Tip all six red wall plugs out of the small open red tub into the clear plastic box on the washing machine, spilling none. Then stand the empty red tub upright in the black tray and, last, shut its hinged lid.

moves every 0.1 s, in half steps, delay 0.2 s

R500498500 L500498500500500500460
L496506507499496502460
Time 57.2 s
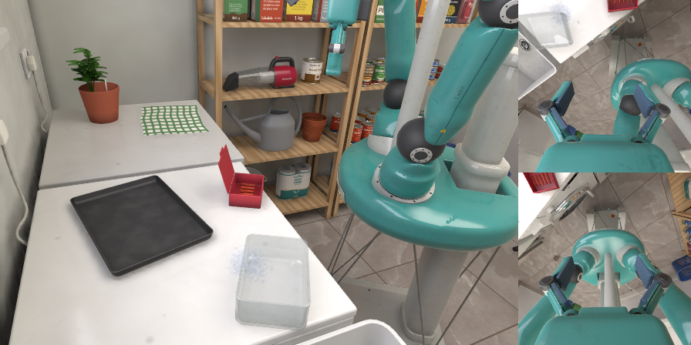C529 R551528505500600500520500598096e600501547 L539539427500600500519500598096e606504418

L488518516498490503460
L481528524494480506500
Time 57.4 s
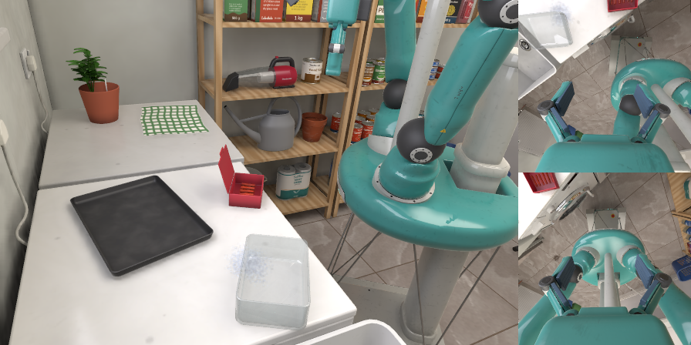C529 R551528505500600500520500598096e600501547 L539539427500600500519500598096e606504418

L476534530492472509460
L472538532493466512460
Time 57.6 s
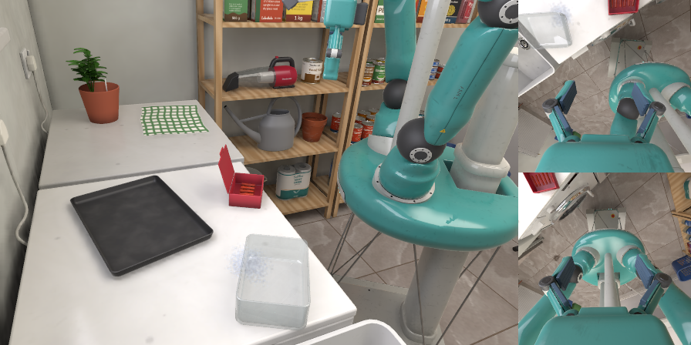C529 R551528505500600500520500598096e600501547 L537542429499600498514502599084e606504417

L472540532493464512464
L475540531491464511500
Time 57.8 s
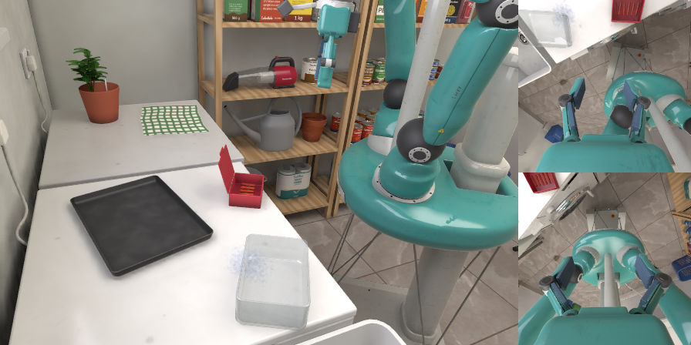C529 R550528505500600500520500598096e600501547 L534546432495600495503506600057e605504417

L474540533490466513500
L474540533492466514500
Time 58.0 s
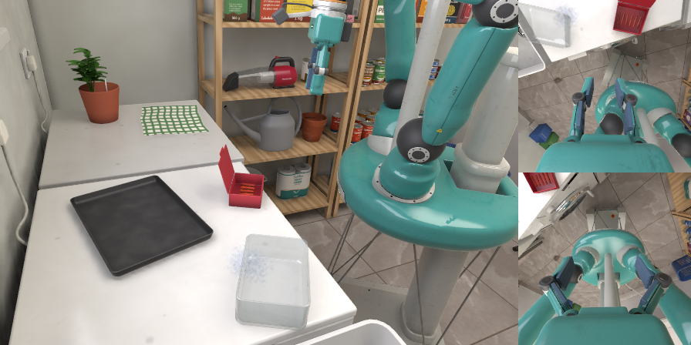C529 R550528505500600500520500598096e600501547 L531550436492599491489508599029e603504417

L474538533493464512500
L474538533493464512500
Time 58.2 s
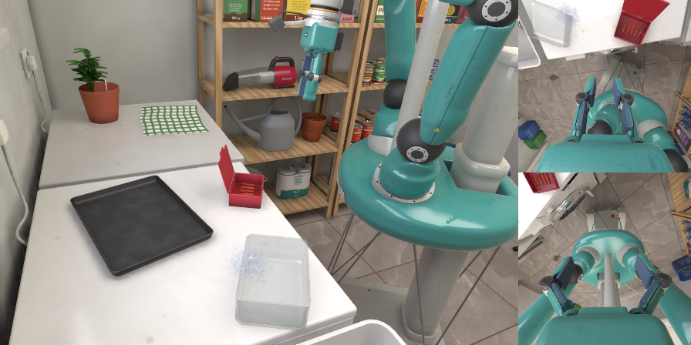C529 R550528505500600500520500598096e600501547 L528555439489598486476511596028e601504418

L474540533490464513500
L475540531490464513500
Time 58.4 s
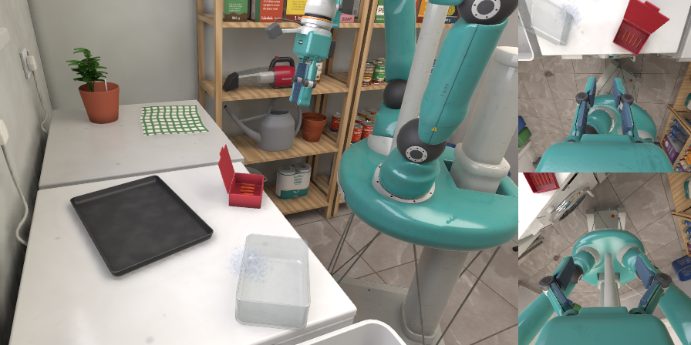C529 R551528505500600500520500598096e600501547 L525559443487597481463513592028e597503419

L475540531493464512500
L474540529493464512500
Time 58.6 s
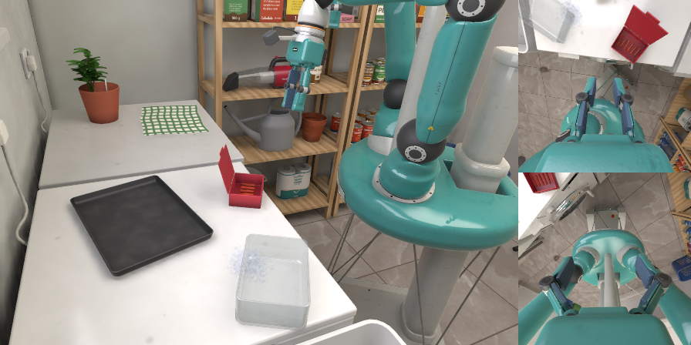C529 R550528505500600500520500598096e600501547 L522564446485596475451514586028e593503422

L476542530491464511500
L477544528491464511500
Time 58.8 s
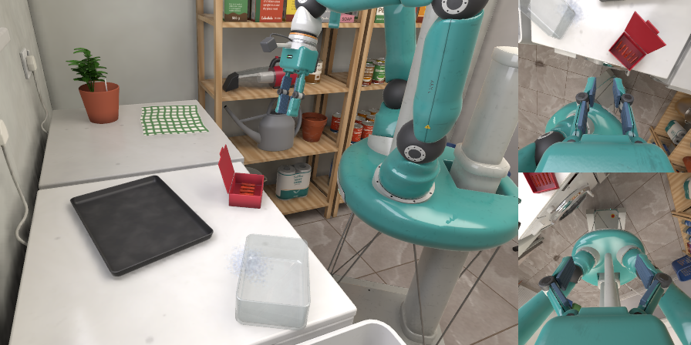C529 R550528505500600500520500598096e600501547 L519569450485594471439514578028e588503425

L476546525492464514500
L478548522492466514500
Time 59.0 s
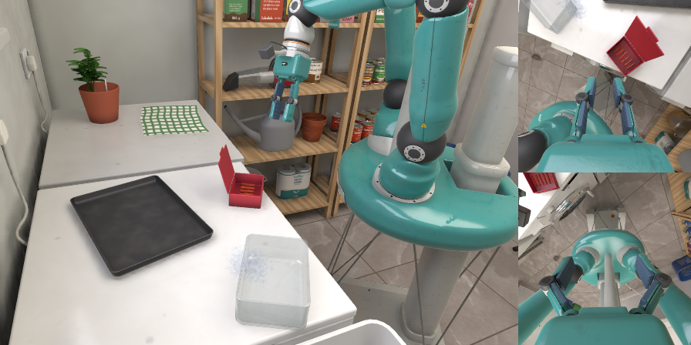C529 R550528505500600500520500598096e600501547 L517573453485593465429514569028e582503429

L481548521491466511500
L481550517491464511500
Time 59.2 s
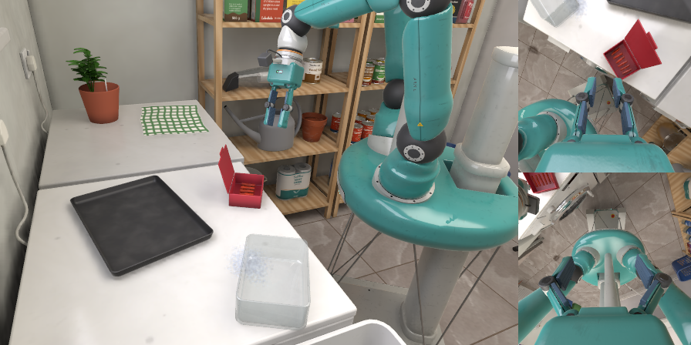C529 R550528505500600500520500598096e600501547 L514579455486591460420513558028e576503433

L483552513492464514500
L484554507492464514500
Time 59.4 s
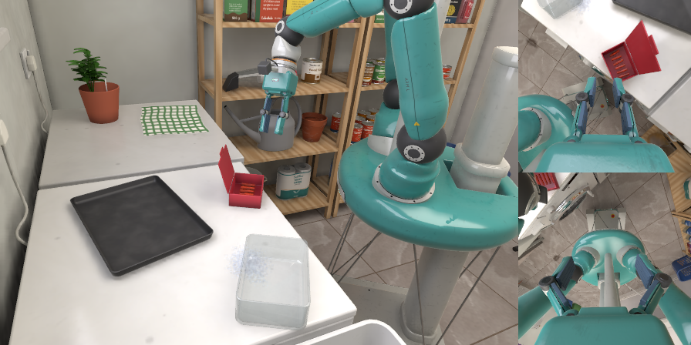C529 R550528505500600500520500598096e600501547 L513583457487589457414512550028e570505438

L488554505490464513500
L491556499491466511500
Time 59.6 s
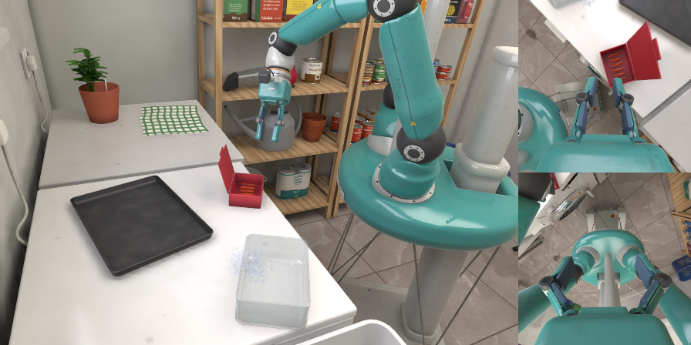C529 R550528505500600500520500598096e600501547 L510590459489587451407508535028e565507442

L493558496493466512500
L493552491494474510500
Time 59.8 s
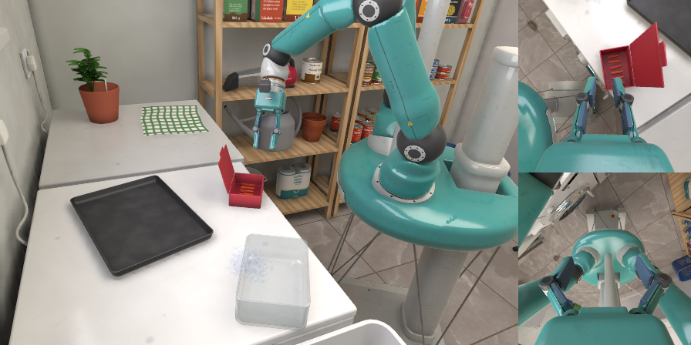C529 R550528505500600500520500598096e600501547 L509596459493584447402505522028e559509446

L497544489497486505500
L501528491499494502500
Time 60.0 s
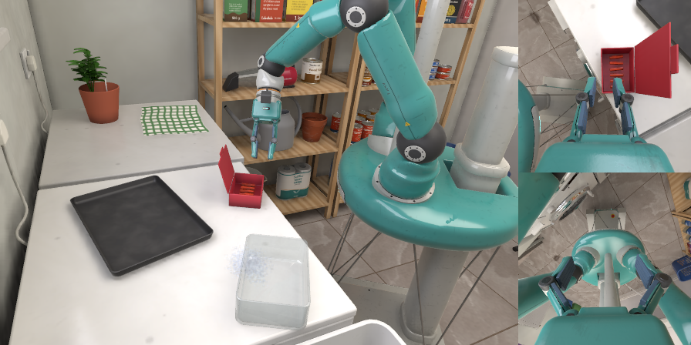C529 R550528505500600500520500598096e600501547 L508603458496583444400501510028e554513449

L502512497
hold
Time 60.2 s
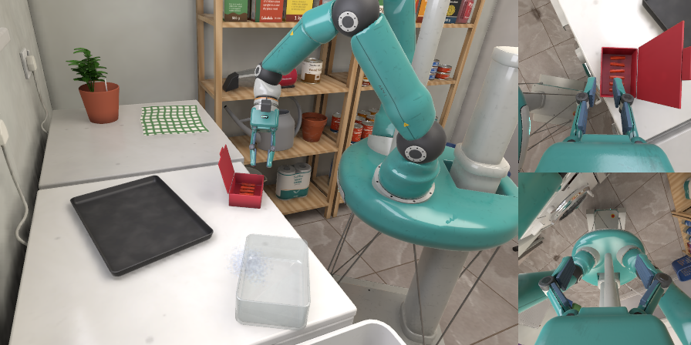C529 R550528505500600500520500598096e600501547 L507607457497582443400500506028e550515450

hold
hold
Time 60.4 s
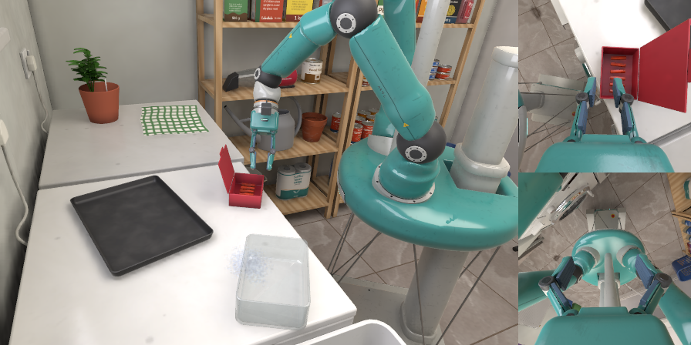C529 R550528505500600500520500598096e600501547 L508608457497582443400500505028e549516451

hold
L500496500
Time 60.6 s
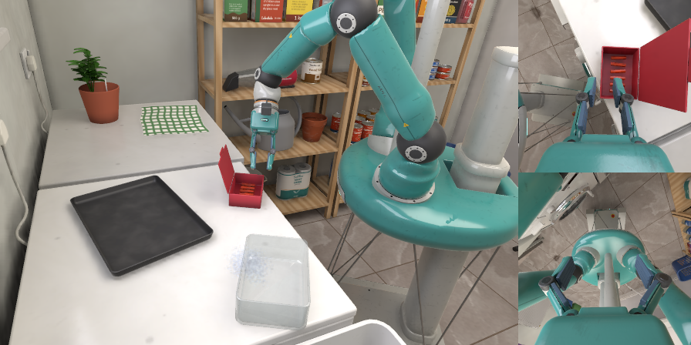C529 R550528505500600500520500598096e600501547 L508608457497582443400500505028e549516451

L501494498
hold
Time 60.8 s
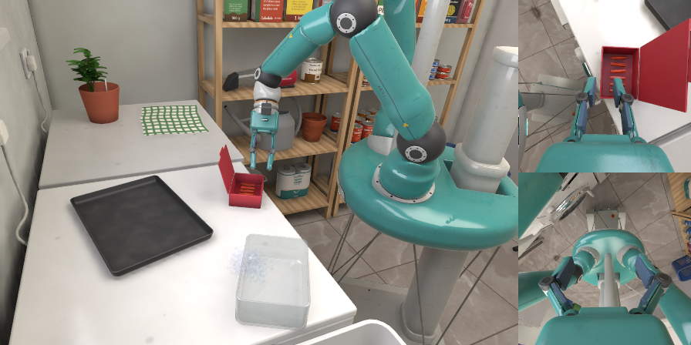C529 R550528505500600500520500598096e600501547 L508608457497582443400500505028e549516450

hold
hold
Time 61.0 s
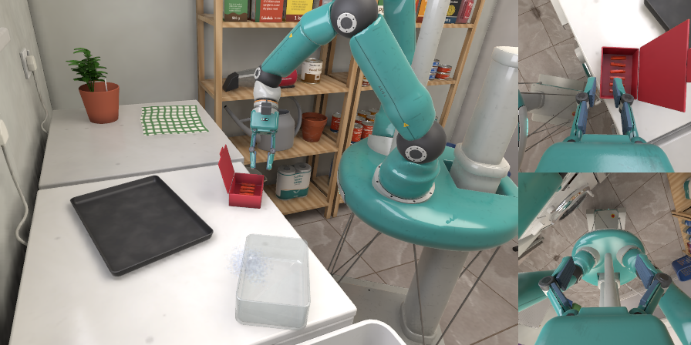C529 R550528505500600500520500598096e600501547 L507608457497582443400500505028e550516450

L504510498
L506524494
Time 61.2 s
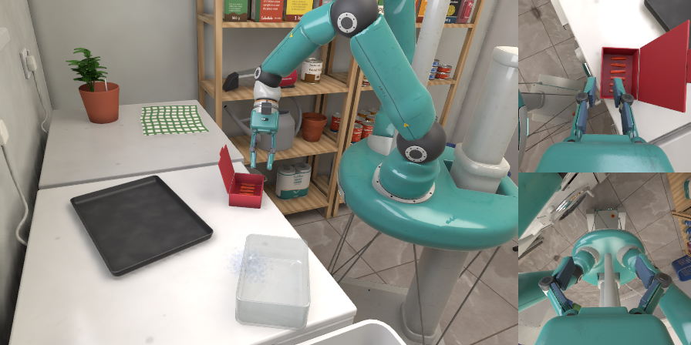C529 R550528505500600500520500598096e600501547 L508608457497582443400500505028e550516450

L506534490
L503538488500502500500
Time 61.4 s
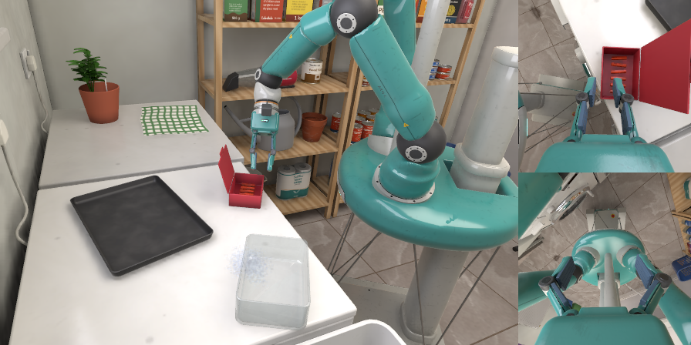C529 R550528505500600500520500598096e600501547 L508609456497582443400500505028e549516450

L502534489
L501526491500500500472
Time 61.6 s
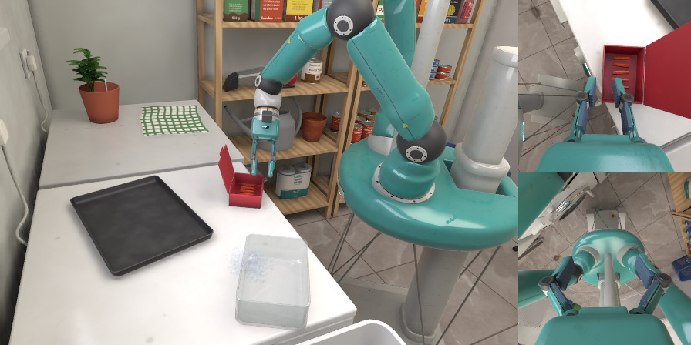C529 R550528505500600500520500598096e600501547 L508614455497582443400500506028e548517450

L500514496
L501504498
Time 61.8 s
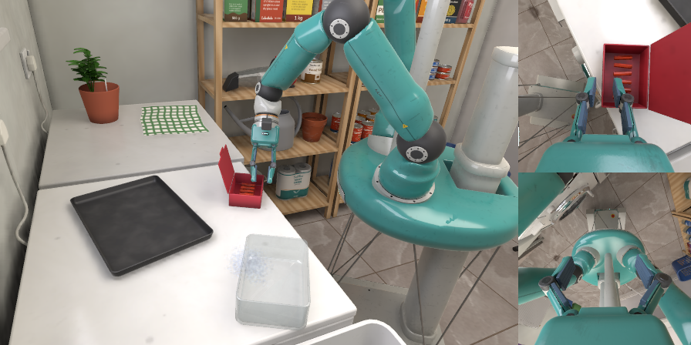C529 R550528505500600500520500598096e600501547 L508617454497582443400500506028e546519450

L501500498
hold
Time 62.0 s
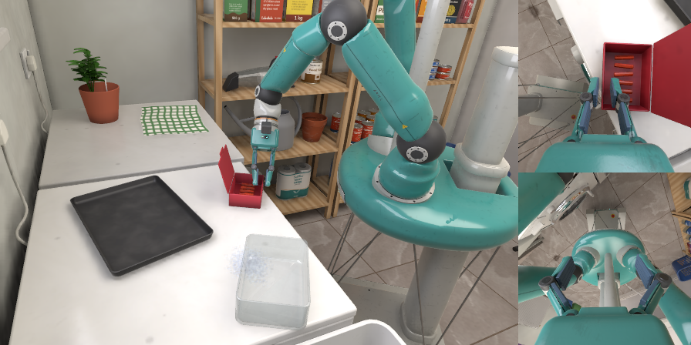C529 R550528505500600500520500598096e600501547 L508619454497582443400500506013e545520451

hold
hold
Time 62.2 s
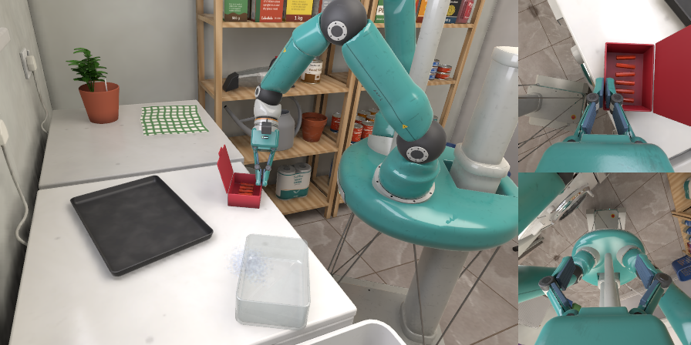C529 R550528505500600500520500598096e600501547 L508619454497582443400500506003e545520451

hold
L501482494502498501500
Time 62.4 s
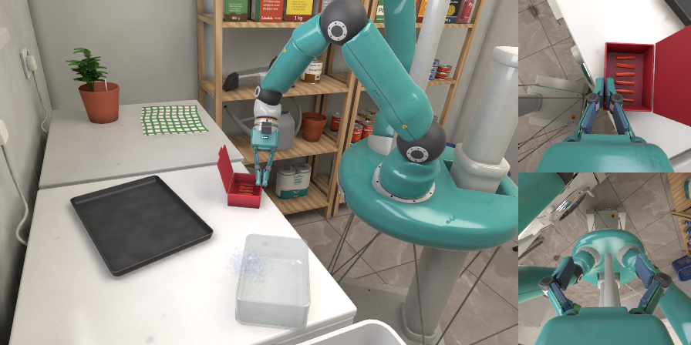C529 R550528505500600500520500598096e600501547 L508619454497582443400500506002e545520450

L501464487505494503500
L503446467509486505500
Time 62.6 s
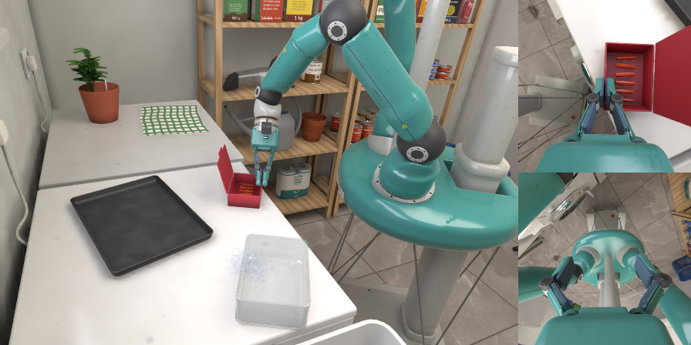C529 R550528505500600500520500598096e600501547 L508619454497582443400500506002e545520450

L504436449513478505500
L505434433515474506500
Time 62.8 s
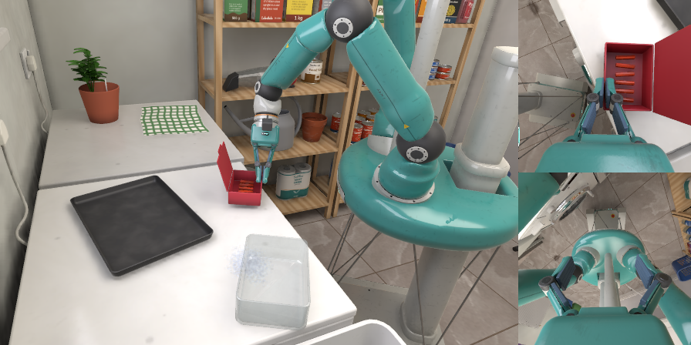C529 R550528505500600500520500598096e600501547 L508614452498583445400499503002e547518448

L504438423515476506500
L504446419515476506500
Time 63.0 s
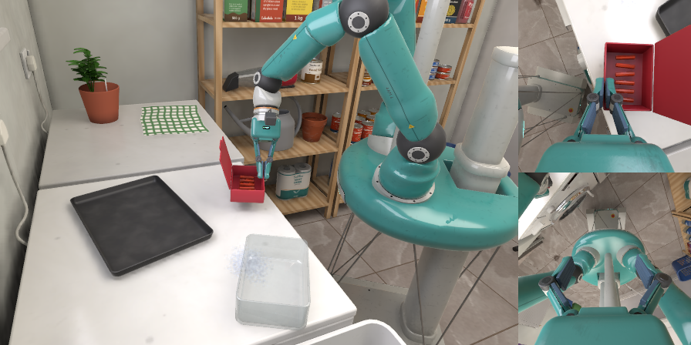C529 R550528505500600500520500598096e600501547 L509608445501586450400497494002e552514442

L503452416515474506500
L502462410515474506500
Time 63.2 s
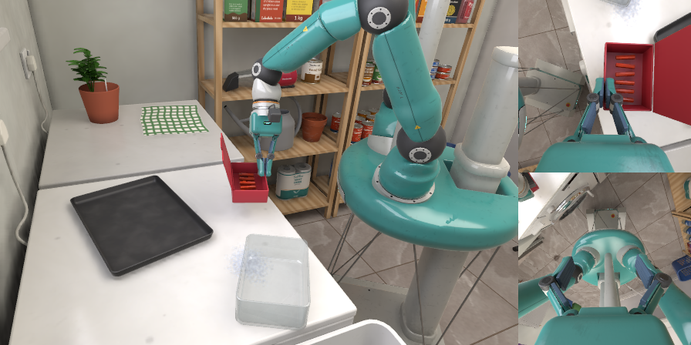C529 R550528505500600500520500598096e600501547 L509603439503588454401496487002e558511435

L499472407515474506500
L500484405517472507500
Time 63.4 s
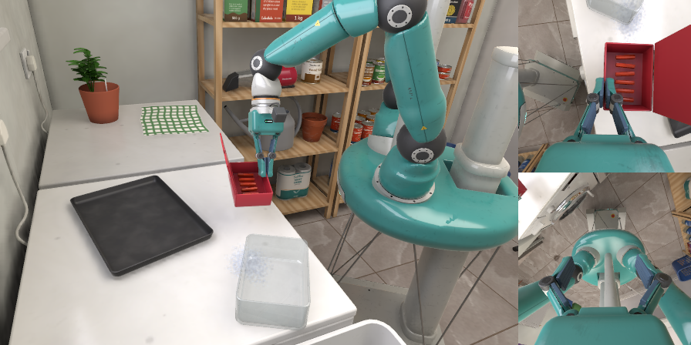C529 R550528505500600500520500598096e600501547 L510598430505591459403495477002e564509429

L500490405517472507500
L500492414514472508500
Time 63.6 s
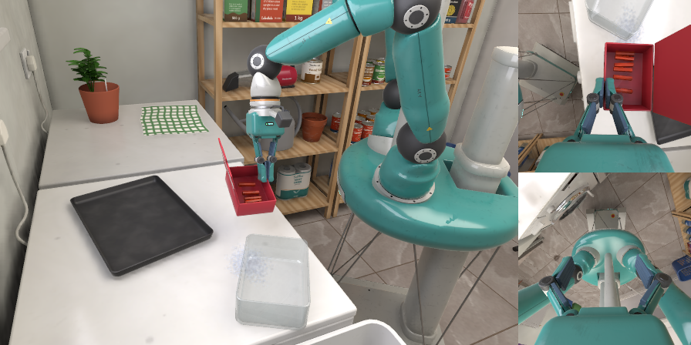C529 R550528505500600500520500598096e600501547 L509595418507594468406495465002e568509424

L500494426514474508500
L498494448510478506500
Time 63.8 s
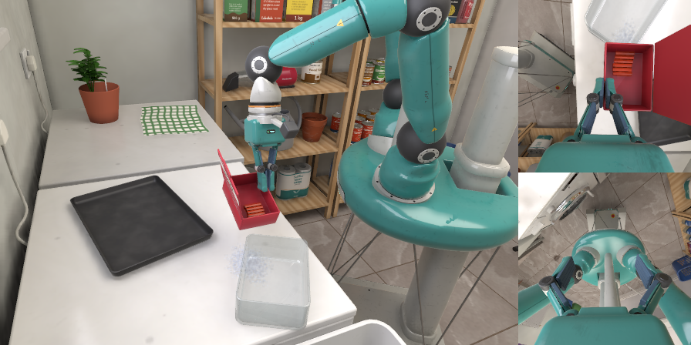C529 R550528505500600500520500598096e600501547 L509595407508596475411496455002e570509420

L497494466507484504500
L499494486503492502500
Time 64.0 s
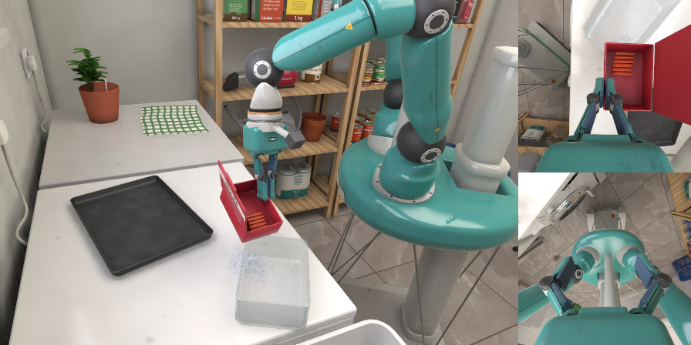C529 R550528505500600500520500598096e600501547 L509595402508598480415496448002e571510418

hold
hold
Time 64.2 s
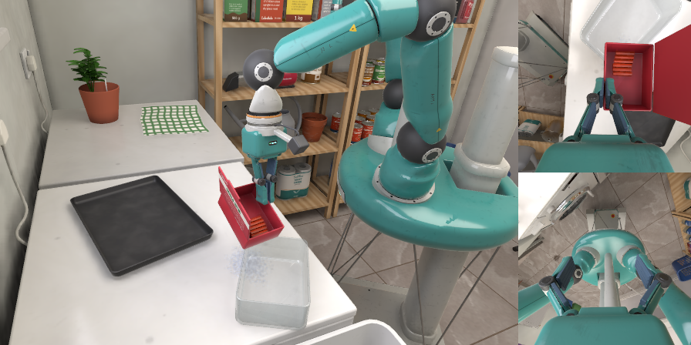C529 R550528505500600500520500598096e600501547 L509594398507598483418496443002e571510416

hold
L500498500
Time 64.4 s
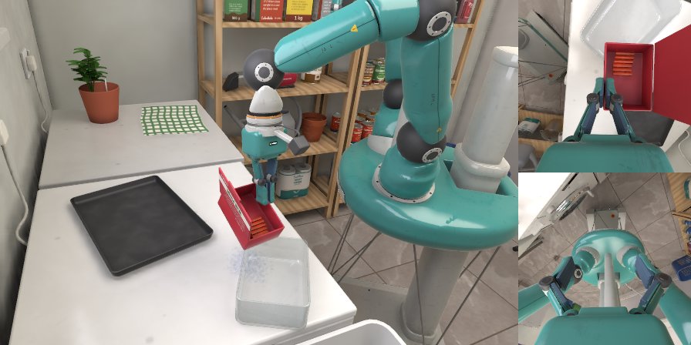C529 R550528505500600500520500598096e600501547 L509594397507598484419497442002e571511416

hold
L500498500
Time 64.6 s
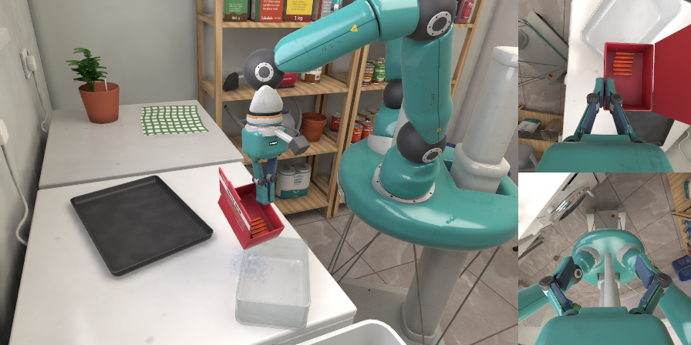C529 R550528505500600500520500598096e600501547 L509594397507598484419497442002e571511416

L500498500
hold
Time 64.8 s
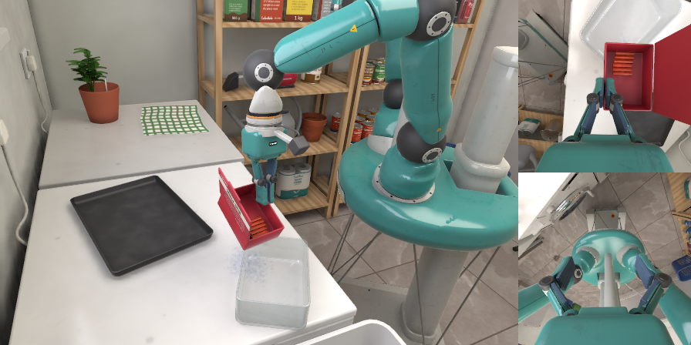C529 R550528505500600500520500598096e600501547 L509594397507598484419497442002e571511416

hold
hold
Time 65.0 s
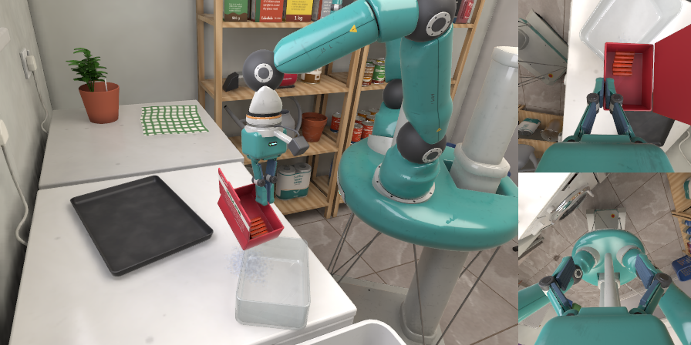C529 R550528505500600500520500598096e600501547 L509595397507598484419497442002e571511416

L503492499506500506500
L505488496513500513500
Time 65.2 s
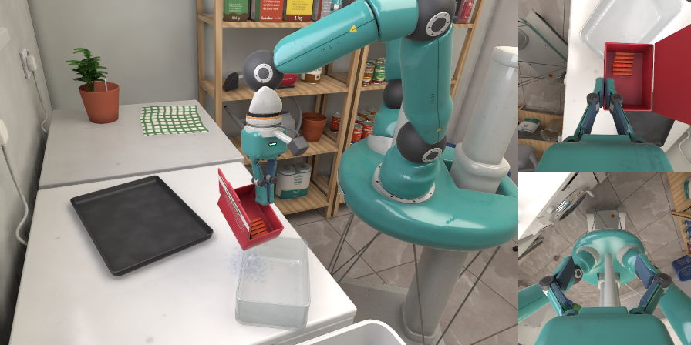C529 R550528505500600500520500598096e600501547 L509595397507598484419497442002e571511416

L507482492521498519500
L508480491525494524500
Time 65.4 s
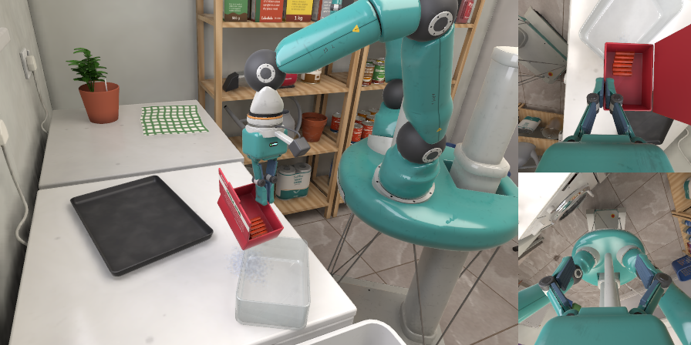C529 R550528505500600500520500598096e600501547 L509594397505599487419496442002e572510416

L506480490527492525500
L507482488527492525500
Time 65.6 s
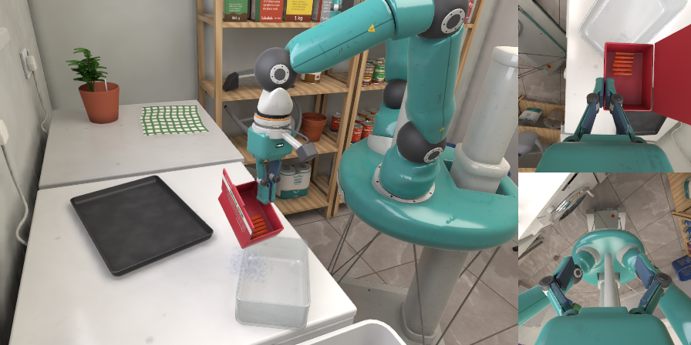C529 R550528505500600500520500598096e600501547 L510593396497600496420495441002e576509415

L508484486526492527500
L510484487526492527500
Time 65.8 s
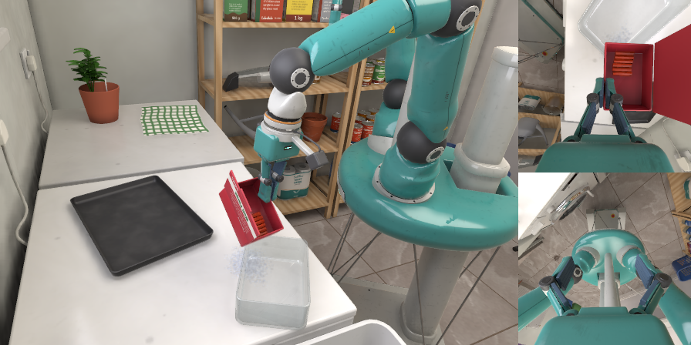C529 R550528505500600500520500598096e600501547 L510591395488599506422494438002e580508415

L510484487525492529500
L510488487523492528500
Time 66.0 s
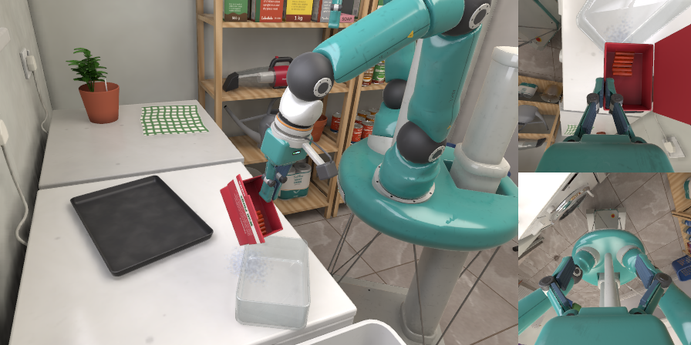C529 R550528505500600500520500598096e600501547 L511590394481597513424493436002e583507414

L513490487523492528500
L514492488525492529500
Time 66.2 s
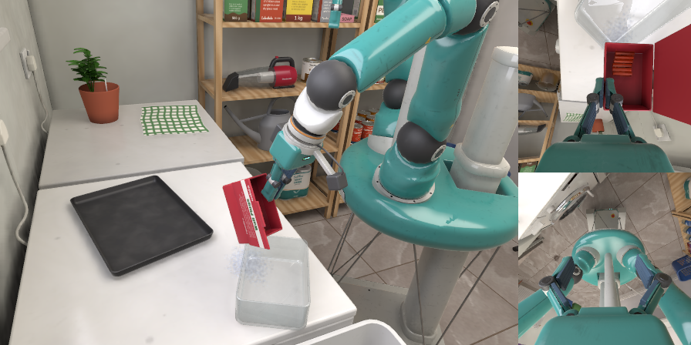C529 R550528505500600500520500598096e600501547 L512589393468592523427492432002e586507414

L515494486524492530500
L514496488522494529500
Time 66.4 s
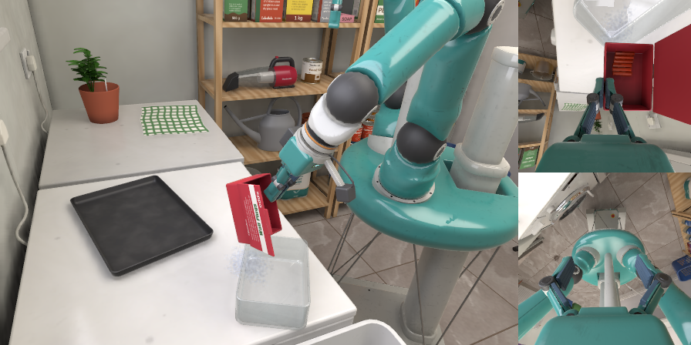C529 R550528505500600500520500598096e600501547 L514588391458586530430491429002e588506414

L514498488522494529500
L516500489521494531500
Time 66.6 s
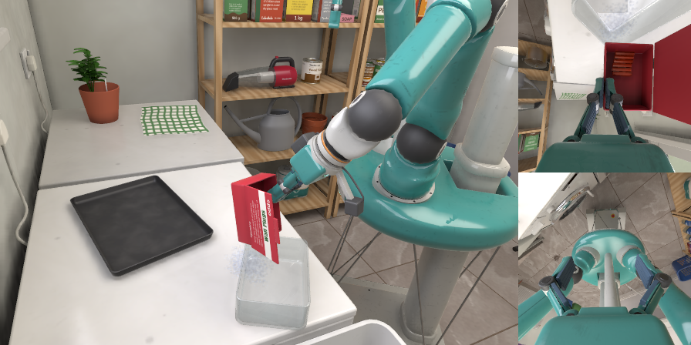C529 R550528505500600500520500598096e600501547 L515588390448577536433489426002e589507414

L518502490521494531500
L518502490520494533500
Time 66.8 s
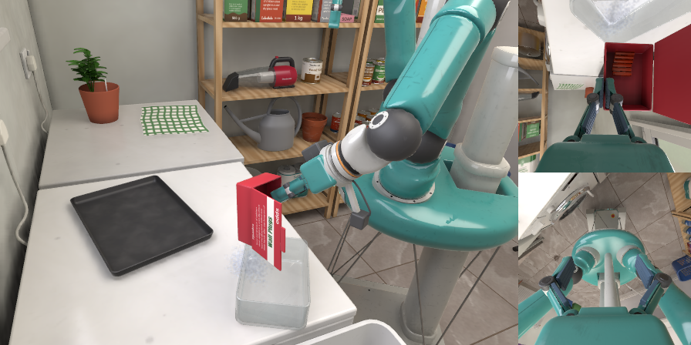C529 R550528505500600500520500598096e600501547 L517588388439568541436489424002e589507412

L518504490520496533500
L519506488520498533500
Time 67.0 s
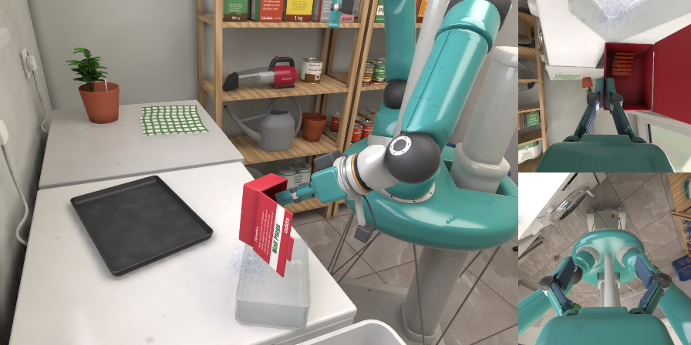C529 R550528505500600500520500598096e600501547 L519588387431557544439487421002e589509409

L519510488517500533500
L519512488517502533500
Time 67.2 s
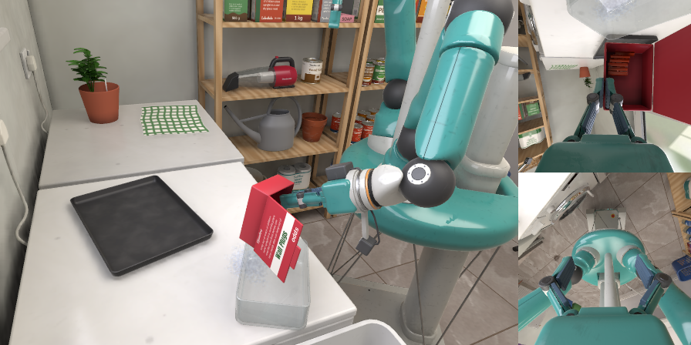C529 R550528505500600500520500598096e600501547 L520589386424545547442486420002e588511405

L519512488518506532500
L519512488518506532500
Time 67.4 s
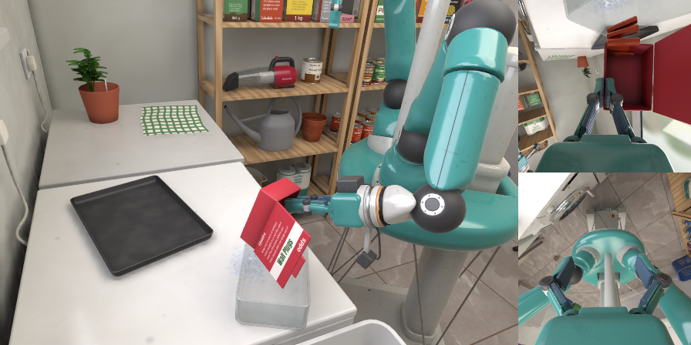C529 R550528505500600500520500598096e600501547 L522591385419532549444484419002e587515400

L515512490515504525500
L510508494510504518500
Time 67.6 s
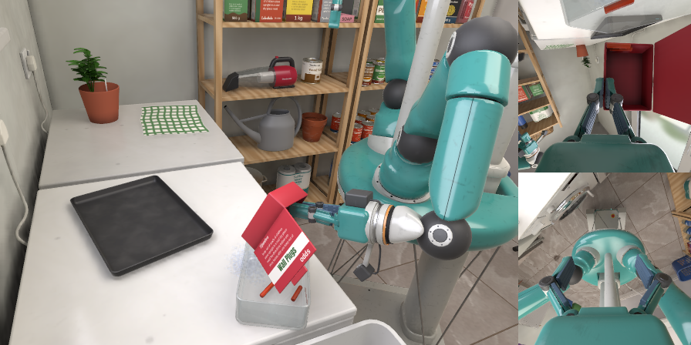C529 R550528505500600500520500598096e600501547 L524592384418522552444484419002e586521393

L505502499506502510500
hold
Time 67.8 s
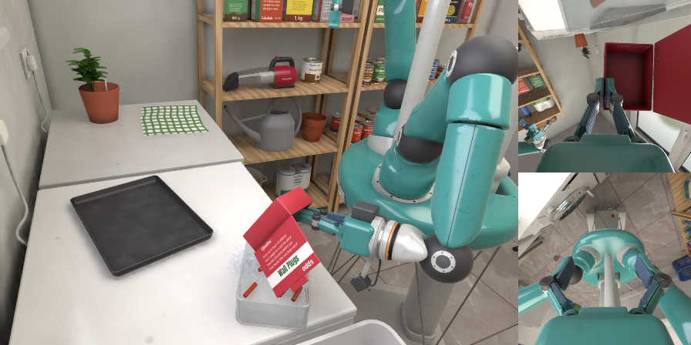C529 R550528505500600500520500598096e600501547 L526594382417509555445483419002e586526387

hold
hold
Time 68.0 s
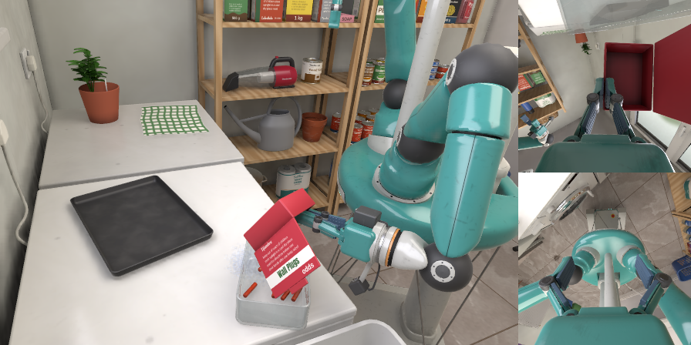C529 R550528505500600500520500598096e600501547 L526594382417506556444483419002e586529385

hold
hold
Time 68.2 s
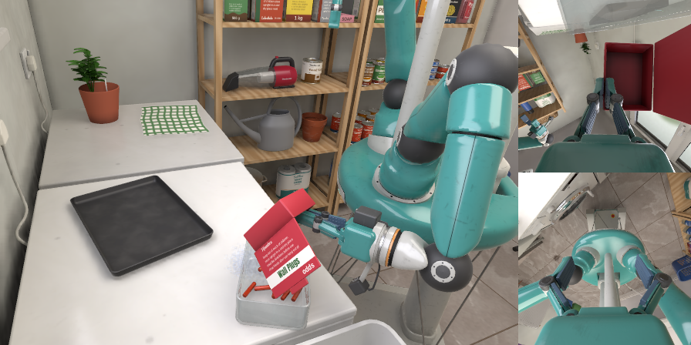C529 R550528505500600500520500598096e600501547 L526594382417505555445483418002e586529385

L500496500
L500494500
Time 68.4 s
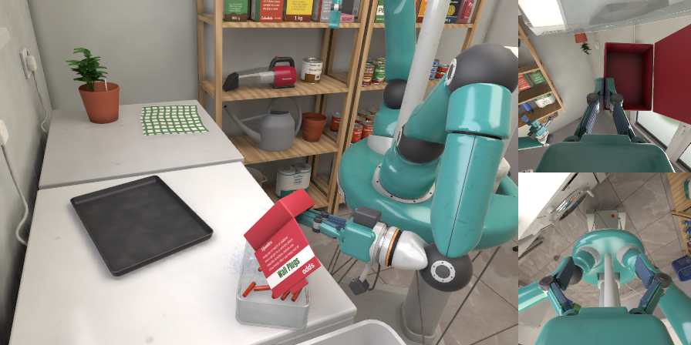C529 R550528505500600500520500598096e600501547 L526594382417505555445483419002e586529385

hold
hold
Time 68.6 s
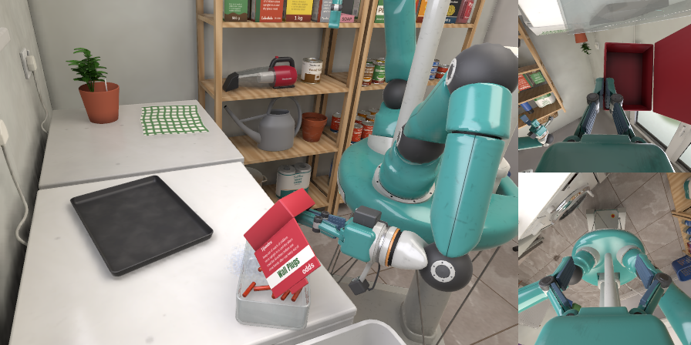C529 R550528505500600500520500598096e600501547 L526594382417505555445483419002e586529385

hold
L502500501492504502500
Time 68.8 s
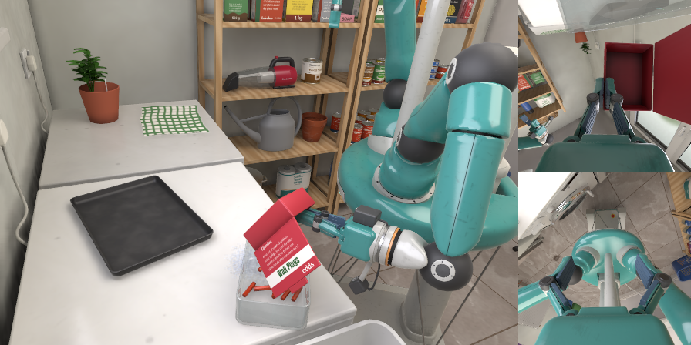C529 R550528505500600500520500598096e600501547 L526594382417505555445483419002e586529385

L503500502482510503500
L506500501473512503500
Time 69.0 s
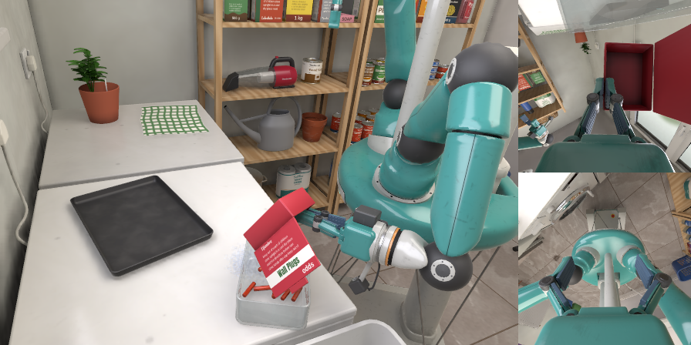C529 R550528505500600500520500598096e600501547 L526594382417506556444482419002e586529385

L507502500467514501500
L508502498464516502500
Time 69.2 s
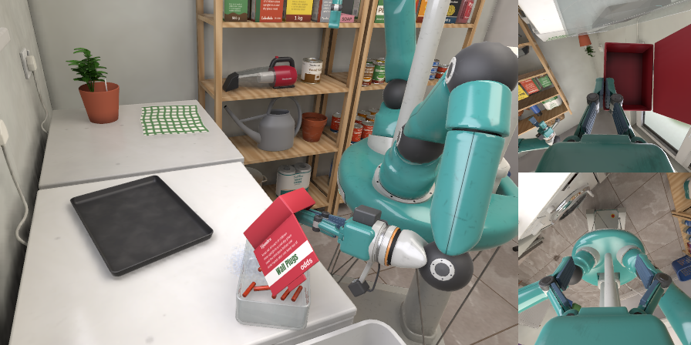C529 R550528505500600500520500598096e600501547 L527594382420509559441475423002e585528386

L506500497464516502500
L506500497464516502500
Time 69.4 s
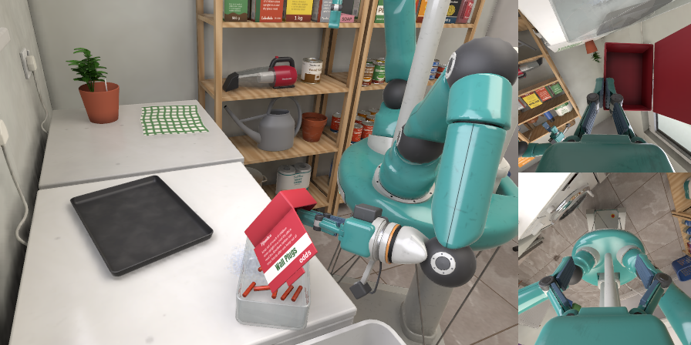C529 R550528505500600500520500598096e600501547 L527595382423517561437466430002e586527387

L506498497464516502500
L508498495464516502500
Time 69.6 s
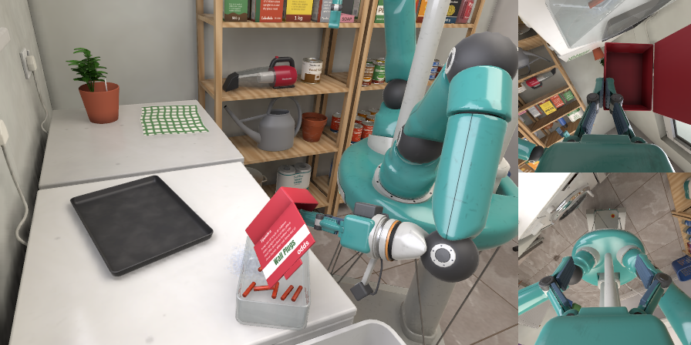C529 R550528505500600500520500598096e600501547 L528595382426525563434457439002e586525388

L507498492463514504500
L505498491466516503500
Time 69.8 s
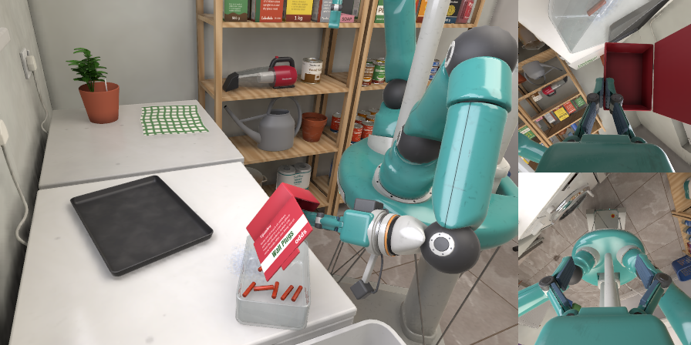C529 R550528505500600500520500598096e600501547 L529595382430533563430449449002e586523390

L502498492466516503500
L496498495464516502500
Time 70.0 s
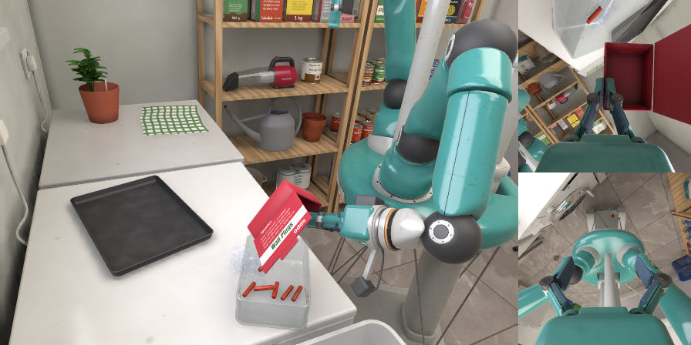C529 R550528505500600500520500598096e600501547 L529595381433541562429442461002e586521392

L489496498464514502500
L477494503464516502500
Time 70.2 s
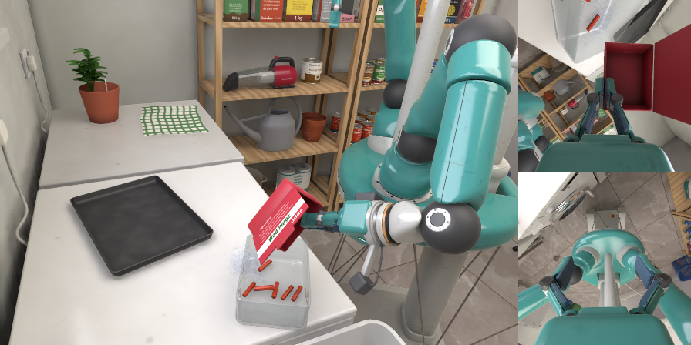C529 R550528505500600500520500598096e600501547 L529596380436548561427437473002e586520394

L468494507464516502500
L456494511466516503500
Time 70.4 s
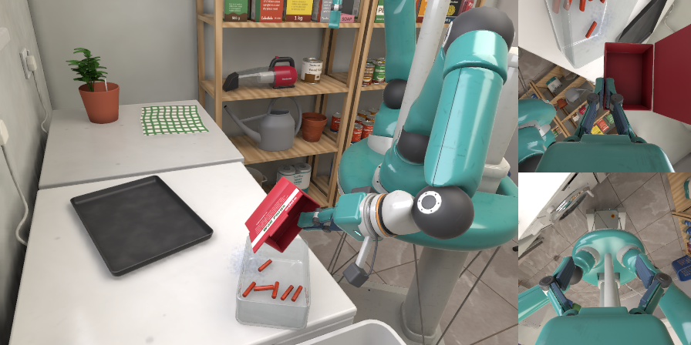C529 R550528505500600500520500598096e600501547 L528595380440556557426434486002e586518397

L447494515466514503500
L438492519463514504500
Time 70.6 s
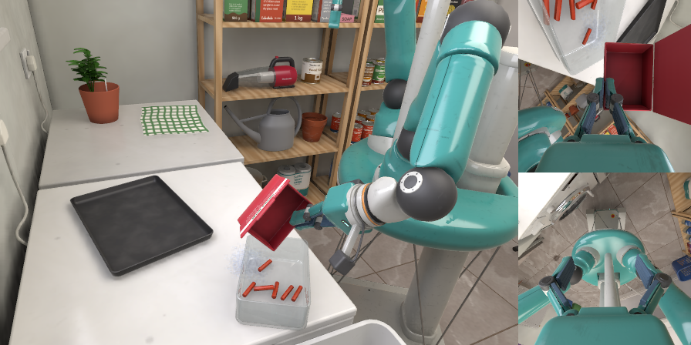C529 R550528505500600500520500598096e600501547 L524595381443563553426433500002e585516400

L434490521463516504500
L432490520466516503500
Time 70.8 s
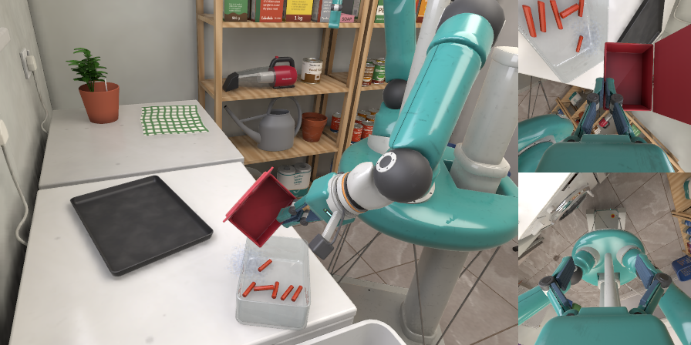C529 R550528505500600500520500598096e600501547 L518595382445569547427433512002e584514402

L432492518466516503500
L431492519466514503500
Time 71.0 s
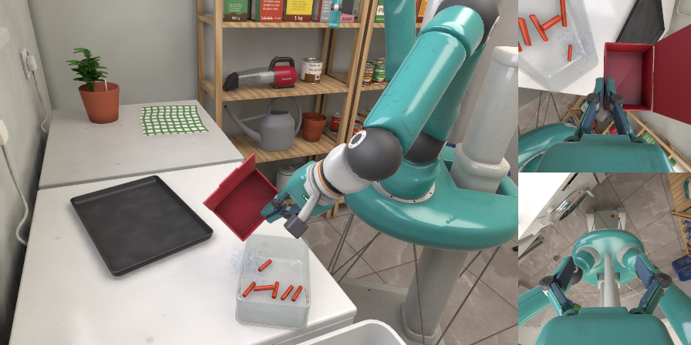C529 R550528505500600500520500598096e600501547 L510594385447575541428435526002e583512405

L431490519466514503500
L431490519466516503500
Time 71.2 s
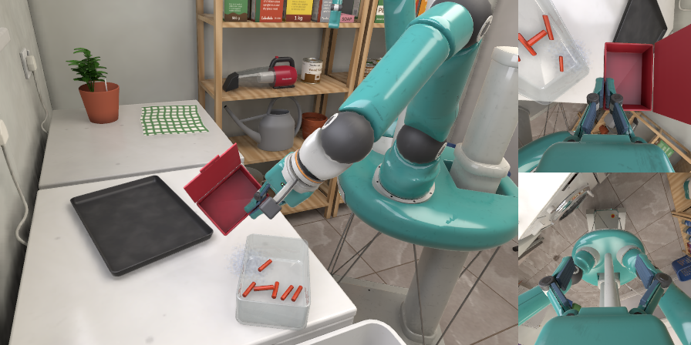C529 R550528505500600500520500598096e600501547 L503594387449579534431439539002e581512407

L431490519465516505500
L430490521465516505500
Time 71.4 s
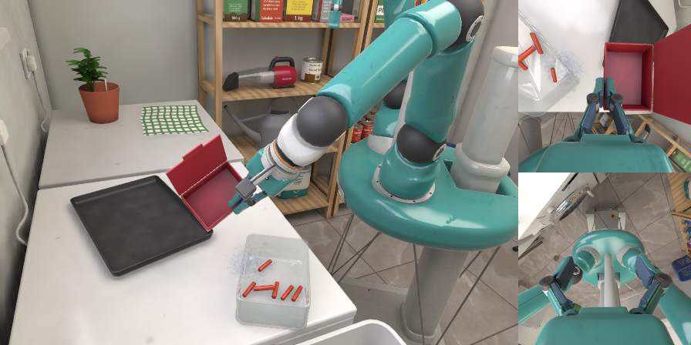C529 R550528505500600500520500598096e600501547 L495593389451583526433445550002e579512408

L429488521464516502500
L428496520464516502500
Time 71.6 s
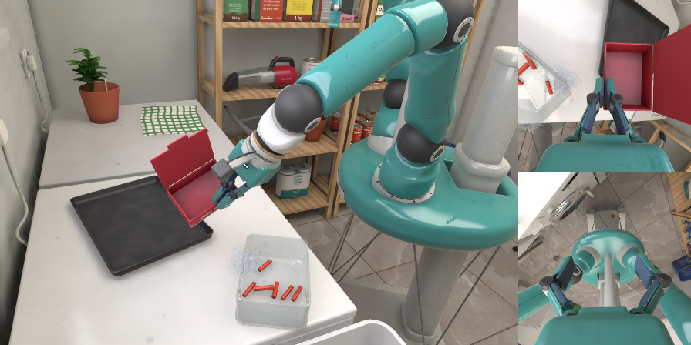C529 R550528505500600500520500598096e600501547 L488593391451585518437451561002e576512409

L428508520465516505500
L428524520465516505500
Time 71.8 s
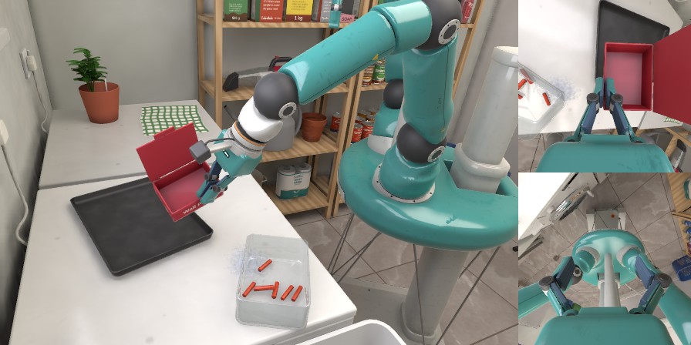C529 R550528505500600500520500598096e600501547 L480592393452587509441460571002e572513410

L431536519466514503500
L439546517466514503500
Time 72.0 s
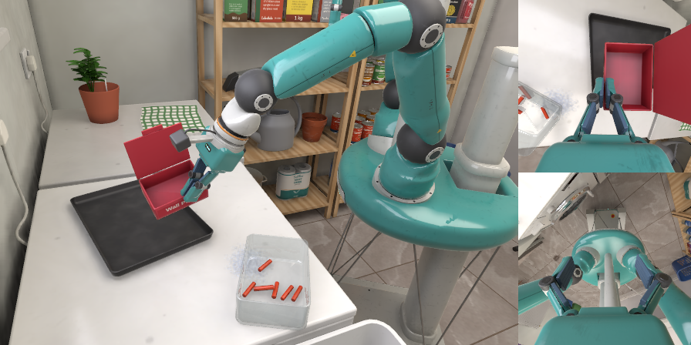C529 R550528505500600500520500598096e600501547 L472594395451587500446469579002e566515412

L446550512464516502500
L457556510467516501500
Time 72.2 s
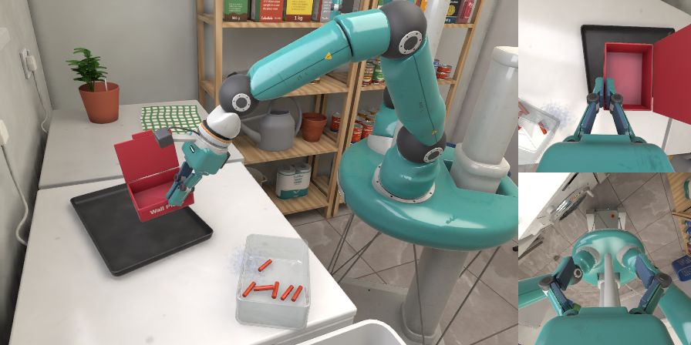C529 R550528505500600500520500598096e600501547 L464598397450586492451479584002e560518413

L466562506473512503500
L480554502485508503500
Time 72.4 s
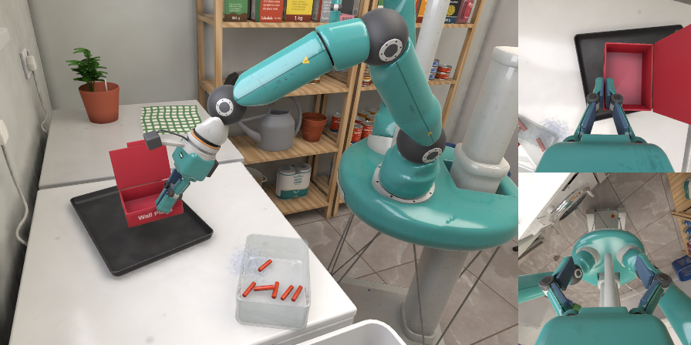C529 R550528505500600500520500598096e600501547 L459604399449584483456491589002e554521414

L495542501493504500500
L504530498
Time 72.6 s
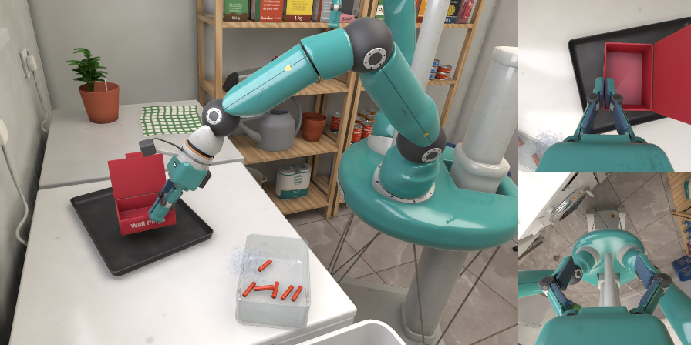C529 R550528505500600500520500598096e600501547 L455611400447582478460498592002e549525415

L504526498500500500510
L504514498
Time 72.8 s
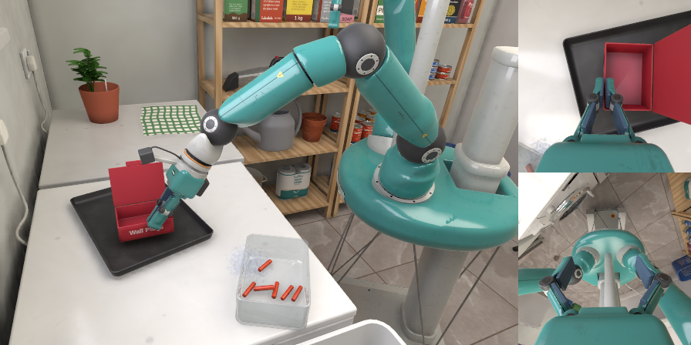C529 R550528505500600500520500598096e600501547 L454615400447582477461500592002e546528416

L503504499
hold
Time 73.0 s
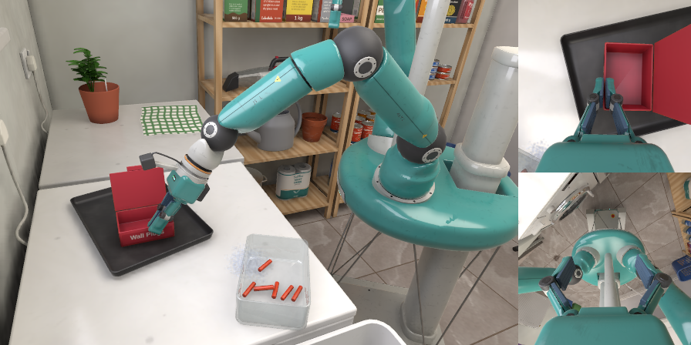C529 R550528505500600500520500598096e600501547 L454618399447582477461500592005e545529415

hold
hold
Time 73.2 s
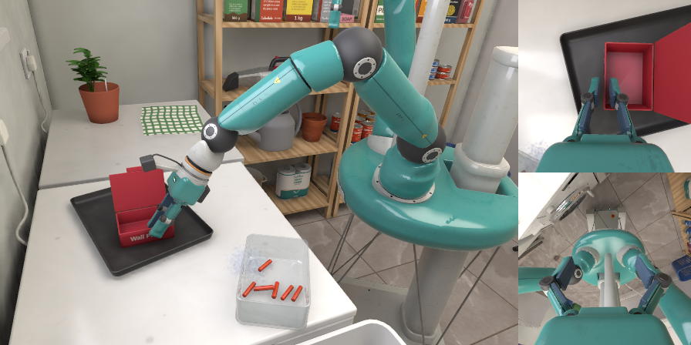C529 R550528505500600500520500598096e600501547 L455618400447582477461500592016e545529415

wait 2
L503480499500500500512
L500458500
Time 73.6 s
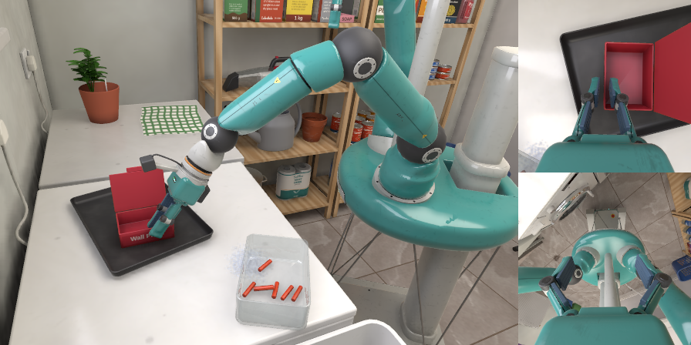C529 R550528505500600500520500598096e600501547 L455618399447582478461500592016e545529415

L497432505497500498500
L495418513494498494500
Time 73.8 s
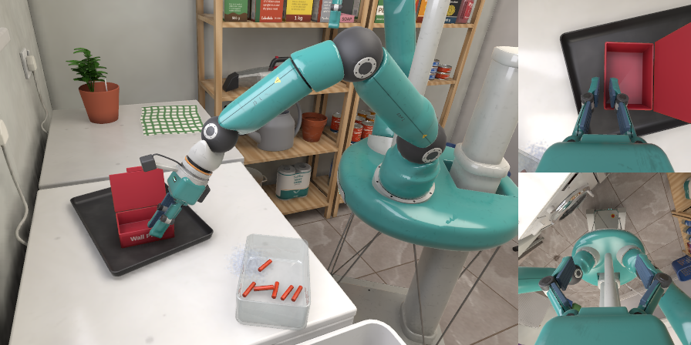C529 R550528505500600500520500598096e600501547 L455617399447582478461500592016e545529415

L485412529492498493500
L475416543492500490500
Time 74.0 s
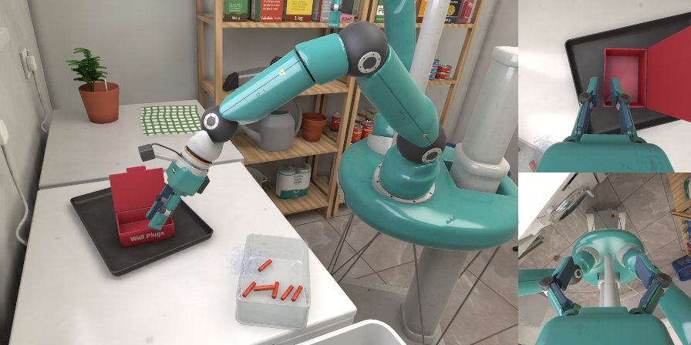C529 R550528505500600500520500598096e600501547 L455613400447582477461500592020e547526416

L467426555490500489500
L464438565488500488500
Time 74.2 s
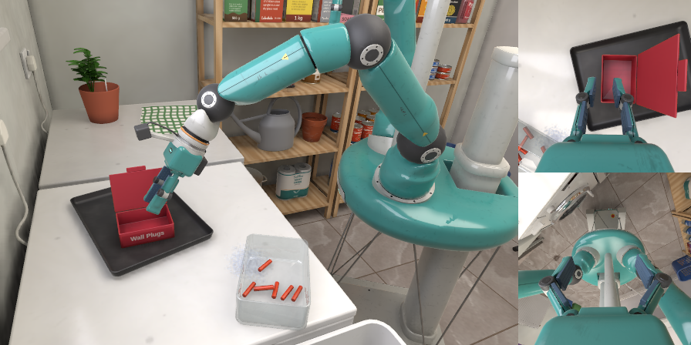C529 R550528505500600500520500598096e600501547 L453601402450583474460504592028e548524419

L461460570486498489500
L459482569486498489500
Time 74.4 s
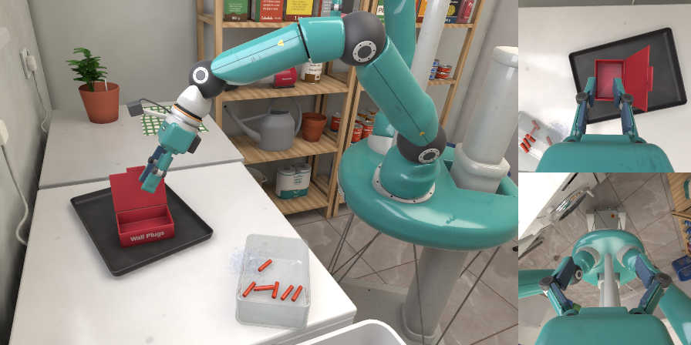C529 R550528505500600500520500598096e600501547 L451595406452583472461508592028e546524423

L467496555487500490500
L479498539491500492500
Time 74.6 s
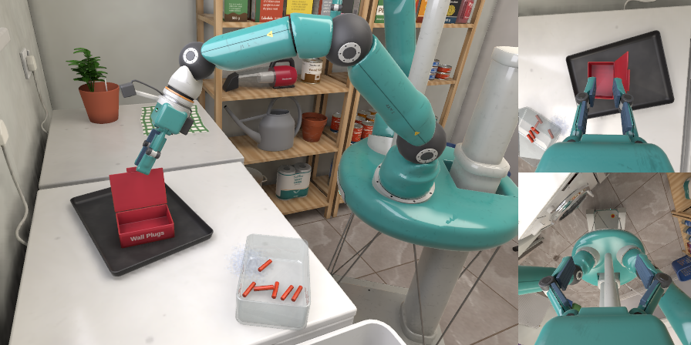C529 R550528505500600500520500598096e600501547 L447589414456584468461514591028e541526429

L492498518
L497498505498500499500
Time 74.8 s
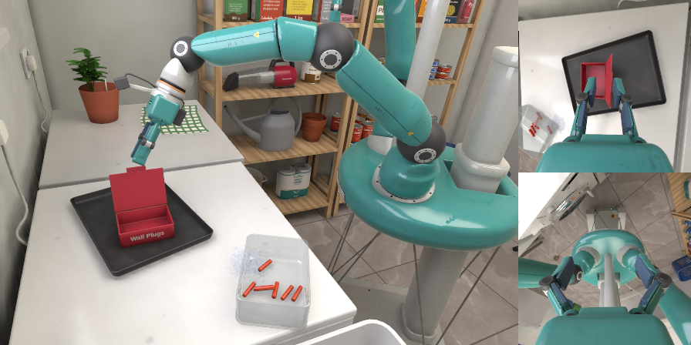C529 R550528505500600500520500598096e600501547 L442588422460584463461521590028e536531435

hold
L501498498
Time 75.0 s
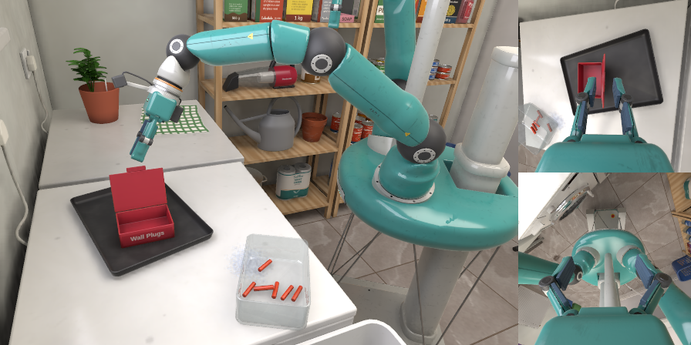C529 R550528505500600500520500598096e600501547 L440588425462584461461524589028e534533438

hold
hold
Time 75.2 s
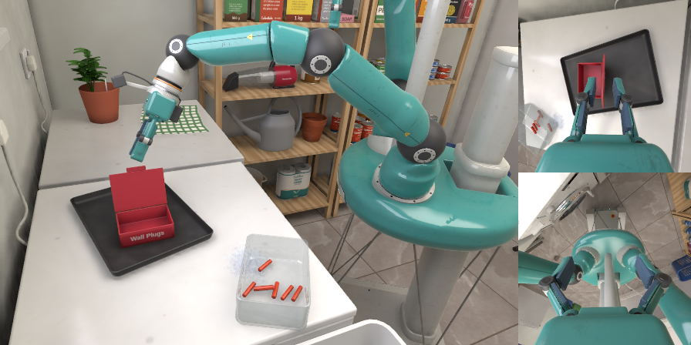C529 R550528505500600500520500598096e600501547 L440588425462584461461524589028e533533438

hold
L501496498
hold
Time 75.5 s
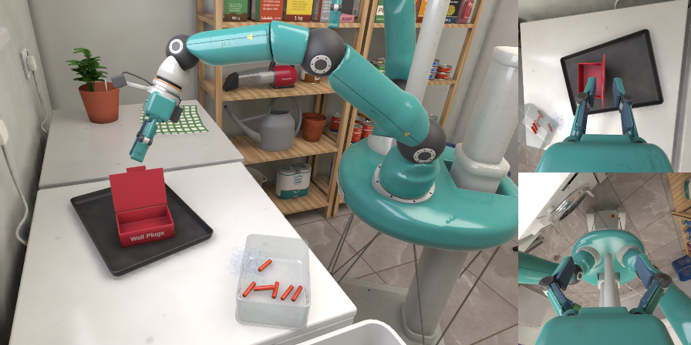C529 R550528505500600500520500598096e600501547 L440588424462584461461524589028e534533438

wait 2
L499514495
L497530489500498500472
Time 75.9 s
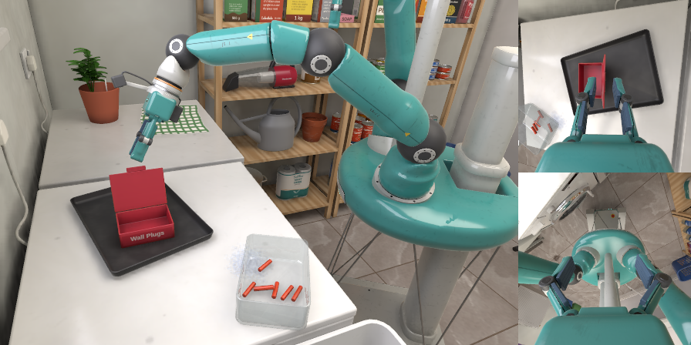C529 R550528505500600500520500598096e600501547 L440588424462584461462524589028e534533437

L500540488
L507534492
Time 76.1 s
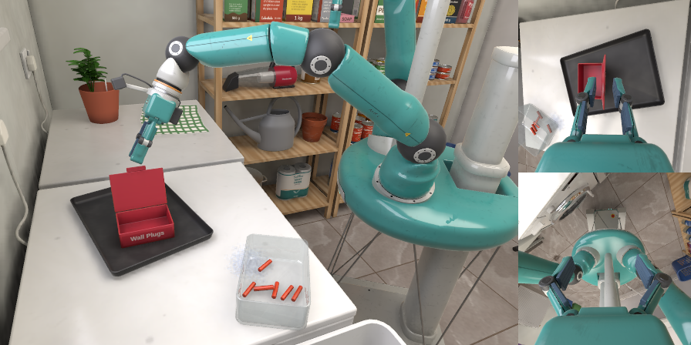C529 R550528505500600500520500598096e600501547 L440590424462584461461524589028e533534437

L508520495
L505504496502500501500
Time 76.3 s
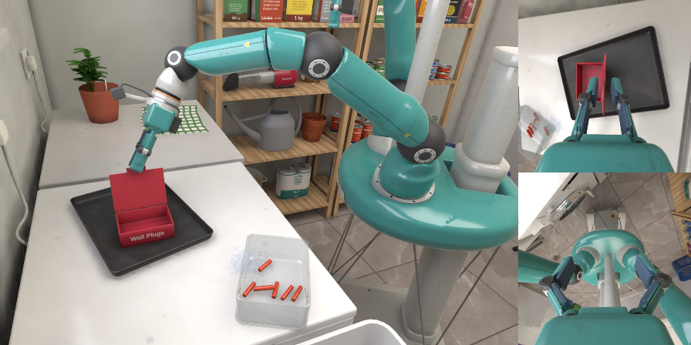C529 R550528505500600500520500598096e600501547 L440595422463584461461524589016e533535437

L502500492508500502500
L505498487515500506500
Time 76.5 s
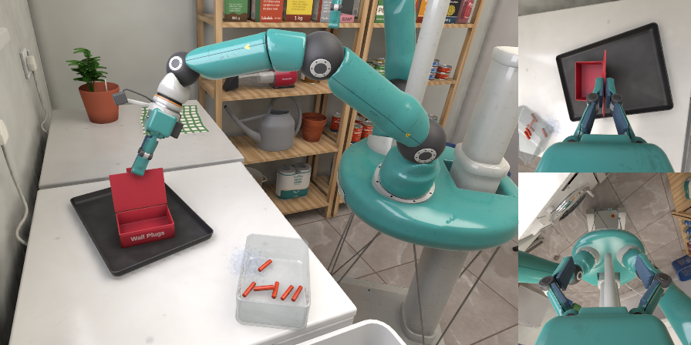C529 R550528505500600500520500598096e600501547 L441596422462584461461524589003e533535436

L510498478523500509500
L514498473530500513500
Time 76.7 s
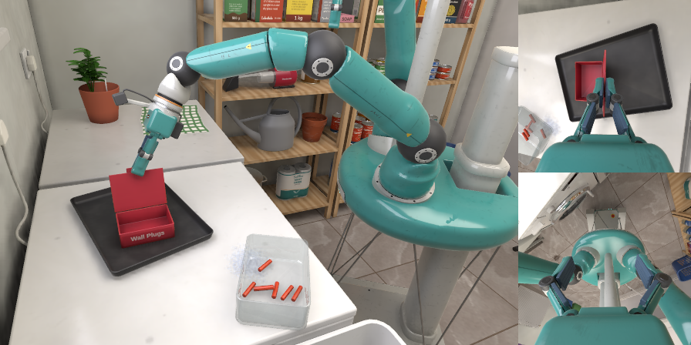C529 R550528505500600500520500598096e600501547 L441596421461585463460521590002e533534435

L515500471532500512500
L514502473532500512500
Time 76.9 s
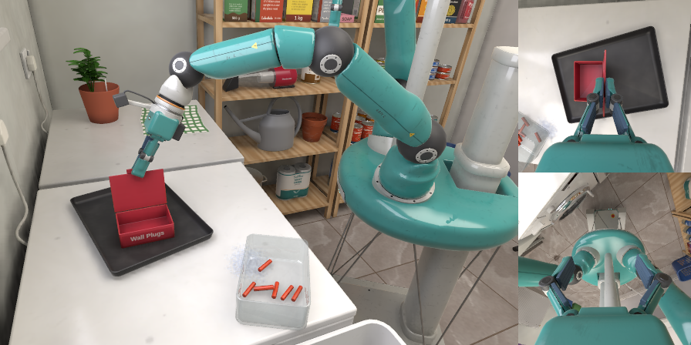C529 R550528505500600500520500598096e600501547 L442596419457586471460511591002e536532431

L513504475532500512500
L513504475532500512500
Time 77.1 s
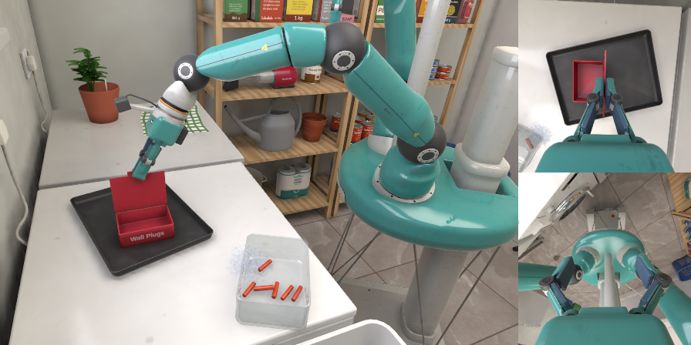C529 R551528505500600500520500598096e600501547 L443595416453586482460497592002e540529426

L513506475534500513500
L510508476532500512500
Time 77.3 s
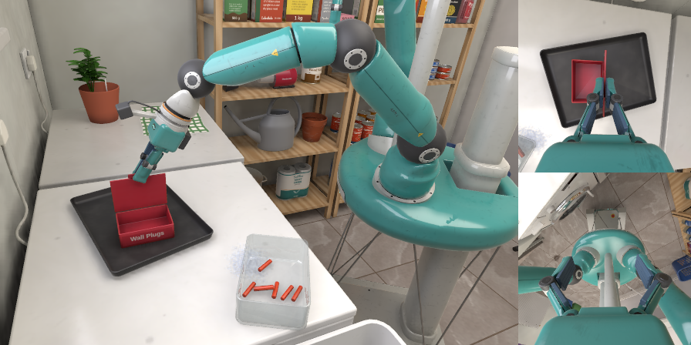C529 R551528505500600500520500598096e600501547 L445596413448585492460484590002e543527422

L510510476532500512500
L511512477532500512500
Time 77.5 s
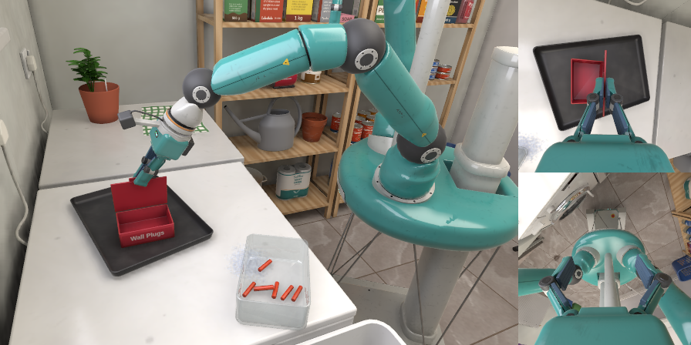C529 R550528505500600500520500598096e600501547 L446596411445583500461474589002e546526418

L511512477532500512500
L510512478530500513500
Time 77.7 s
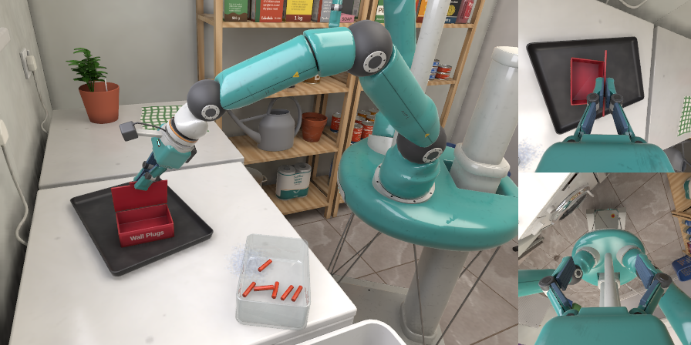C529 R550528505500600500520500598096e600501547 L447597408440579512463459583002e548527414

L507510483523500509500
L504508489515500506512
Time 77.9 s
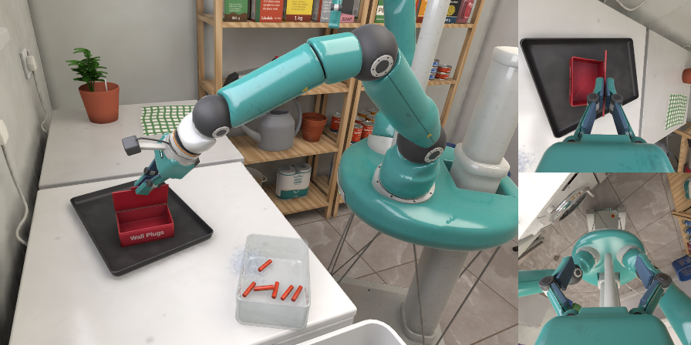C529 R550528505500600500520500598096e600501547 L448599406436574521466447578002e549527411

L501504494508500502500
hold
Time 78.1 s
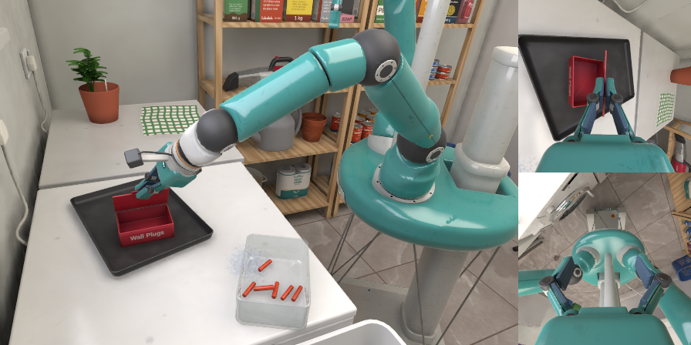C529 R550528505500600500520500598096e600501547 L449600404433569527468440573002e550529408

L500496500500500500500
L504498498498500499516
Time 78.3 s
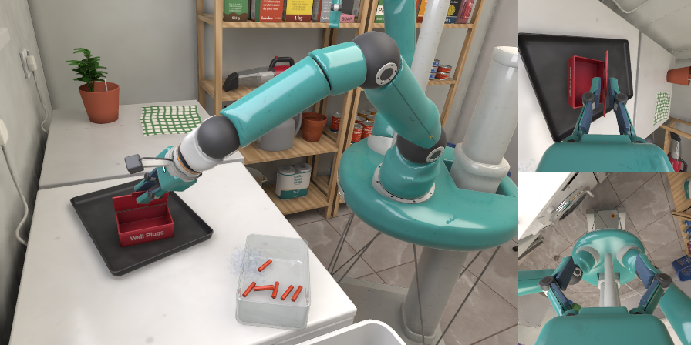C529 R550528505500600500520500598096e600501547 L449600404433568529468438572013e550530407

L508508486491502495500
L513518475486502489500
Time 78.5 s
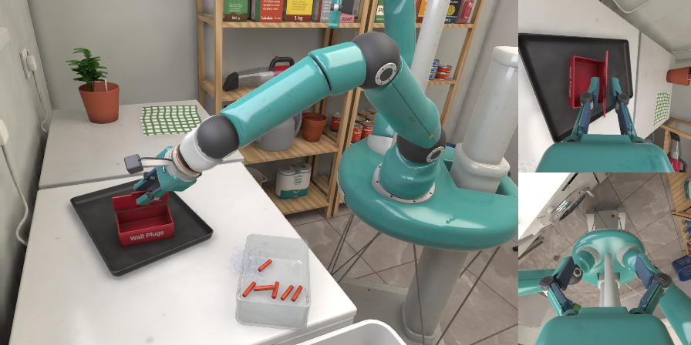C529 R550528505500600500520500598096e600501547 L449600404433568529468438572018e550530407

L511518474479504485500
L508514479476504481500
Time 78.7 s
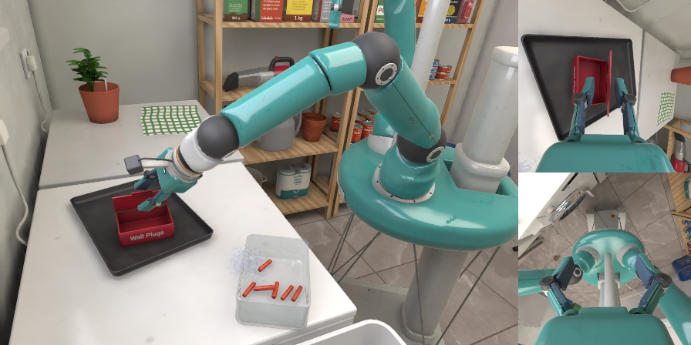C529 R550528505500600500520500598096e600501547 L450602402435571526467442575034e550530407

L506512485473504479500
L504512489471504478500
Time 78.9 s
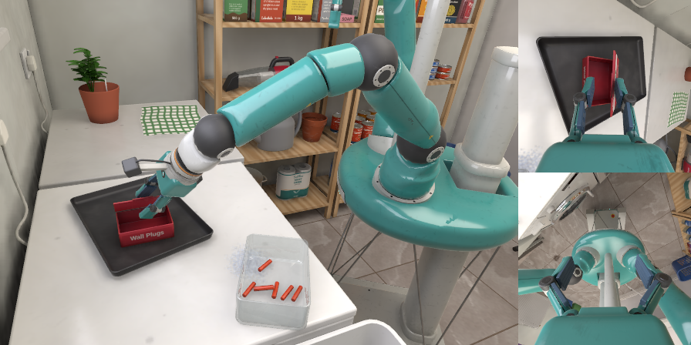C529 R550528505500600500520500598096e600501547 L451604399440577521465450580034e549531407

L503514490469502477500
L504514493470502476500
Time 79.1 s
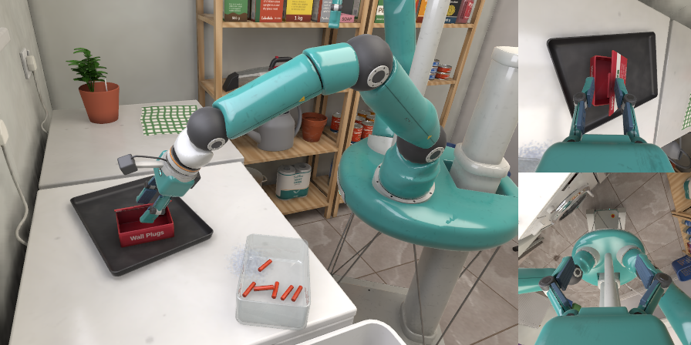C529 R550528505500600500520500598096e600501547 L451605398446583514463461584034e548531408

L503516495470502476500
L502516497471502478500
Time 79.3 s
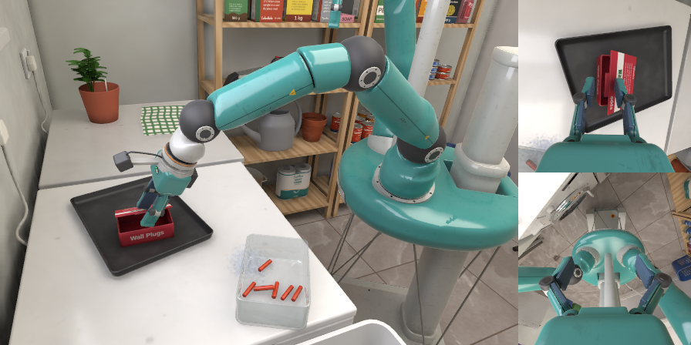C529 R550528505500600500520500598096e600501547 L451607397453588505461474588034e545532410

L499514497475500483500
L499506497482500487500
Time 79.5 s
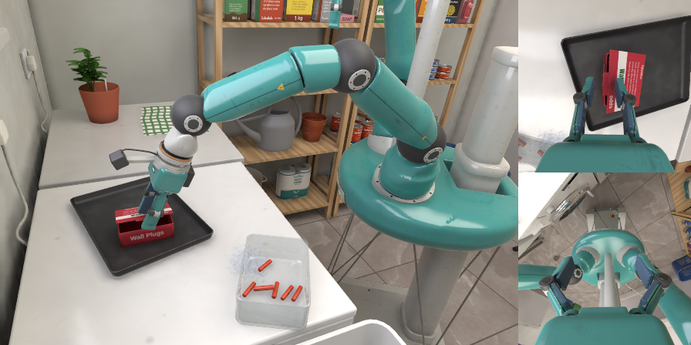C529 R550528505500600500520500598096e600501547 L452609396461592496460487591034e542534413

L501496498
L502484501497500498466
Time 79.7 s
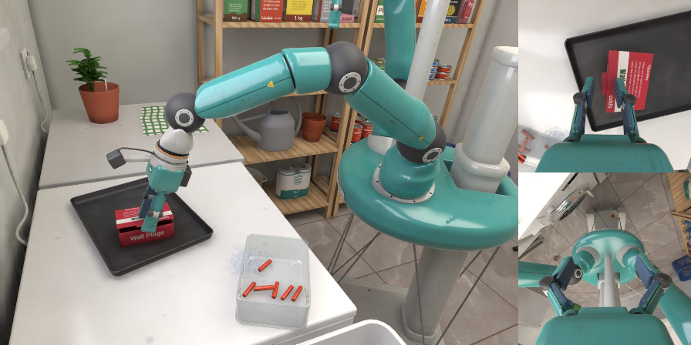C529 R550528505500600500520500598096e600501547 L451611396467594488459497591034e539536415

L499486506
L496492511
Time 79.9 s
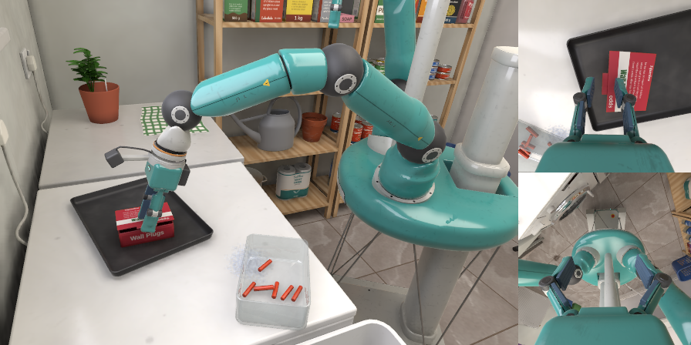C529 R550528505500600500520500598096e600501547 L451610396469594486459500591034e538537416

L496496511
L496496511
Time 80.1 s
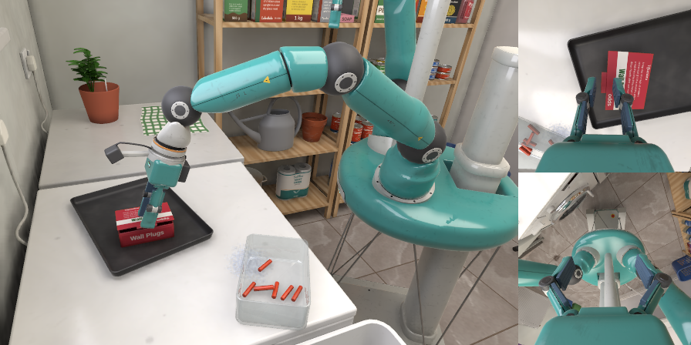C529 R551528505500600500520500598096e600501547 L451609397469594486459500591022e538536416

hold
hold
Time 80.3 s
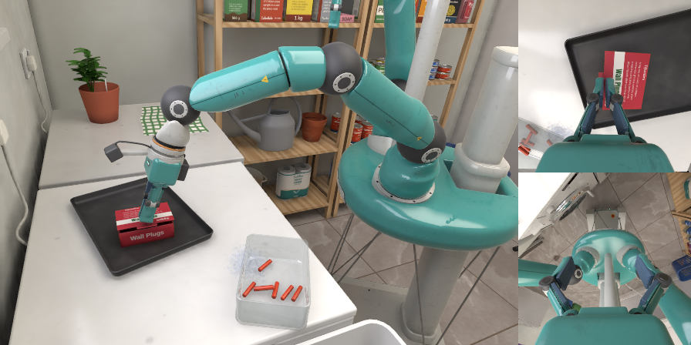C529 R550528505500600500520500598096e600501547 L451609398469594486459500591003e538536417

hold
L502506501
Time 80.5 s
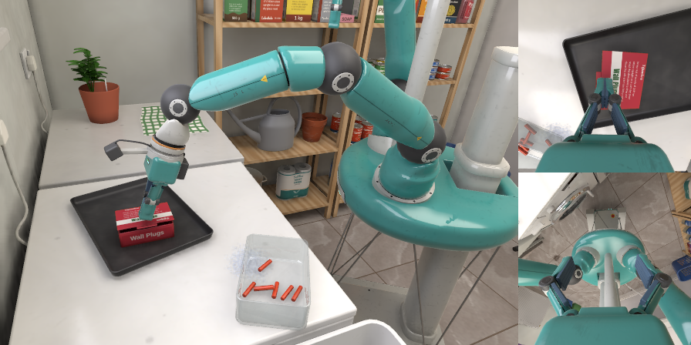C529 R550528505500600500520500598096e600501547 L450609399469594486459500591000e538537418

L501516503502502501500
L501520503
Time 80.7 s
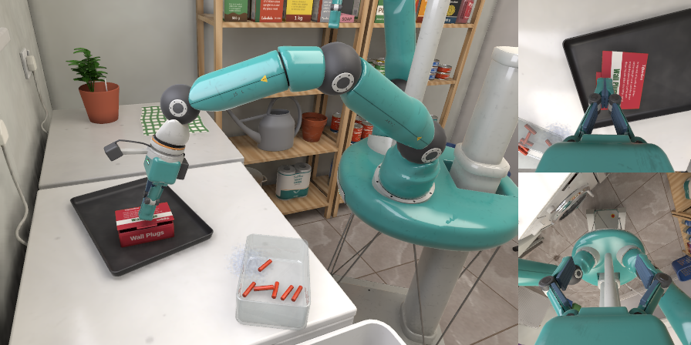C529 R550528505500600500520500598096e600501547 L450609399469594486459500591000e538537418

L500518500
L502510501
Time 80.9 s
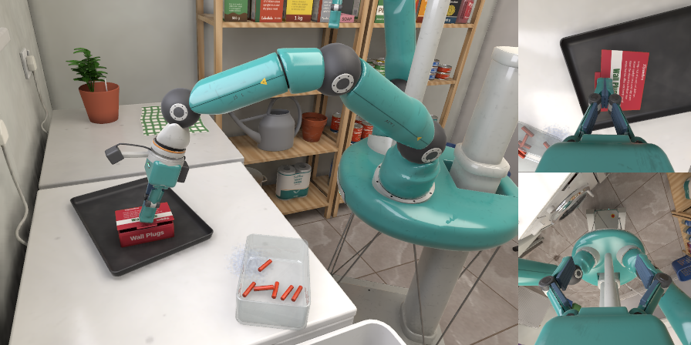C529 R550528505500600500520500598096e600501547 L450611399468594487460500592000e537537417

hold
hold
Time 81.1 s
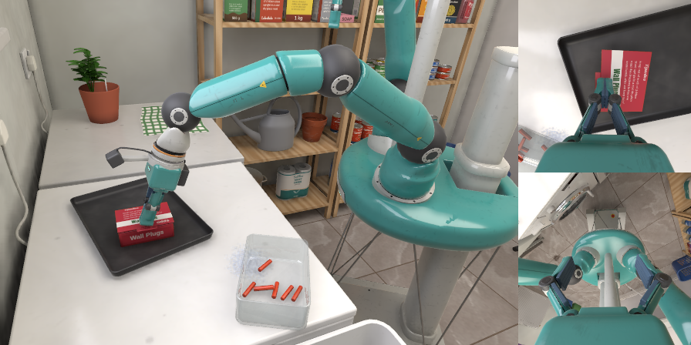C529 R550528505500600500520500598096e600501547 L450612399468594487460500592000e537538417

L502520501
L502534501
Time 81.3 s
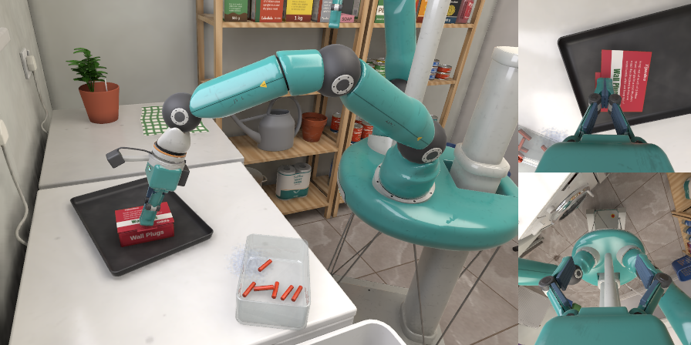C529 R551528505500600500520500598096e600501547 L450612399468594486460500592000e537537417

L500542500
L500548500
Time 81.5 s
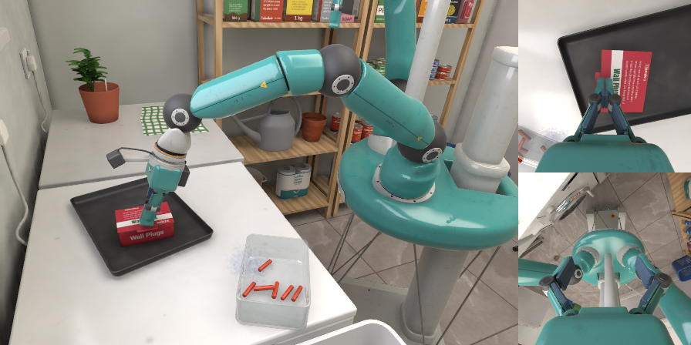C529 R551528505500600500520500598096e600501547 L450613399467593486460499592000e537537417

L502546501
hold
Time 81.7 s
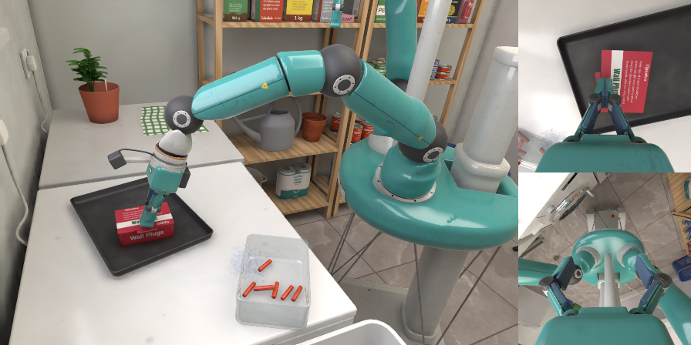C529 R551528505500600500520500598096e600500547 L450613399466593486460499592000e537538417

hold
R493498496 L500524500
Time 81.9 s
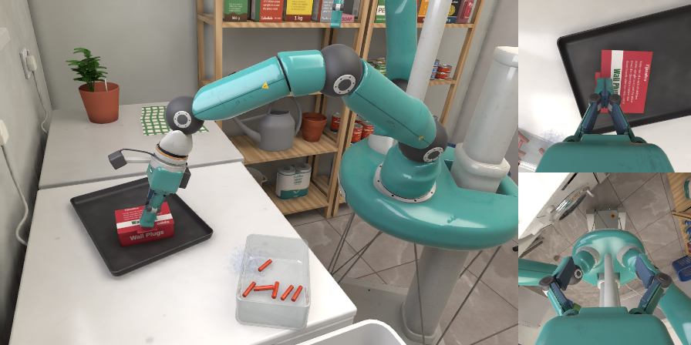C529 R551528505500600500520500598096e600500547 L450613399466593486460499592000e537538417

L502500501501500494540
L502460501500500496540
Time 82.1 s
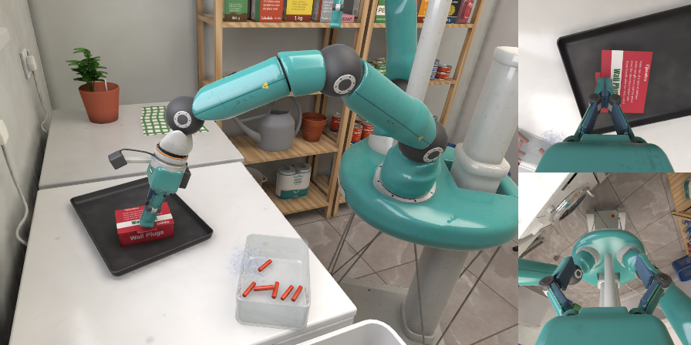C529 R551528505500600500520500598096e600501547 L450613399466593486460499592000e537538417

L508416502501500498540
L524390507500500500540
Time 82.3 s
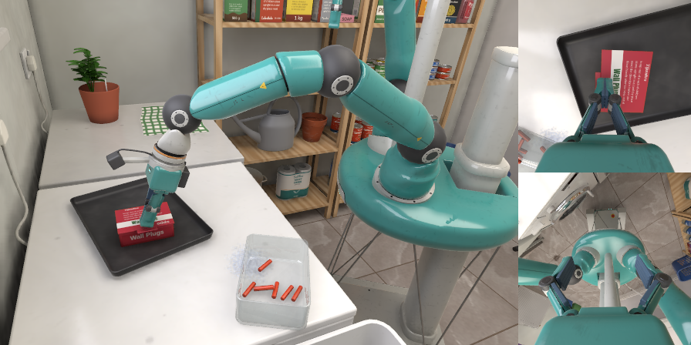C529 R550529505500600500520500598096e600501547 L450613399469594487460500592000e537538417

L543398514500500500540
L557414517500500500540
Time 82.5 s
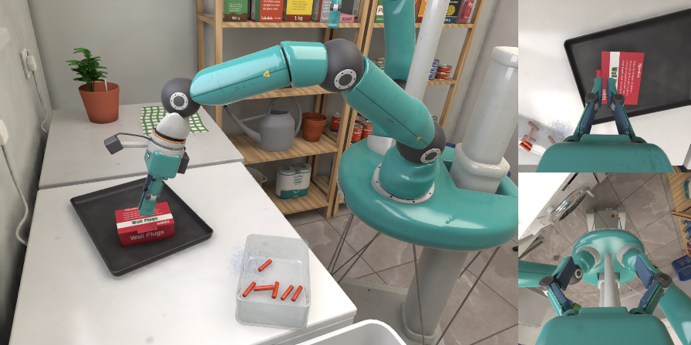C529 R550528505500600500520500598096e600501547 L451602399468594487460500592012e539535418

L565428520500500500540
L557446517500500500540
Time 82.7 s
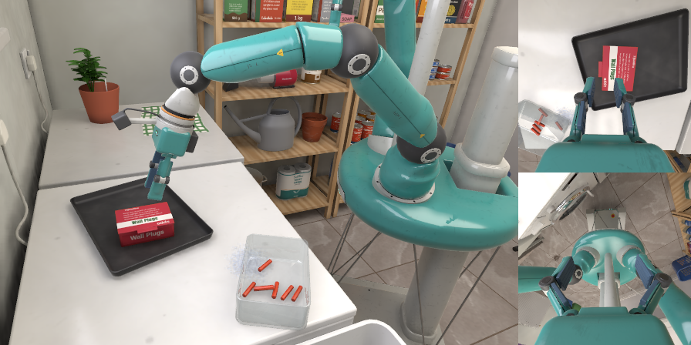C529 R551528505500600500520500598096e600501547 L455595401468594486460500592032e544529418

L541462513501500498536
L520482505
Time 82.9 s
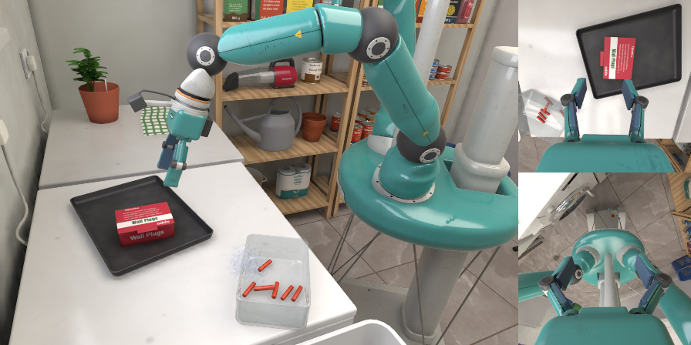C529 R550528505500600500520500598096e600501547 L463585403468594486460500592067e551521419

hold
hold
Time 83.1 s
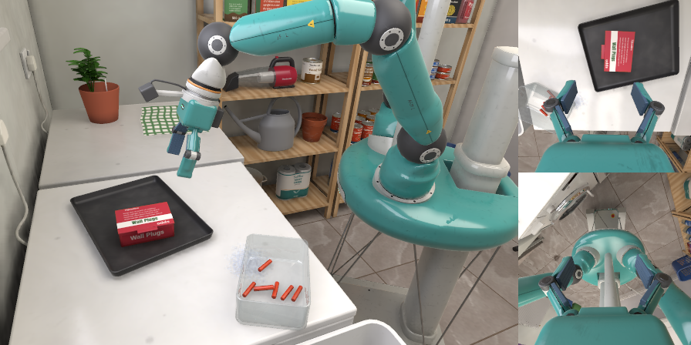C529 R551528505500600500520500598096e600501547 L467582404468594486460500592094e556518419

hold
hold
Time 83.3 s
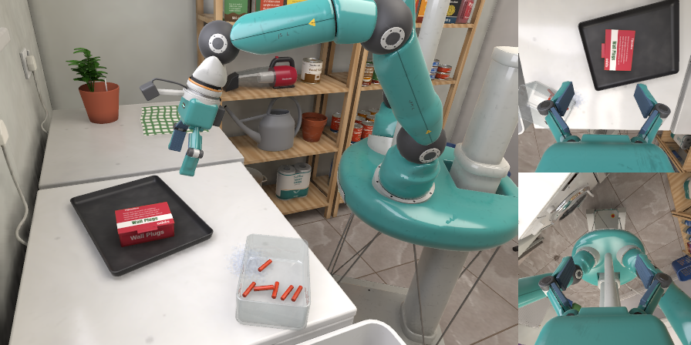C529 R550528505500600500520500598096e600501547 L467582404469594487460500592096e556517419

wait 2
L499498502
hold
L502498501
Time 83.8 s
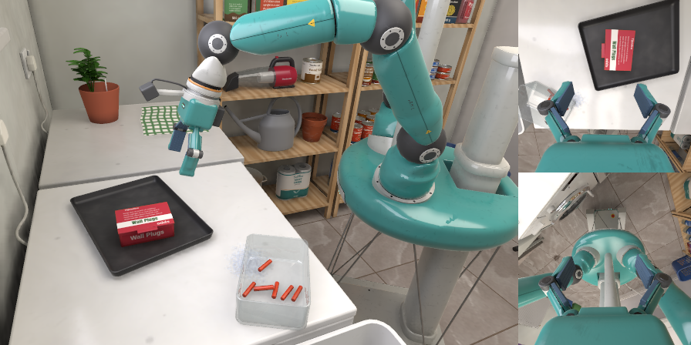C529 R550528505500600500520500598096e600501547 L467582404469594487460500592096e556517419

hold
hold
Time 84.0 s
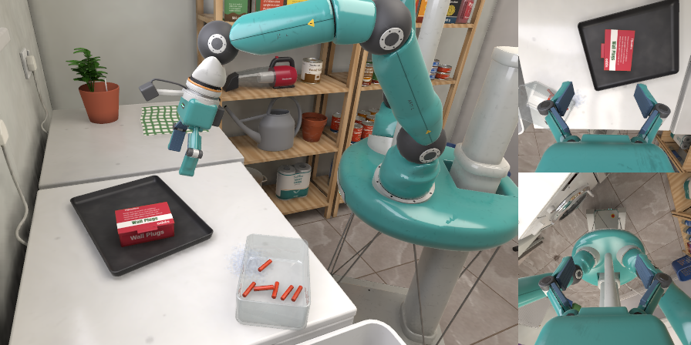C529 R550528505500600500520500598096e600501547 L467582405469594487460500592096e556518419

hold
L500498500
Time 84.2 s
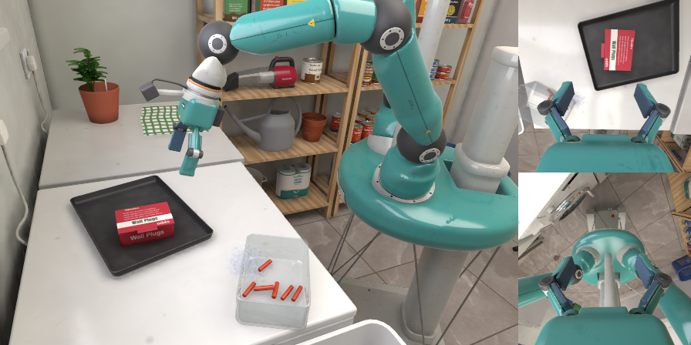C529 R550528505500600500520500598096e600501547 L467582405469594487460500592096e556517419

hold
hold
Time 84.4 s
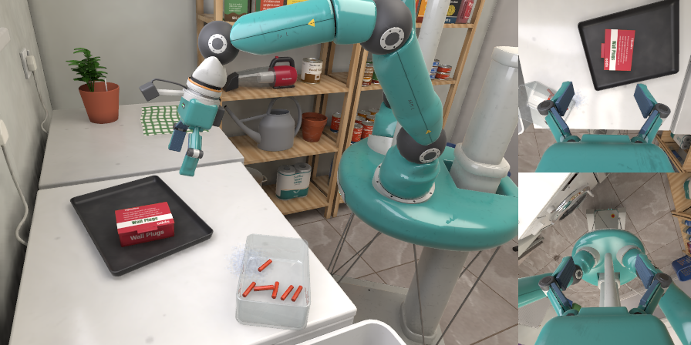C529 R550528505500600500520500598096e600501547 L467582405469594487460500592096e556517419

hold
hold
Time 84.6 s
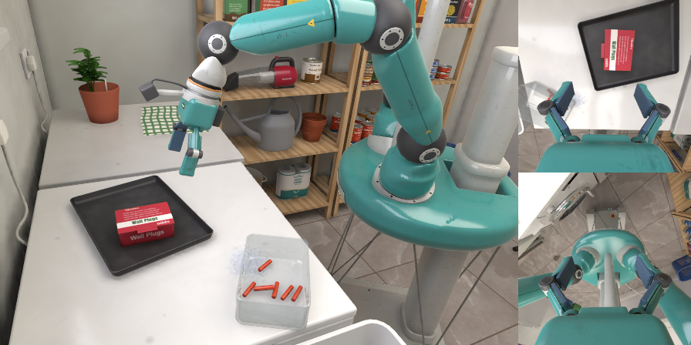C529 R550528505500600500520500598096e600501547 L467582405469594487460500592096e556517419

hold
hold
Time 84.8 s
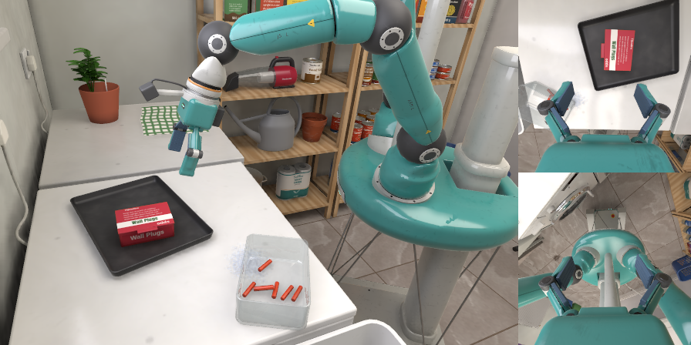C529 R550528505500600500520500598096e600501547 L467582405469594487460500592096e556517419

done
